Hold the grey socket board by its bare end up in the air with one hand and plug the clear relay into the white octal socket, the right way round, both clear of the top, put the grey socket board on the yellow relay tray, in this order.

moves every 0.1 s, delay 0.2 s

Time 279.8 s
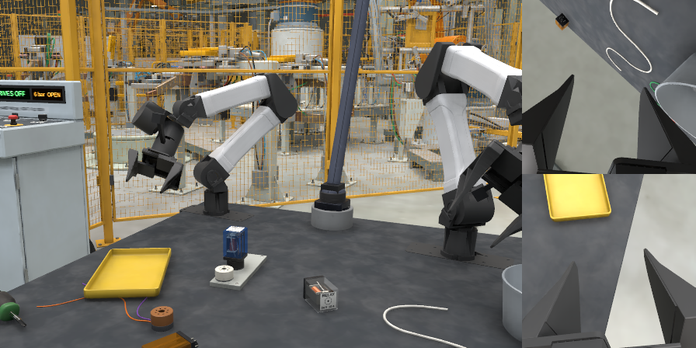C511 R434562510476566429406466499075 L577560426431556454572558462075

hold
L496500501500502499500
L490501504499505498500
L480502508498509496500
L470503512496514494496
L459504515495519492500
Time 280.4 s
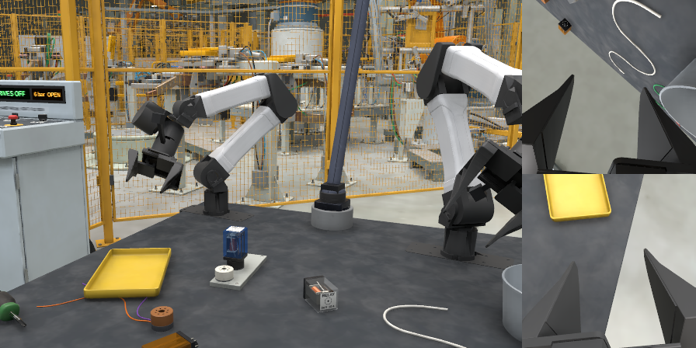C511 R434562510476566429406466499075 L574560427430556457571557458075

R500500500500500500468 L452505518494523491500
R498498498 L447505519493525491500
R496495494500500500476 L445505520492526491500
R494488489500499502500 L445503520491526491500
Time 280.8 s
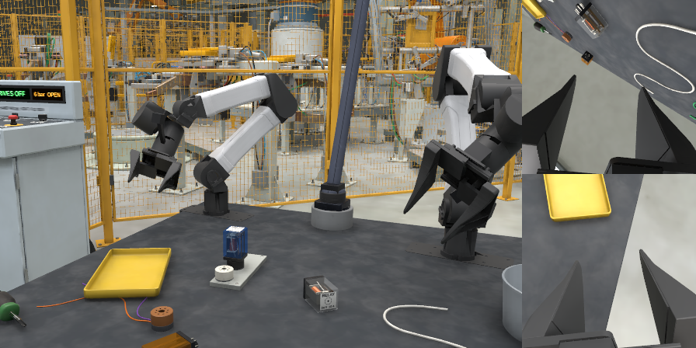C511 R434562510476566429406466499055 L559562433426561472562547437071

R494483485501496503500 L445503521491526492497
R499480485502491507500 L445503521490526493500
R507478486502486511500 L444503520489527494500
R517479490503481514500 L443502520489527495500
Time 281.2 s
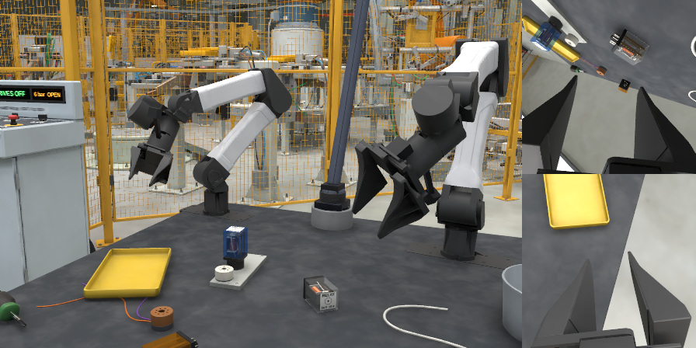C511 R433558505478566429407464496042 L538563441427567491540533415068

R525481495504478516500 L443503520488527495497
R530481497504475518500 L444504520488527496500
R532481498503474519500 L444505520488528497500
R532483497502474519500 L448505519489526498500
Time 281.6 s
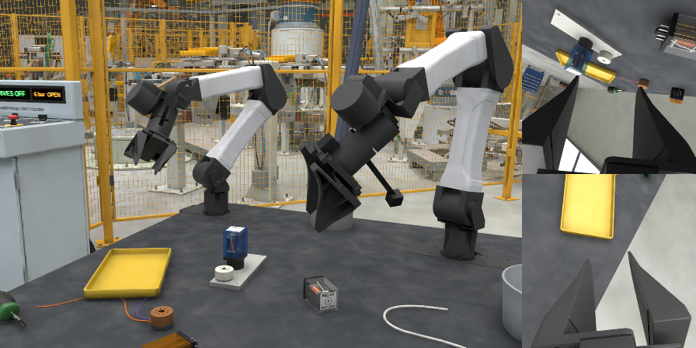C511 R439550502483565426419448472042 L517564449431572507509518402065

R532486494501474519500 L453504518489524498500
R527491492501477517500 L464503514491518498500
R521495492501482514500 L473503510494514499500
R513498494501488509500 L484503505497508499500
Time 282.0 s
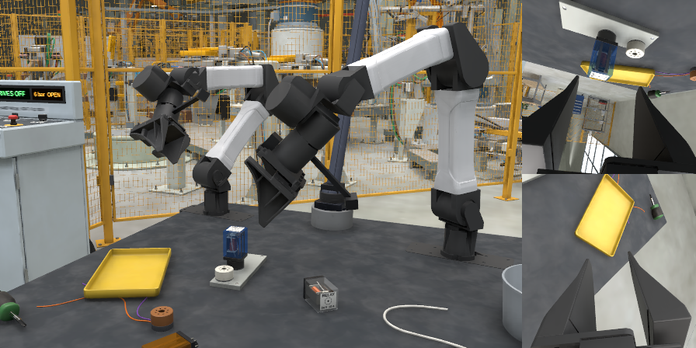C511 R451544500492564423448432449042 L498565456437575518478504403065

L493502502498504499500
L498501501
hold
hold
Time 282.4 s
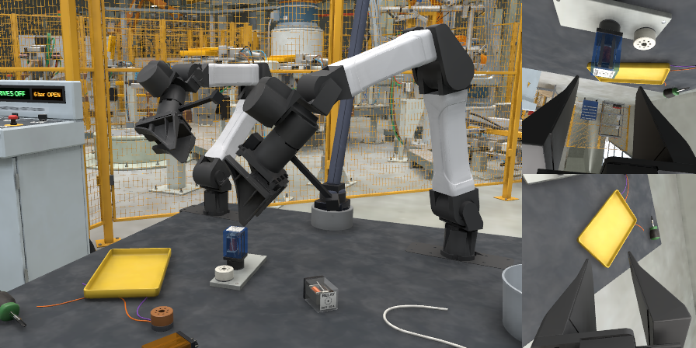C511 R456543498497564423462428442042 L493566458439577521468500405065

L499503501500500500500
L498506502
L495511504501500499500
L493516507501499499500
L490519508502499499500
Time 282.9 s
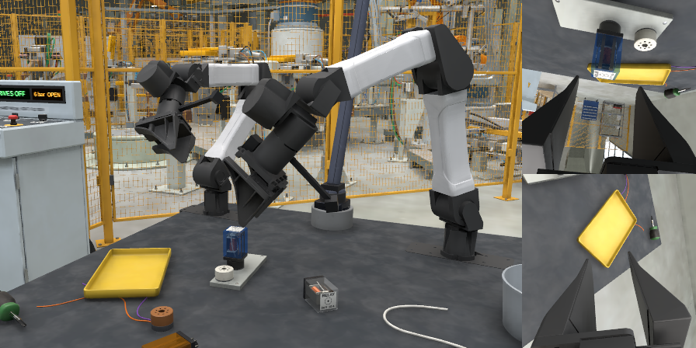C511 R456543498497564423462428442042 L492567458439576521468500405065

L489520507
L488519505501499500500
L489517505
L491513503
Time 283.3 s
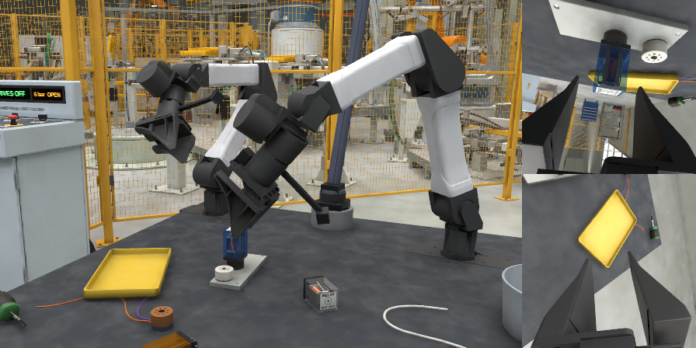C511 R456543498497564423462428442042 L489574461440577522468503405065

L493510502
L496507501
hold
hold
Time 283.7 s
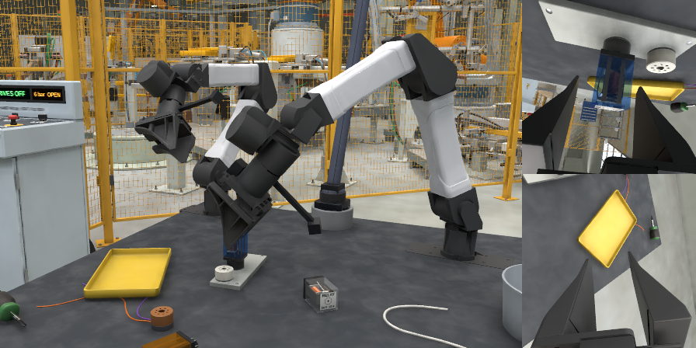C511 R456543498497564423462428442042 L486578463440577522469503405065

L499502500500499500460
L499502500500499500460
L499501500500499500460
L500501500500500500466
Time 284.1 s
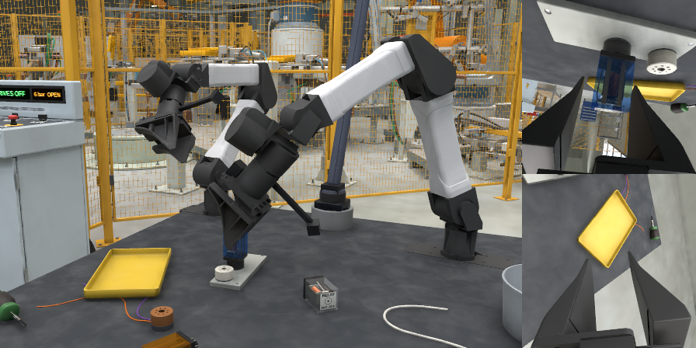C511 R456543498497564423462428442042 L485579463439576522469503405042

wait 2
R502499497500498503500 L500497500
R506499494500495505500 L499492499
R513498490499491509500 L499485499501497499500
R520497487499487511500 L497479499503494499500
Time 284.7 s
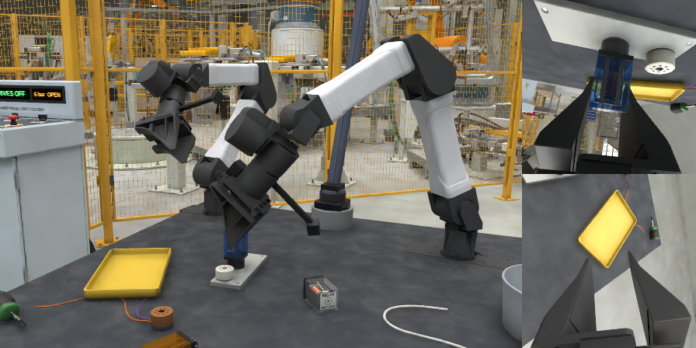C511 R456543498497564423464428441042 L485578462440577522469503405034

R527497483499483514500 L496474498506489499500
R531497480499480516500 L495471498509485498500
R531497480498481516500 L494472497513480497500
R527498483497483513500 L493474496515476496500
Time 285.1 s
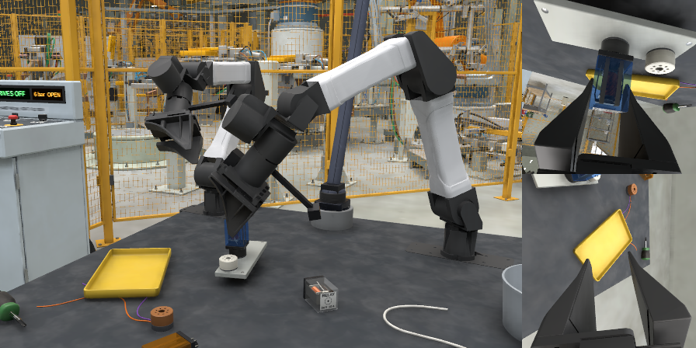C511 R465542493502564423486424437042 L486572462441578520479510403034

R520499487497488510500 L493477496516474496500
R513499490498491507500 L493477495516473496500
R507498494 L493477496517473496500
R502498497499498502500 L493476496517474496500
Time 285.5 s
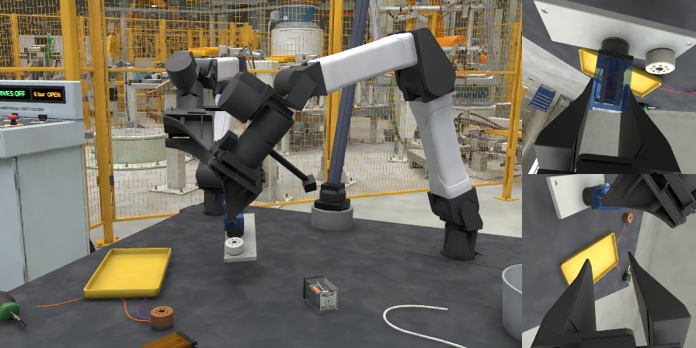C511 R475542486508562422512422439042 L484562461440578516515531406034

L494476496517474497500
L494477496516474497500
L494479497516475497500
L495481497514478498500
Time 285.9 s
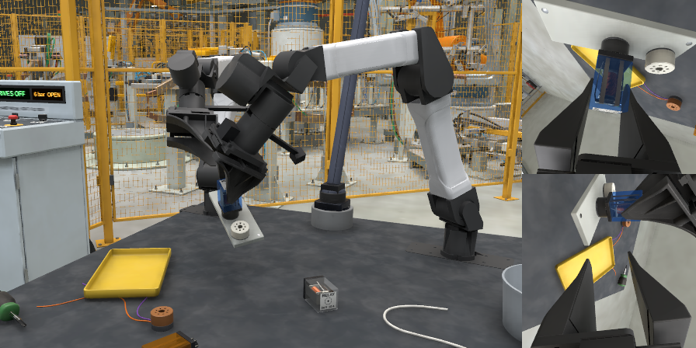C511 R475542486509562422513422439042 L482554459440579512546547425034

L496485498511483499500
L496489499508488500500
hold
L497495500
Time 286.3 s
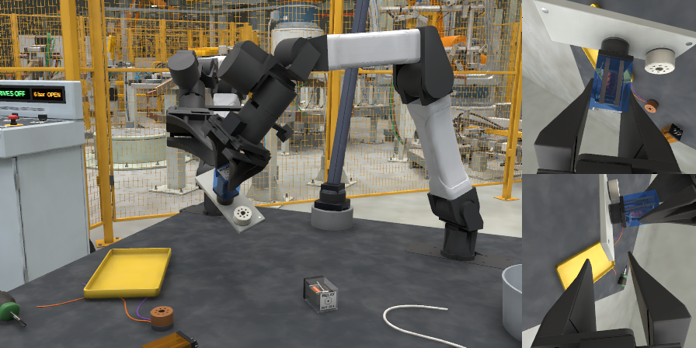C511 R475542486509562422513422439042 L482550458441580510563554443034

hold
hold
R500501495498499501500
R500505490
R501509485497499501500
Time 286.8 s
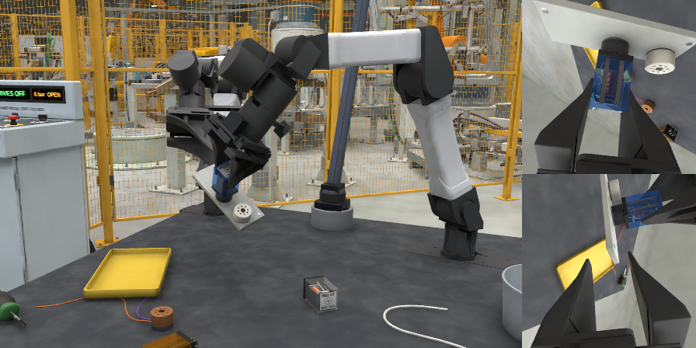C511 R476542486509562422514422439042 L482549458440580510564555446034

R502512482496499501500
R502515479
R502516477498500501500
R502514479
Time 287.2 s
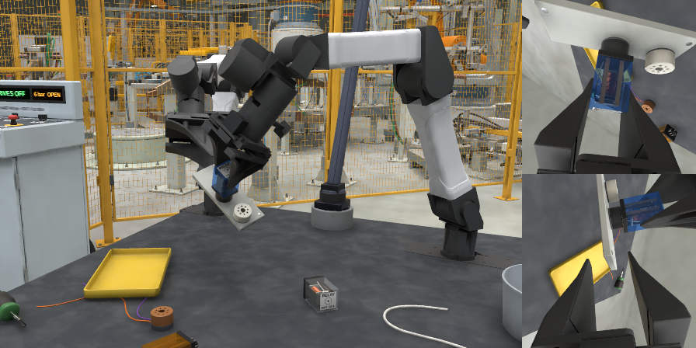C511 R476545481510560421515420442042 L482549458440580510564555446034

R502512482499500500500
R501509486
R501506490
R500503494
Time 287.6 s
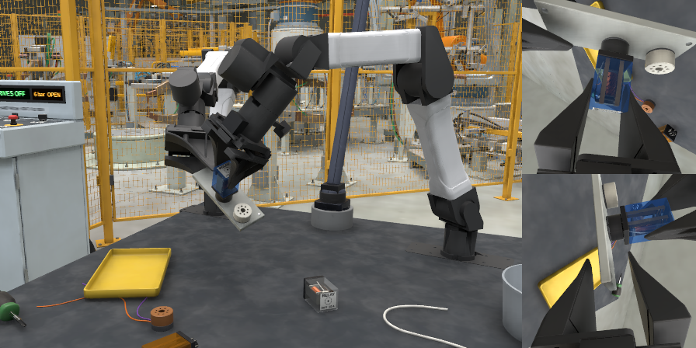C511 R477550474510559420516419443042 L482549458440580510564555446034

hold
hold
hold
R500500499499501500460
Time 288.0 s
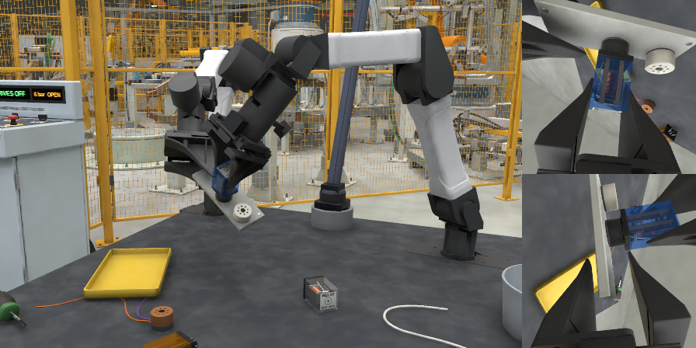C511 R477552472510559420516419443042 L482549458440580510564555446034

R500500499499500500460
R500500499500500500467
hold
R500498498499500500500
hold
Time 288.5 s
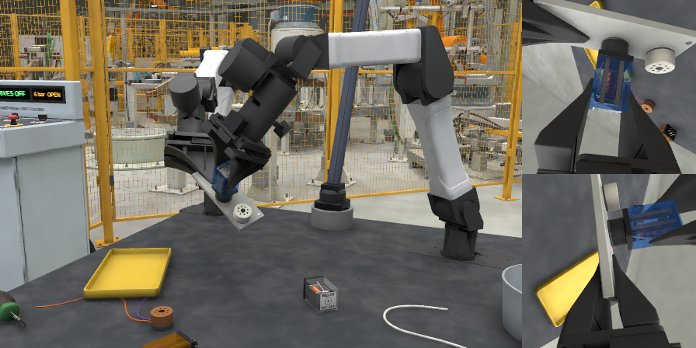C511 R477552472510559420516419443009 L482549458440580509564555446034

hold
hold
L497497501501499501519
hold
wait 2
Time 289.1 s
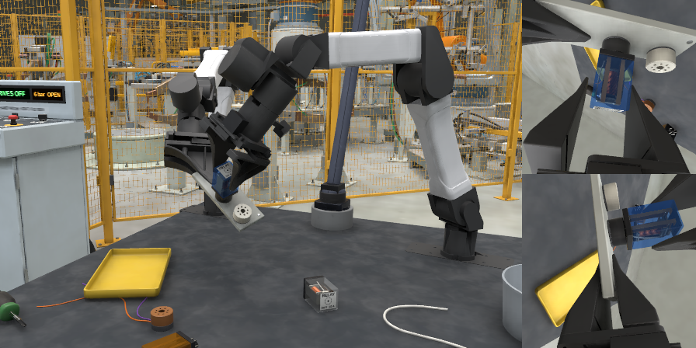C511 R477553472509559420516420442009 L481549458440580509564555447053

L499499500
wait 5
R500496497499499499500 L500497501
R500496498501498497500 L503494500
R501496497505496494500 L508488499
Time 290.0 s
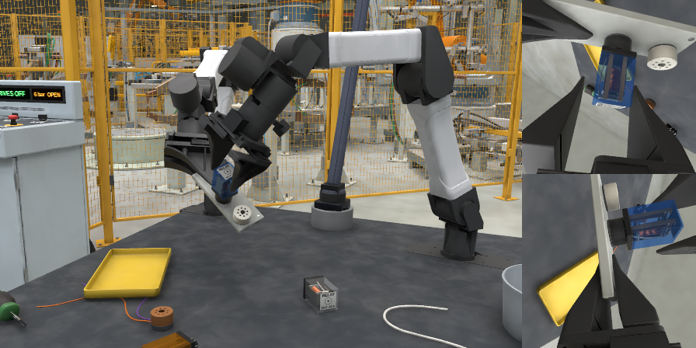C511 R477553472509560420516420442009 L481548458440579509565555447053

R502496496509494491500 L514482497501499500500
R502497496513492487500 L519483492501497498504
R501498497515491483500 L522490485503493495500
R501499497516492480500 L524501475504488491503
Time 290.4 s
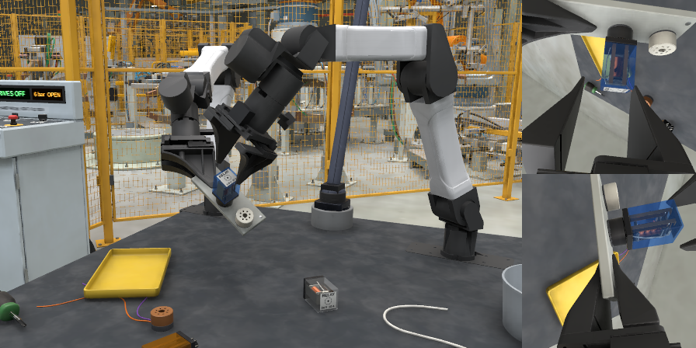C511 R477554472517568429513427433009 L485544457440579509565555448053

R501498497516493478500 L524512467506483487500
R501498497515494476500 L523523461507479485500
R502497498514495473500 L523531459507476483500
R502497498513497473500 L526534460507475482500
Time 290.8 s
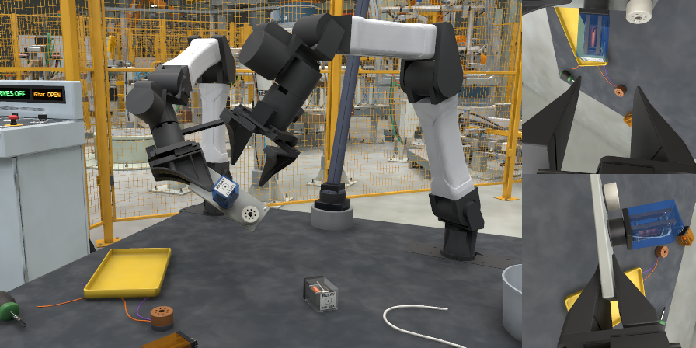C511 R476556472543576451503445417009 L494547445451587504582547467060

R502496498511499475500 L530536464508475482500
R502496498508500479500 L535536471508475482500
R503495498504500483500 L539536478507475481500
R503494498501500488500 L539534483506476482500
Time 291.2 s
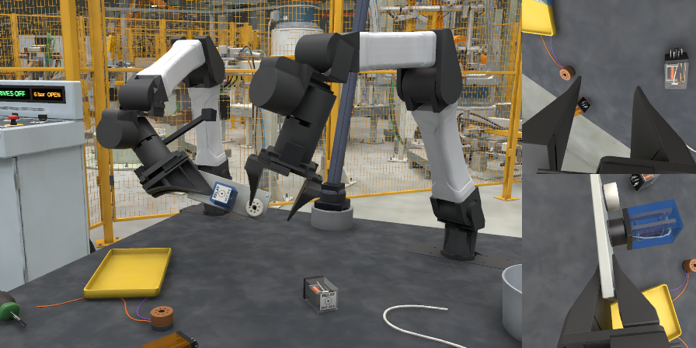C511 R476557472565568465491461408009 L505560431472596500596528499060

L537532487505478483500
L530527490504482486500
L523520493504486490500
L514513495503491494500
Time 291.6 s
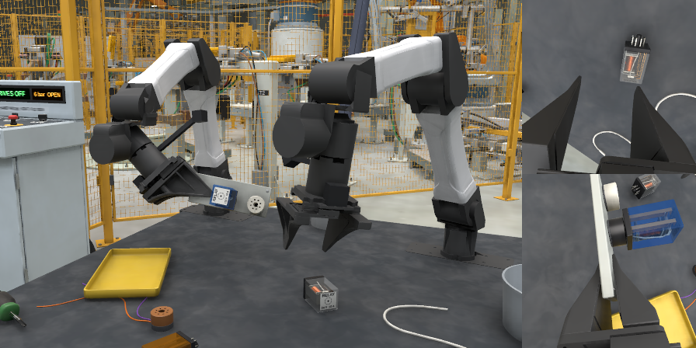C511 R476558472569564466488464408009 L518571426492600501596507528060

L507507498
hold
hold
hold
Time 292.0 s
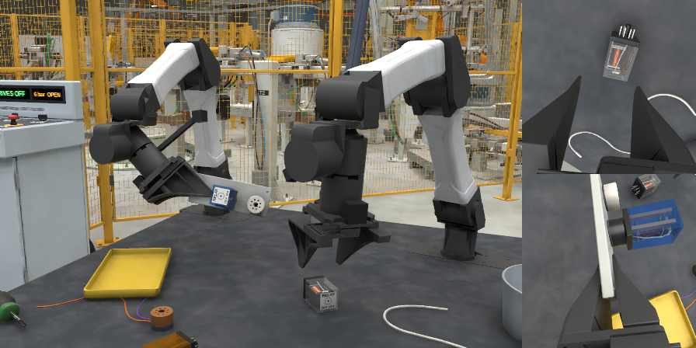C511 R476558472569564466488464408009 L521574425497600503594502535060

L502505501500500498500
L504510501
L505517501501500497500
L504521502501500497500
L503525501501500497500
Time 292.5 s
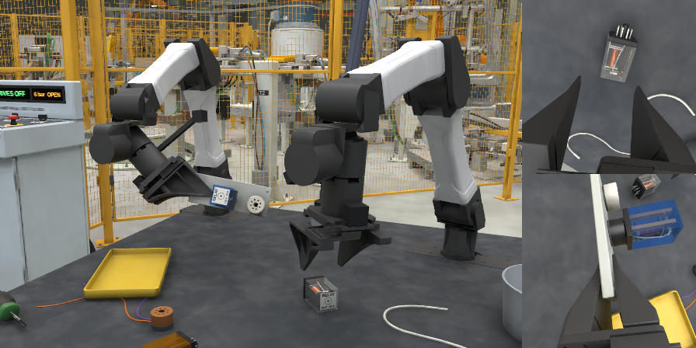C511 R476558472569564466488464408009 L522577425499600504594500535060

L502525501
L501524500
L501520500500500499500
L501516500
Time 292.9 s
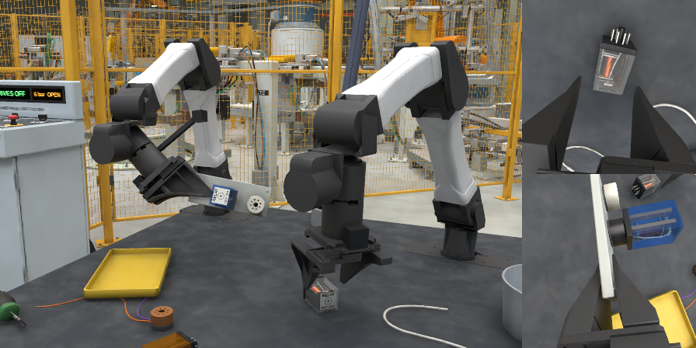C511 R476558472569564466488464408009 L523584426501600505594497535060

L501511500
hold
hold
hold
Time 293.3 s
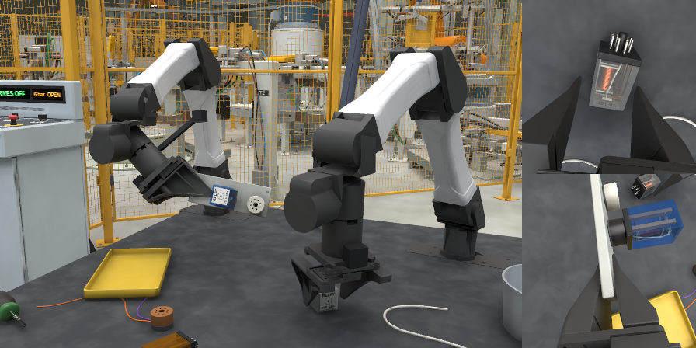C511 R476558472569564466488464408009 L523590426502600505594496534060

L500502499500500500460
L500502499500500500460
L500502500500500500460
L500501500499500500465
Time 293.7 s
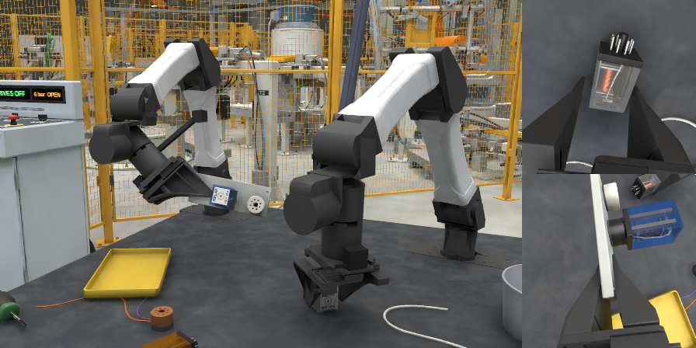C511 R476558472569564466488464408009 L523590426502600506594496535034

hold
L501502500500500499500
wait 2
R508493496 L500497499
R514492493 L500491499500500500500
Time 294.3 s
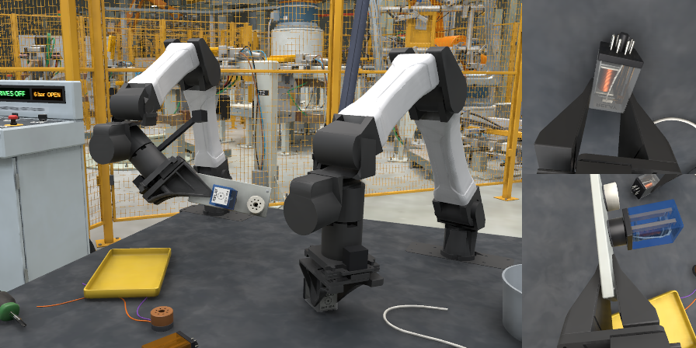C511 R476558472569564466488464408009 L523591426502600505594496534034

R522491488499500496500 L499483500499502503500
R530490484 L498475501498504507500
R534491481 L496468501497507514500
R534492481 L495465502496510519500
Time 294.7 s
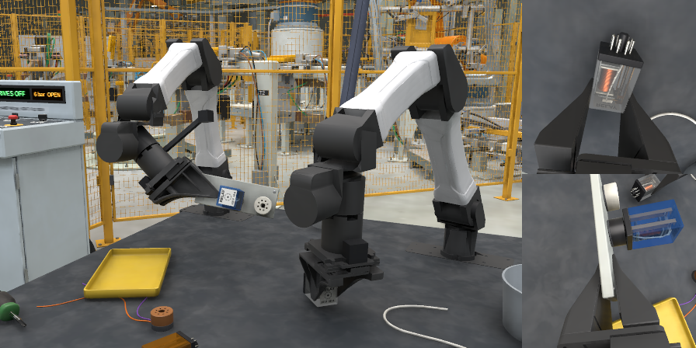C511 R482557468569564466488464407009 L523585426498600504595500533034

R530492484 L494464502494513524500
R522492488 L493464503492515527500
R513493492 L493465504490516528500
L492466504488517527500
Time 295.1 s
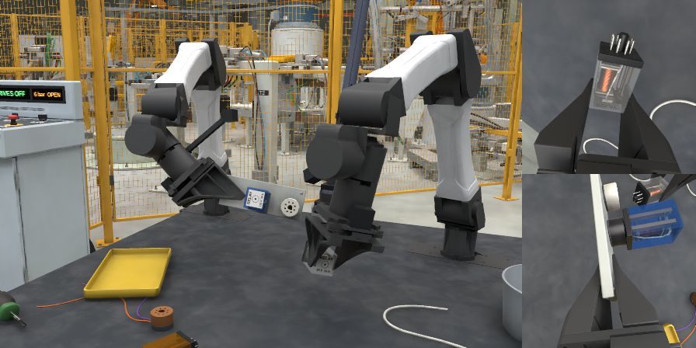C511 R492556463570563466488465407009 L521573426471596499594529517034

L491466503486517526500
R502494498 L491465502484517525500
L491468504484516522500
L491473507485514519500
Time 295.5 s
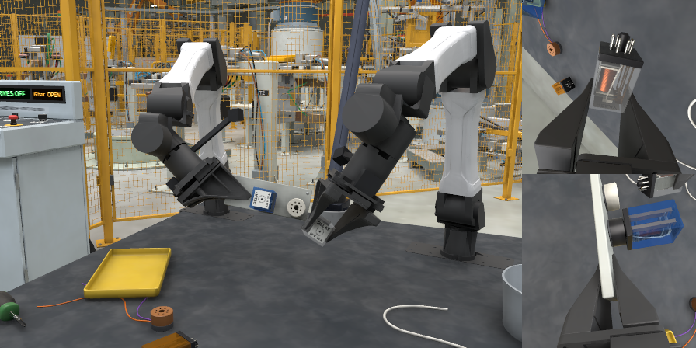C511 R494556462570563467488465407009 L518562427444582494583556494034

L491482511489510514500
L492489514493507510500
L493494514496504506500
L494497512
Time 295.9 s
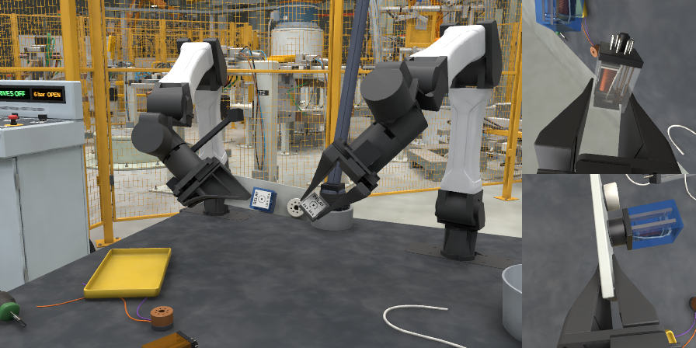C511 R494556462570563467488465407009 L515554431426567491566569471034

hold
hold
hold
L495498501500500503500
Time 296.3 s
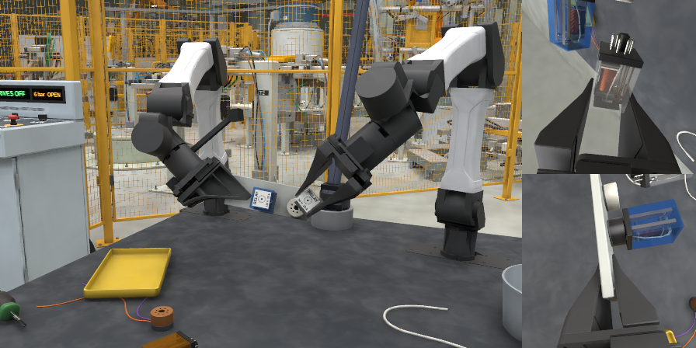C511 R494556462570563467488465407009 L514553434425565492564570468034

L492499502501501505500
L489500504502501506500
L488501506503501507500
L488502507504501506500
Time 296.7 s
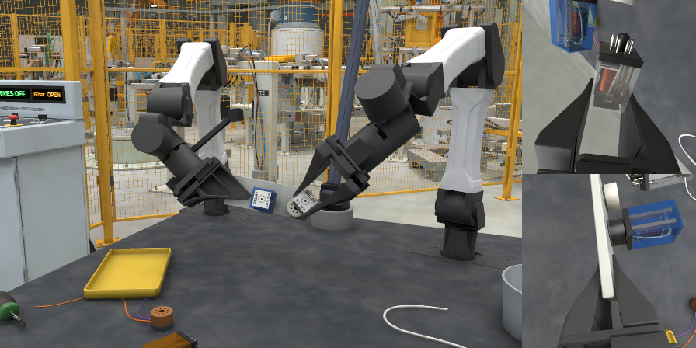C511 R494556462570563467488465407009 L513554434423563493562572468034

L489502508503501505500
L492501506
L495500505
hold
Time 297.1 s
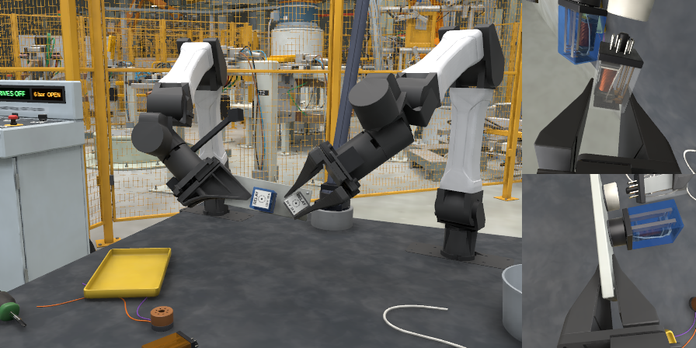C511 R494556462570563467488465407009 L509555437419559495558576471034

hold
hold
L498498501
L498498502500501502500
L498498502
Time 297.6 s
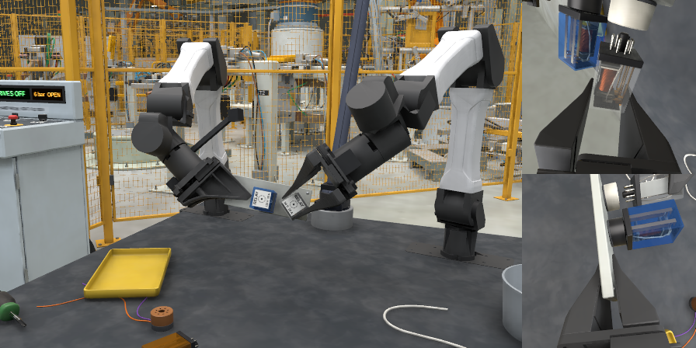C511 R494556462570563467488465407009 L509556438419559496557577471034

L498498504
L499498505500501502500
L499498505
L499498504
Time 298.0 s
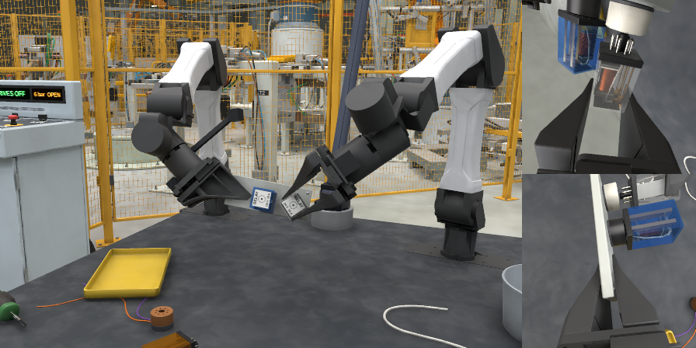C511 R494556462570563467488465407009 L509556439419559497557577470034

L499498504
L499499503
hold
L499498503
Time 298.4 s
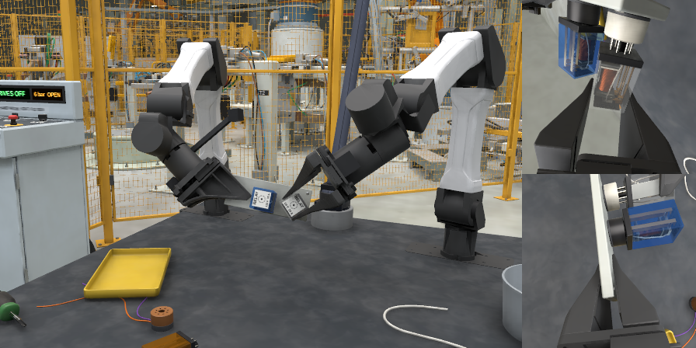C511 R494556462570564467488465407009 L509557440419558496556577470034

hold
hold
R500487486492502497500 L505501518506503499500
R497481476487504497500 L511504533511505497500
R496477469484505496500 L514507540519507496500
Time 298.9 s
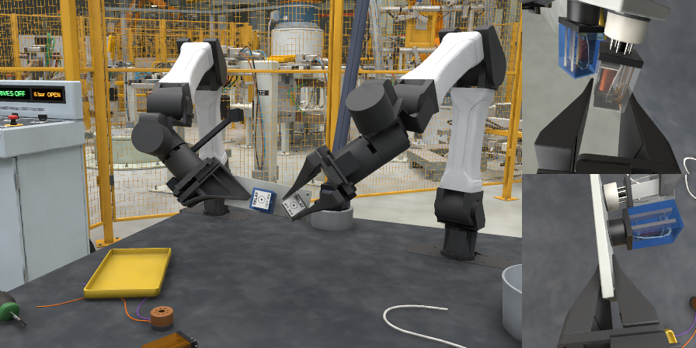C511 R494556462569564467488465407009 L509557440419558496556577470034

R493474465482506496500 L515509543528509494500
R493472463481507496500 L514510544535511493500
R492470462481507496500 L514509546537512492500
L516506549530511493500
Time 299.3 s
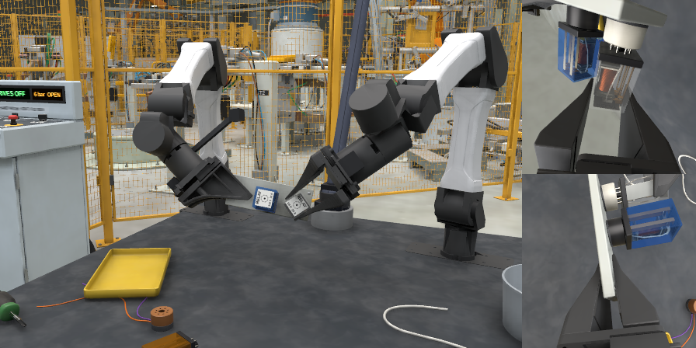C511 R494555461569563465488462408009 L510557442419559497558577473034

L519503553521510495500
L521502556515510496500
R494470464 L520503556512510496500
L518505552521512494500
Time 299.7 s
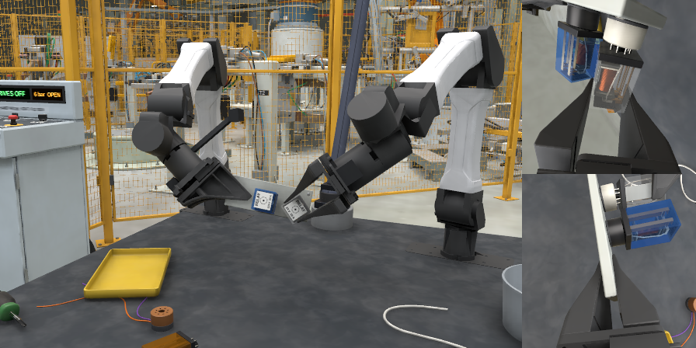C511 R493555460569562464487461409009 L510558442419559499557578475034

L515508548531513493500
L514509545538513492500
L514508544538512492500
L516505547531511493500
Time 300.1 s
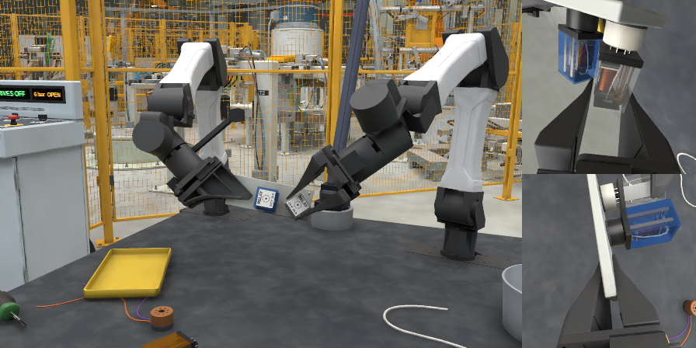C511 R494555460570562464489460409009 L511558443419559496558577473034

L519503552522509494500
L520503555515509496500
L520504555513509496500
L518506552522511494500
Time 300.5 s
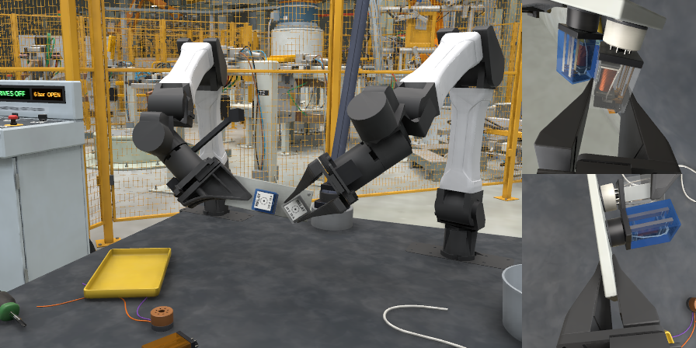C511 R493555460569563464487462408009 L510558442420560501558578476034

L516508548532512492500
L514509544538513492500
L513508542538512492500
L516505546531511493500
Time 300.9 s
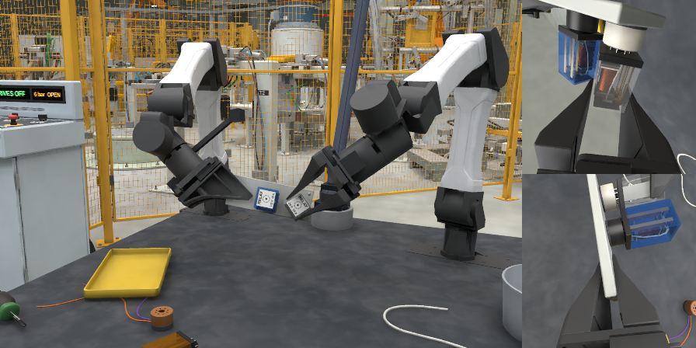C511 R494555461569562464489460409009 L511558443419559496558577473034

L519502551522509494500
L521502554515508495500
L520503555513509496500
L517505551521511494500
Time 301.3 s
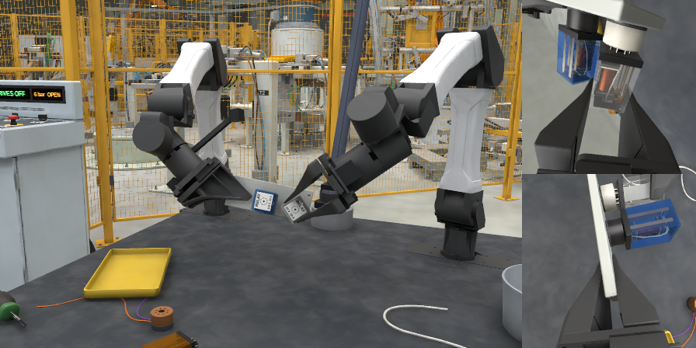C511 R493555460569563464486463408009 L510559442420559502557578476034

L515508547531512493500
L513509544538512492500
L513508542538512492500
L516505546531510493500
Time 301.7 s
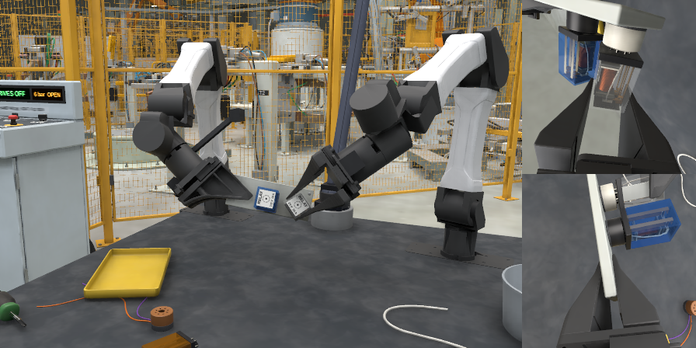C511 R493555460569562464488461409009 L511558443419559498558578474034

L519503551522508494500
L520502554515508495500
L519503554513509495500
L518505551521511494500
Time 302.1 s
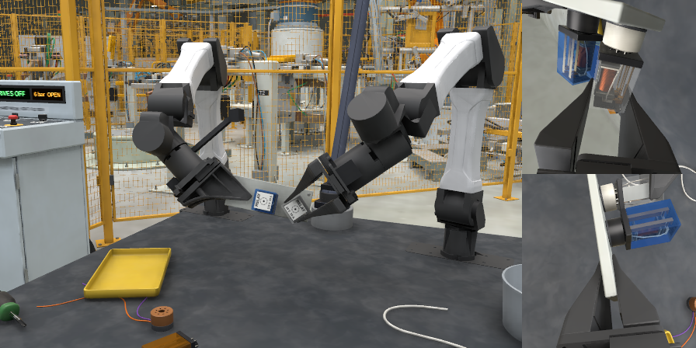C511 R493555460569563464486463408009 L510559442419559501557578475034

L516508546532512493500
L514509543538512492500
L513508541538512492500
L515505545530510493500
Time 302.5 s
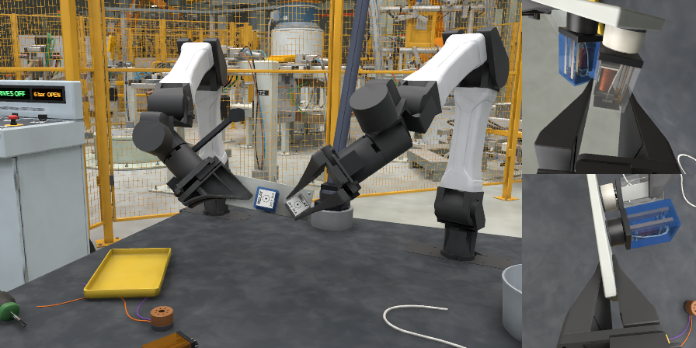C511 R494555460570562464488461409009 L511558443419559499558578474034

L518503551522508494500
L520502554515508495500
L520503554513509496500
L518505550521510494500
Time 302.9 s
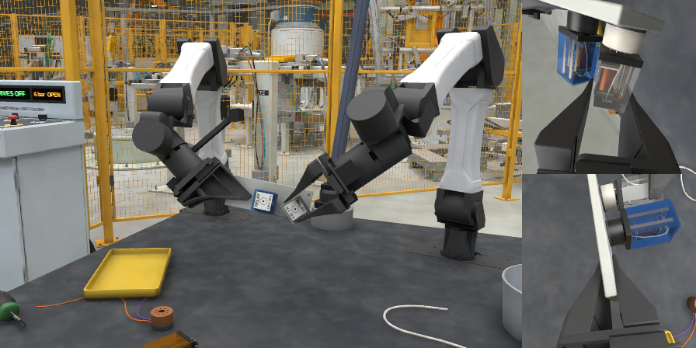C511 R493555460569563464487462408009 L510558443419559500557578475034

L515508546531511493500
L513509542537512492500
L513507540538512492500
L516505544530510493500
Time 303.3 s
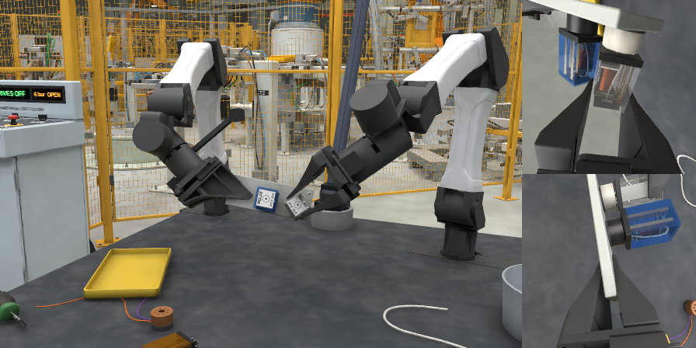C511 R494555460570562464488461409009 L511558443419559497557577473034

R494471466 L518502548521507494500
R495476472482503497500 L514500541511505496500
R497483479488502497500 L508499529505505498500
R499489488494502497500 L502498514504504500500
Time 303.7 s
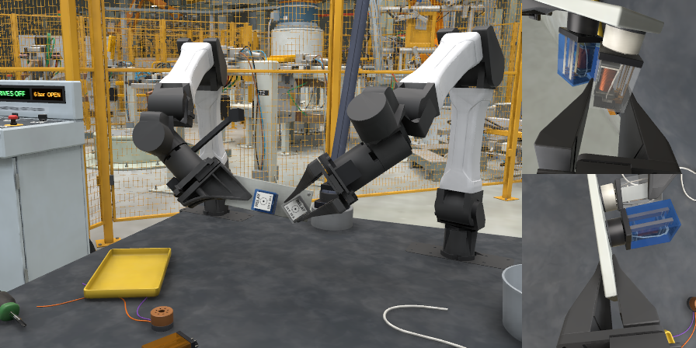C511 R493555460569563464486463408009 L510558443419559502557578475034

R502493495498501497500 L498497502505503500500
R502493496499501496500 L498497501505503500500
R502493496 L499498503
L500498505504501501500
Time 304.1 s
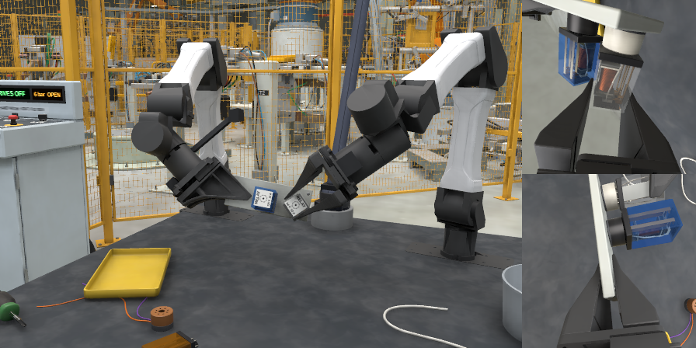C511 R493556461569563465488462408009 L510557442419558497557577471034

hold
hold
R503494499498499497531 L499497503502500501500
R502494502499499497500 L497496500501500502500
R498491504 L497496499
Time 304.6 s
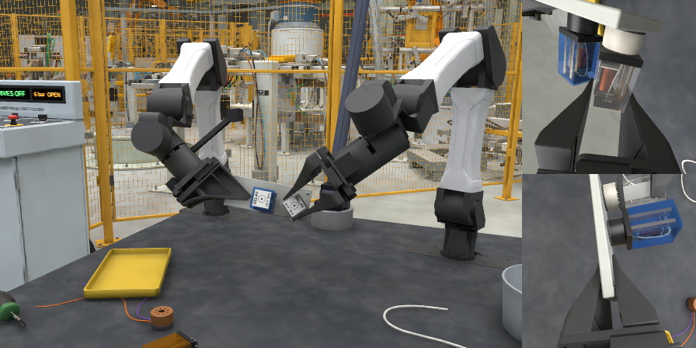C511 R493556461570563465487463408009 L509557441419559498557577471034

R493487507500499498506
R484482510
R478477512498499500504
R474477514494496502500
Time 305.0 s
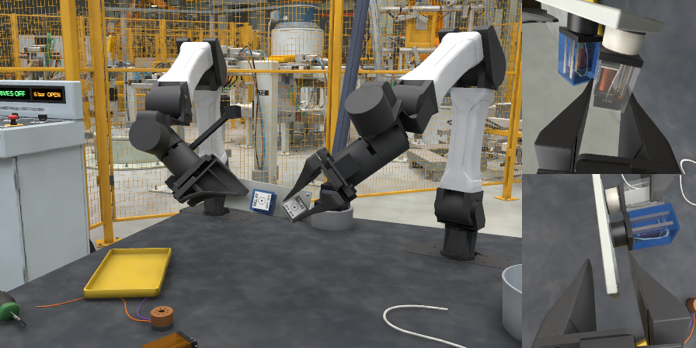C511 R492553463571562466487464408042 L510558440420559497557577471034

R474481515490493504505 L496493501500501503500
R477489514485489507500 L493493502499503503500
R482496513480486510505 L488493502497507503500
R485502512476484512500 L480492503494513504500
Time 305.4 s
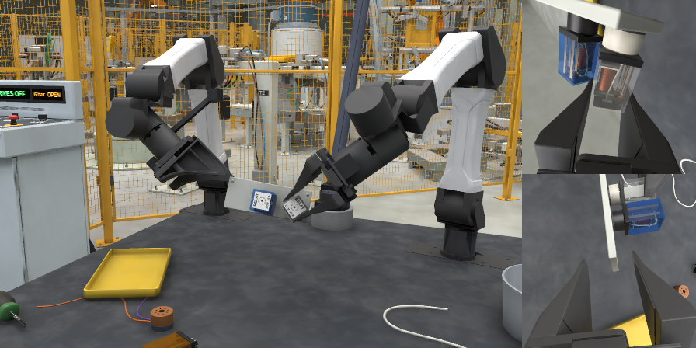C511 R483546467571562465492458410051 L509558441420559497557576471034

R486504511475483513504 L472491505492518505500
R486505511474482514500 L465490507490523506500
R487505511475482514505 L462490508488526507500
R488505511475482515500 L461490509487528508500
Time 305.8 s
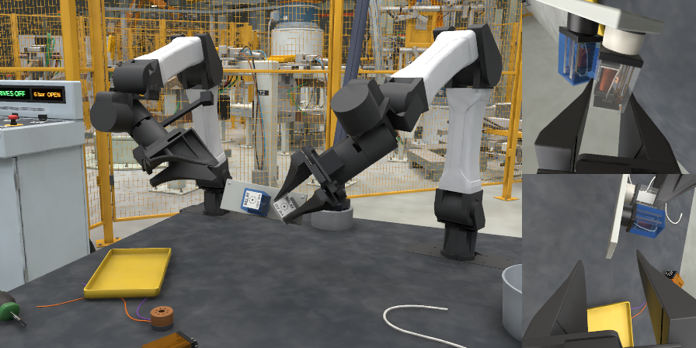C511 R477546472568562461517435426060 L504557441419559503552574457034

R488505511475482515504 L460490510487528508500
R487505511475481516500 L460490510488528509500
R487506511475481517505 L461491510488528510500
R487506511476482517500 L462491510489528512500
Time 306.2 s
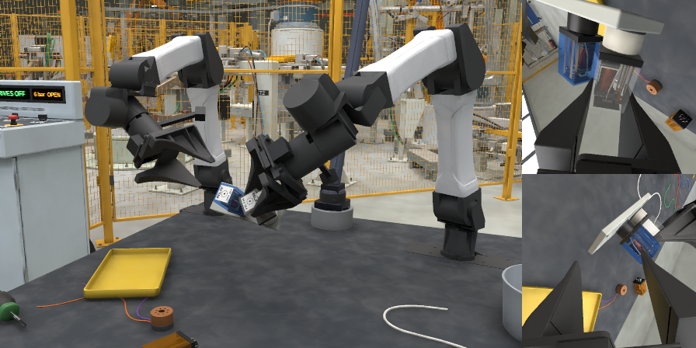C511 R472549476566562457545422457069 L491556443420557519530565430034

R487507511477483517500 L463491510490527512500
R487507510478484516500 L465491510491525512500
R487507509480485516500 L469492510492522511500
R490505506484488513500 L477492509495517510500
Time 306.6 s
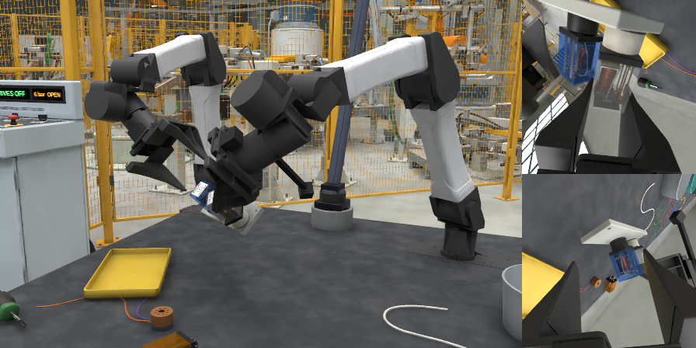C511 R467551480563562453567426494074 L477555445424553536496553415034

R494503504489492509500 L485493508498512507500
R496502502494495505500 L491494507500508505500
hold
hold
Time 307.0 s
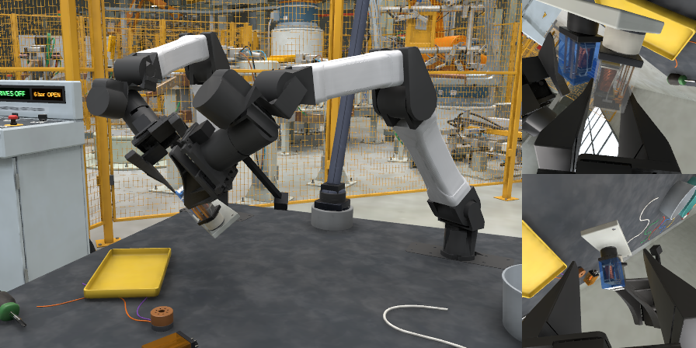C511 R464553483561562450577440520074 L468554447428551547473542413034

hold
R501504497498500500500
R503508494497499499500
R505513490496498499500
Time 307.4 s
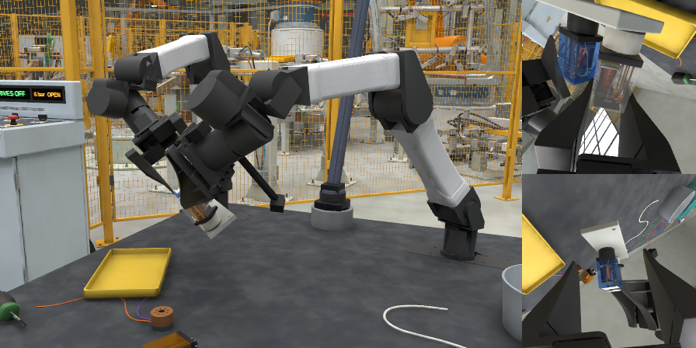C511 R463554482561561450578442524074 L468554447428550548470540413034

R508517487495498498500
R511519485496498498500
R514519484496499498500
R515517485498499499500
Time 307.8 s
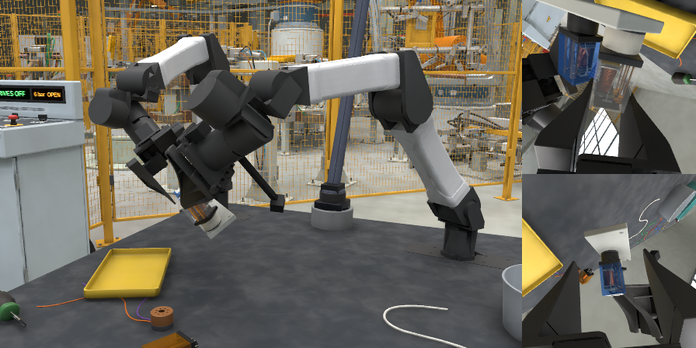C511 R465559479563558448577442528074 L467554447428550548470540413034

R514514488
R511510491
R508507494
hold
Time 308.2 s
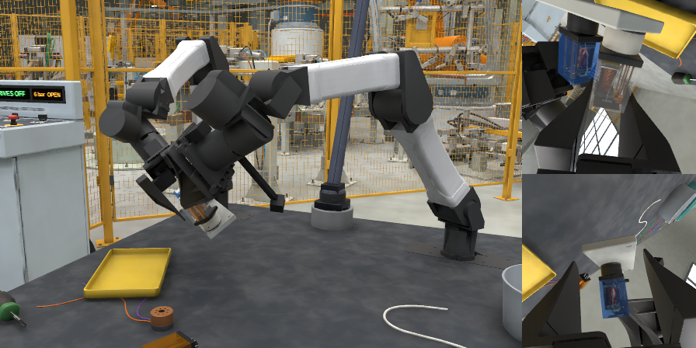C511 R470564474564556448576442531074 L467554447428550548470540413034

hold
hold
R499502499500501500460
R499502499500501500460
R500501500500500500460
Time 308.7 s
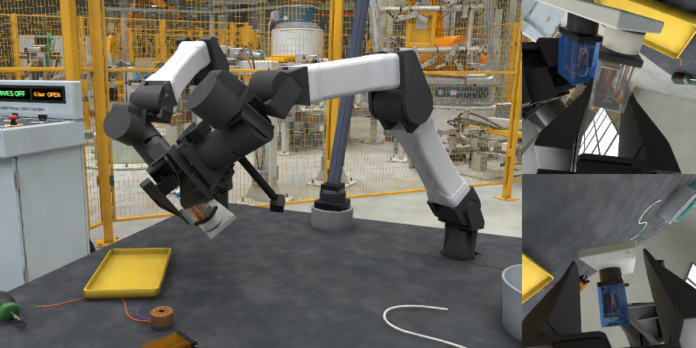C511 R472565473564556448575442531074 L467554447428550548470540413034

R499501499500500501490
R499501499500500501490
R499501499500500501490
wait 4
L499493505503502502512
hold
hold
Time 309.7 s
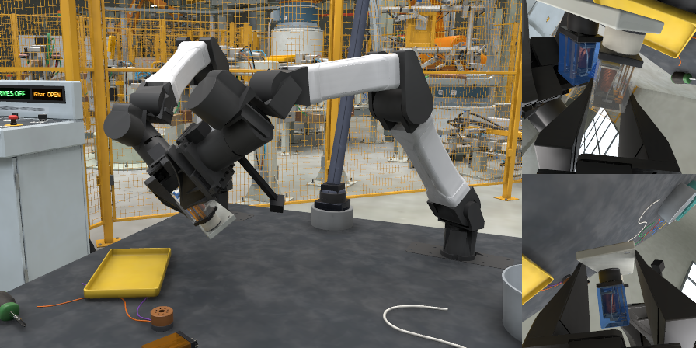C511 R472565473565556448575441530055 L467554446428551548470540413034

L500497504503501501500
L502496502
L506493499
L512488496
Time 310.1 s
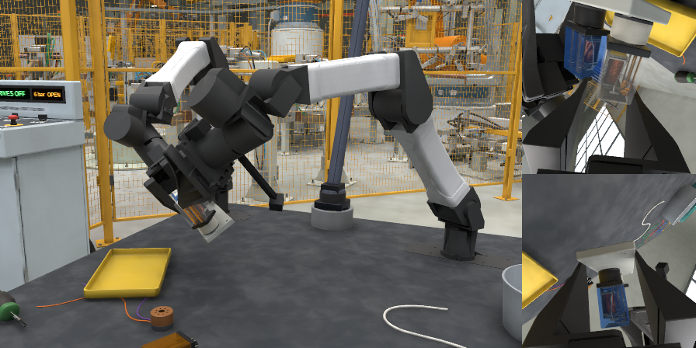C511 R472566473563558448576442528055 L467553447428549549469541414046

L521483491
R497498497497500501500 L529481488501500500500
R491499496497501504500 L536481489500499500500
R483500495496502509500 L543485493499498499500
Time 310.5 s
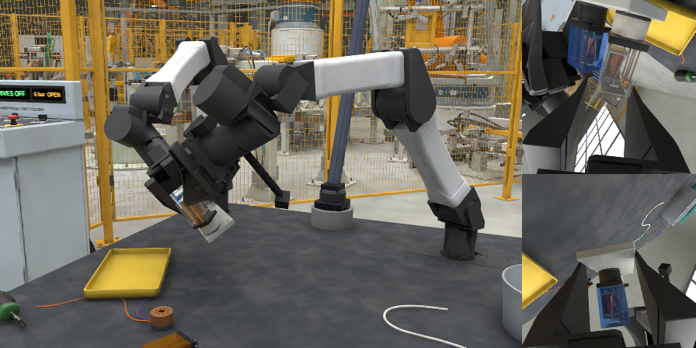C511 R472566473563558448576442529055 L471550444428549549469541414046

R473500493495504514500 L549491498498496498500
R463501491494506519500 L554495504497495497500
R454503490493507524500 L556498508496494497500
R450504489493508526500 L558500510496493496500
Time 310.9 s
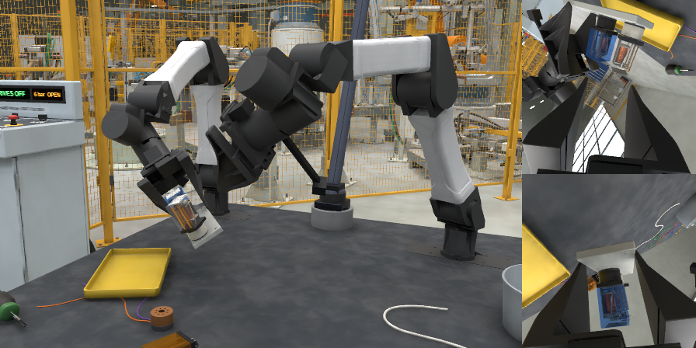C511 R464569473551566445585454524055 L489545441427551546473540412046

R450505489493508526500 L559502511495493496500
R457507489494507523500 L558503512495494496500
R465509489494505518500 L560504513496494495500
R476507490495503512500 L560503513496494495500
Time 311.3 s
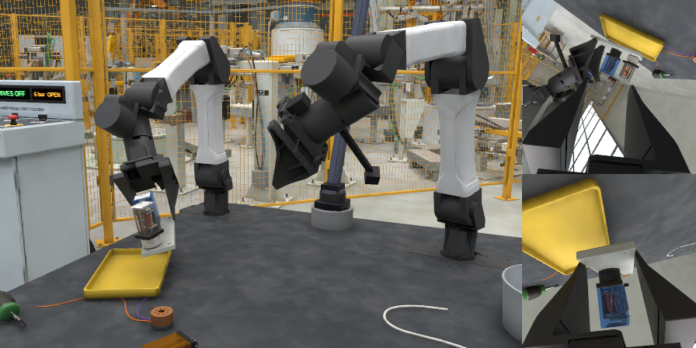C511 R448572472525576440597480515055 L507545444426556538482537409046

R486506490495501507500 L561502513497494495500
R493503491495500504500 L557502512497494495500
L552503512497495495500
L542503510498496496500
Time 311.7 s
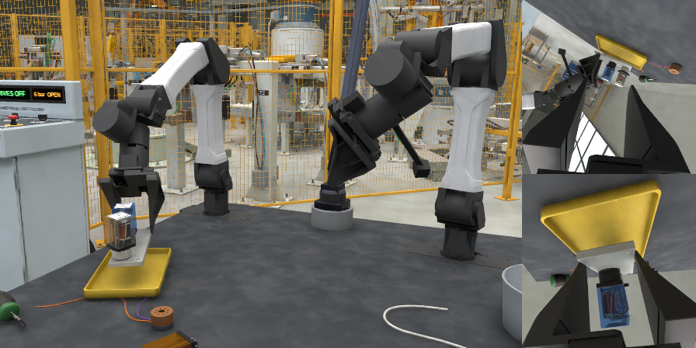C511 R439578472508579439600497509055 L532546450427562528492533406046

R497495490 L531503507499497497500
L520502504
hold
L504501501500500499500
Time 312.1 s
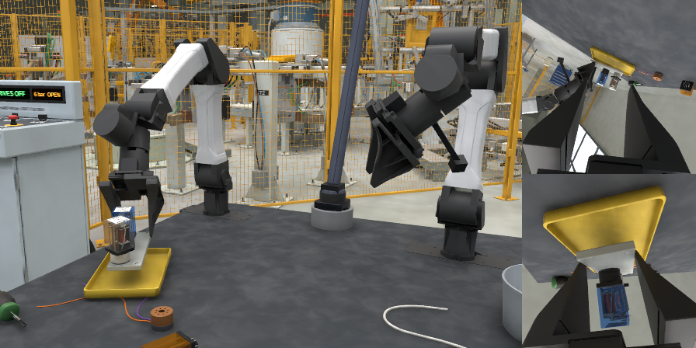C511 R438579472508579439600497509055 L546546453428566523498531405046

hold
hold
R498497490494499502500
R498500490493500502500
R497504491492501501500
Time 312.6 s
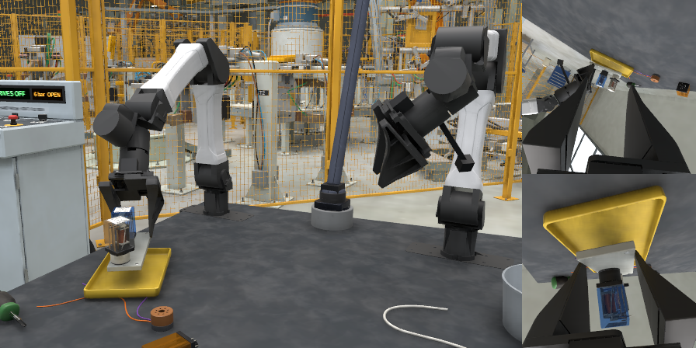C511 R438579472508579439600497509055 L548547453428566522499531405046

R498507491491501501500
R499509490490501501500
R499509490490501501500
R498507490
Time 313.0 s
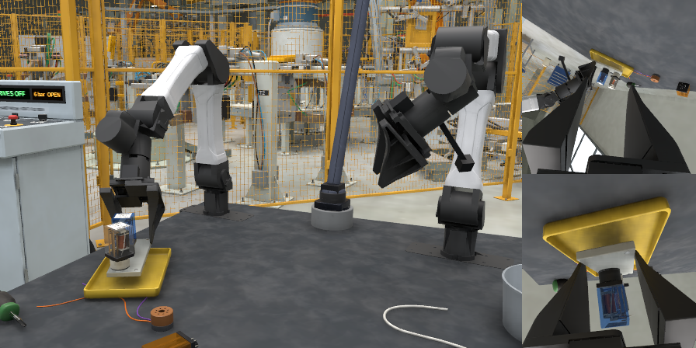C511 R438583472507577436600498508055 L548547453428566522499531405046

R498505490
R499502489
R499499490
hold
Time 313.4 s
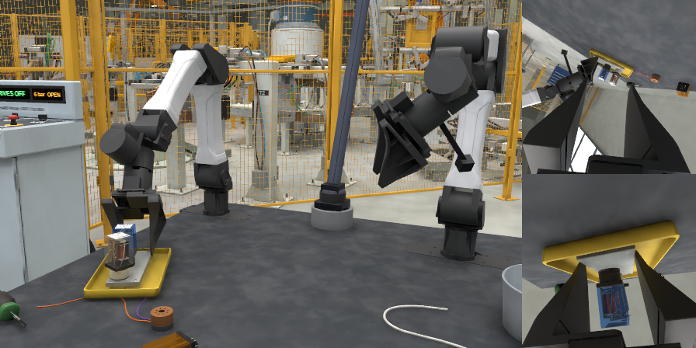C511 R438588472505574433600499506055 L548547453428566522499531405046

hold
hold
R499498494497499500513
hold
hold
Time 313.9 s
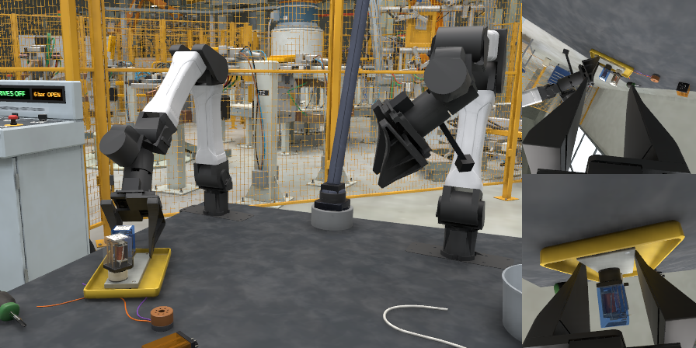C511 R438588471505573432600499506055 L548547453428566522499531405046

hold
R500497498
R500496501
R500492505499500500500
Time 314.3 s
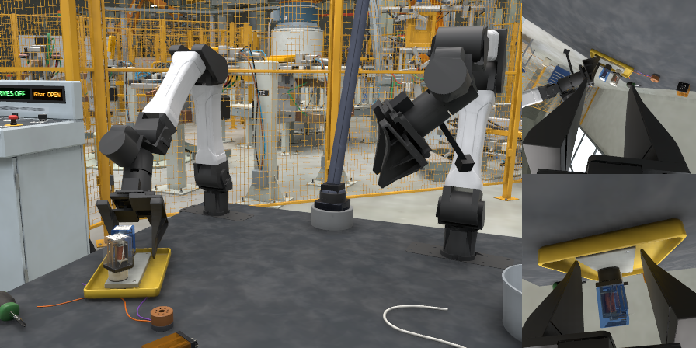C511 R438588470506572431600499507068 L548547453428566522499531405046

R500488510
R500483515500500500504
R499477519501500500500
R499470521501500500503
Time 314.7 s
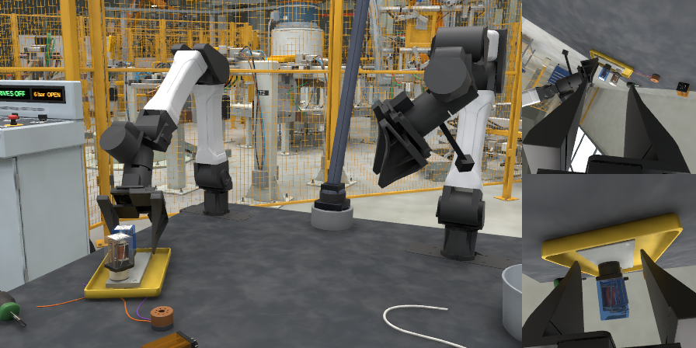C511 R438586472505571430600499506068 L548547453428566522499531405046

R499464520
R499462518
R499462516
R500469514
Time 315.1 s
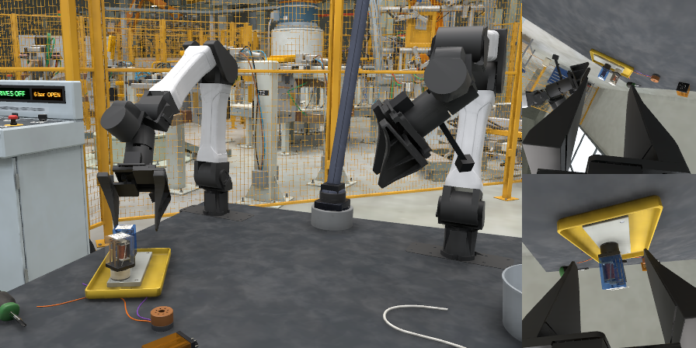C511 R437573479505572430600499506075 L548547453428566522499531405046

R501477511
R501486507
hold
hold
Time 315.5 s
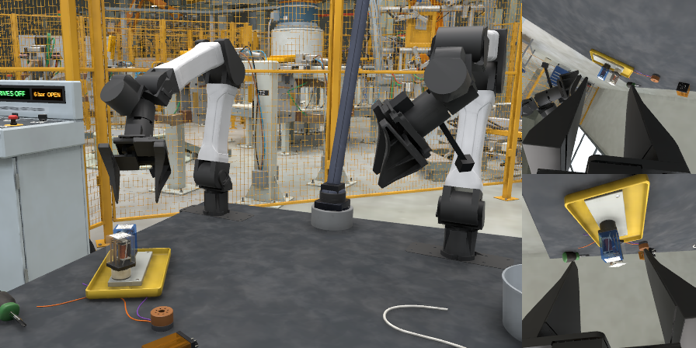C511 R437563484505572430600499506075 L548547453428566522499531405046

R501499501
hold
hold
hold
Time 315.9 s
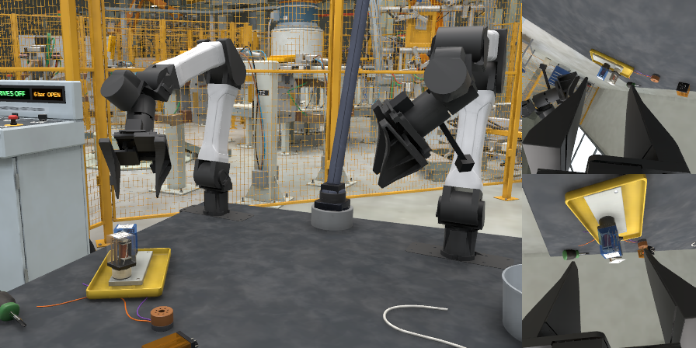C511 R437562485505572430600499506075 L548547453428566522499531405046

hold
hold
hold
hold
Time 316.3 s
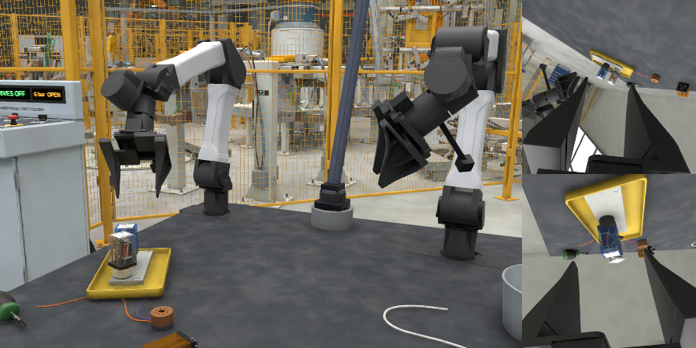C511 R437562485505572430600499506075 L548547453428566522499531405046

hold
hold
hold
hold
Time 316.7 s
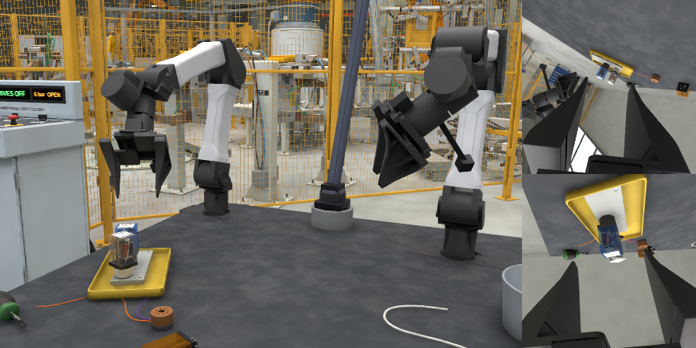C511 R437562485505572430600499506075 L548547453428566522499531405046

hold
hold
hold
hold
hold
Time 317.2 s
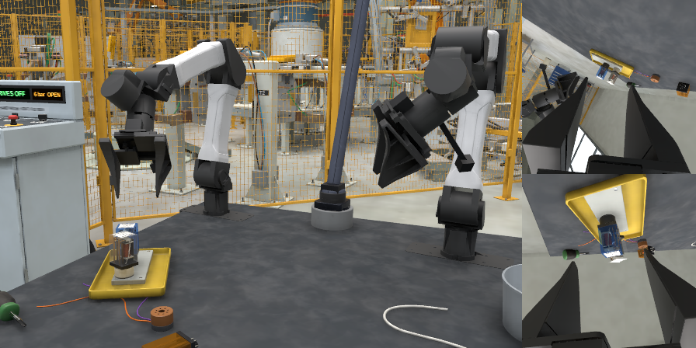C511 R437562485505572430600499506075 L548547453428566522499531405046

hold
hold
hold
hold
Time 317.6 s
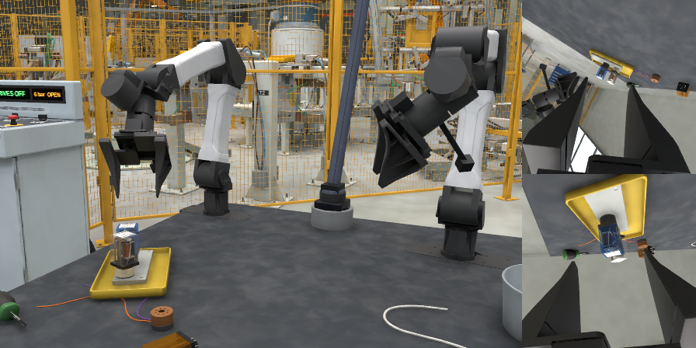C511 R437562485505572430600499506075 L548547453428566522499531405046

hold
hold
hold
hold
hold
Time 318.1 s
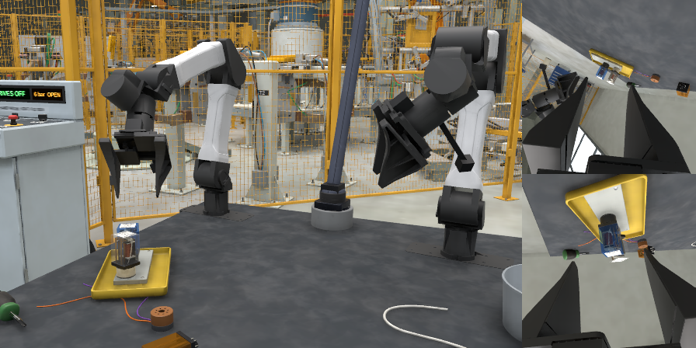C511 R437562485505572430600499506075 L548547453428566522499531405046

hold
hold
hold
hold
hold
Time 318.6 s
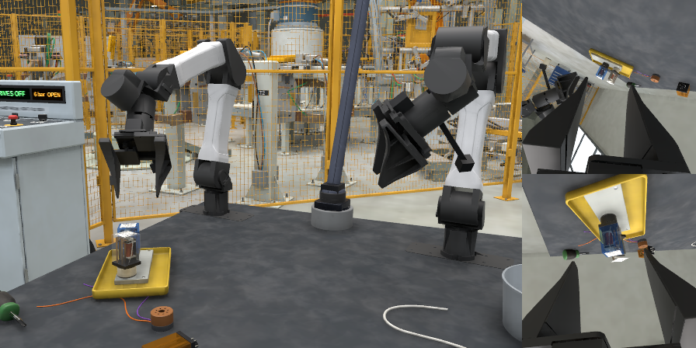C511 R437562485505572430600499506075 L548547453428566522499531405046

hold
hold
hold
hold
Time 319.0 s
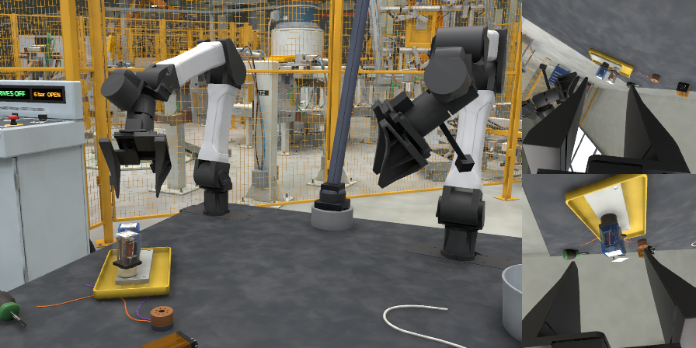C511 R437562485505572430600499506075 L548547453428566522499531405046

hold
hold
hold
hold
hold
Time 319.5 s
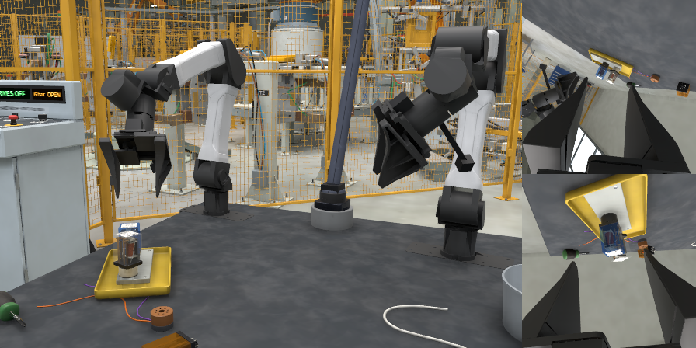C511 R437562485505572430600499506075 L548547453428566522499531405046

hold
hold
hold
hold
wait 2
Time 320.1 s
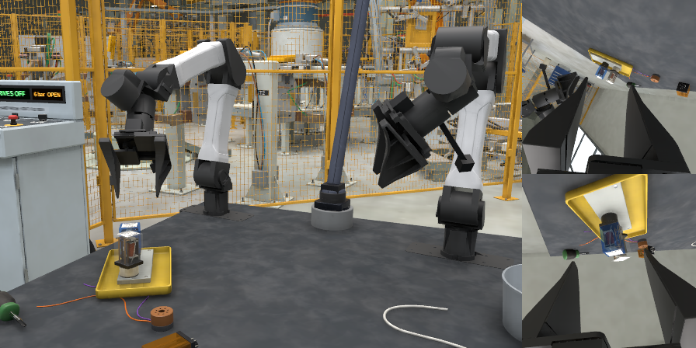C511 R437562485505572430600499506075 L548547453428566522499531405046

hold
hold
hold
hold
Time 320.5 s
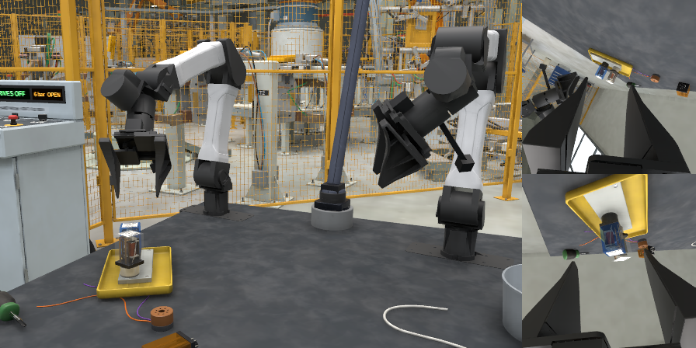C511 R437562485505572430600499506075 L548547453428566522499531405046

hold
hold
hold
hold
hold
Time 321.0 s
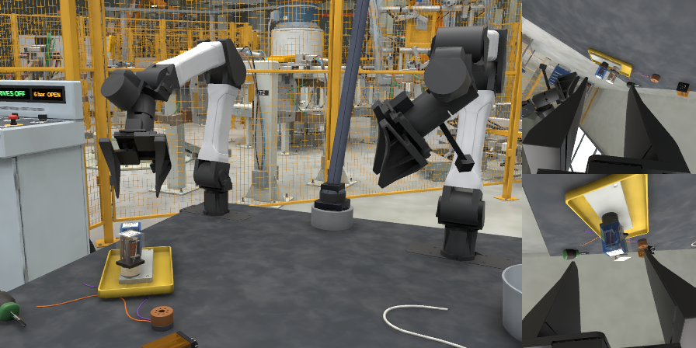C511 R437562485505572430600499506075 L548547453428566522499531405046

hold
hold
hold
hold
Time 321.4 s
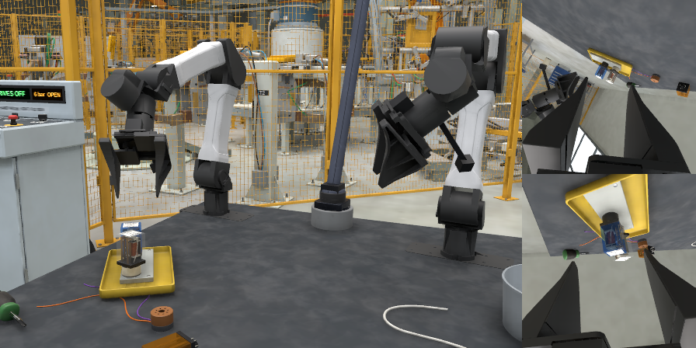C511 R437562485505572430600499506075 L548547453428566522499531405046

hold
hold
hold
hold
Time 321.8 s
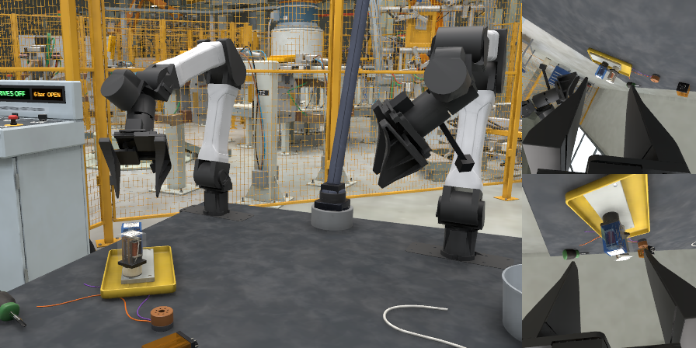C511 R437562485505572430600499506075 L548547453428566522499531405046

hold
hold
hold
hold
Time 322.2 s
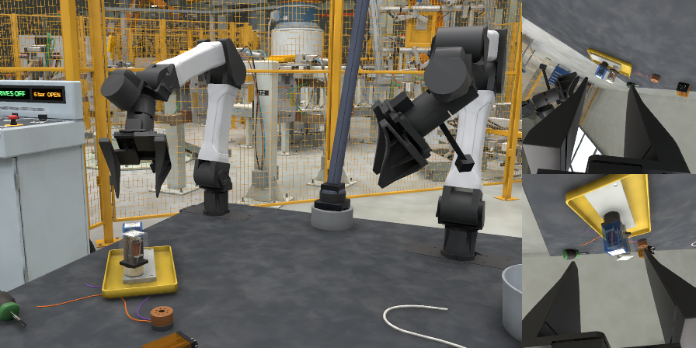C511 R437562485505572430600499506075 L548547453428566522499531405046

hold
hold
hold
hold
hold
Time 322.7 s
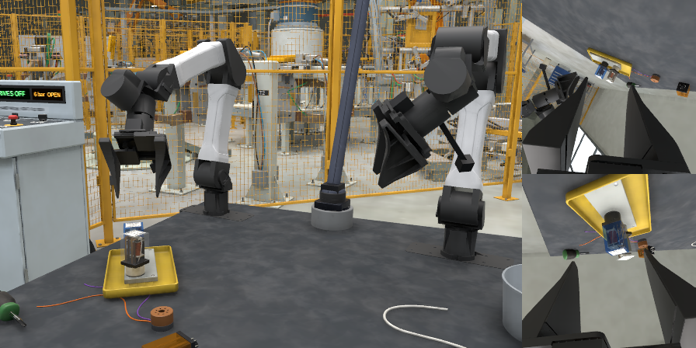C511 R437562485505572430600499506075 L548547453428566522499531405046

hold
hold
hold
hold
hold
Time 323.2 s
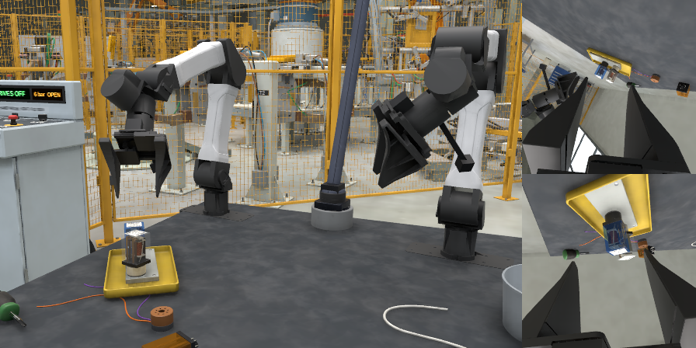C511 R437562485505572430600499506075 L548547453428566522499531405046

hold
hold
hold
hold
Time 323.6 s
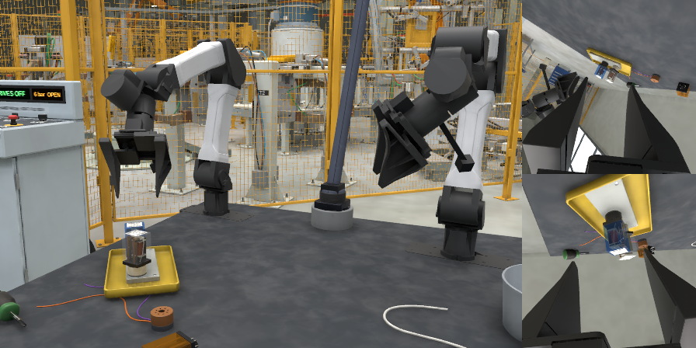C511 R437562485505572430600499506075 L548547453428566522499531405046

hold
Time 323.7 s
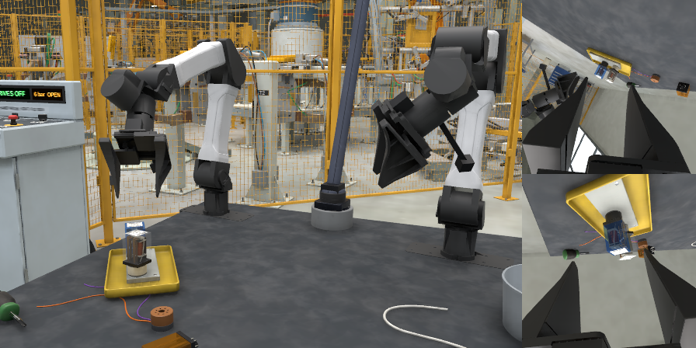C511 R437562485505572430600499506075 L548547453428566522499531405046

hold
hold
hold
hold
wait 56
done
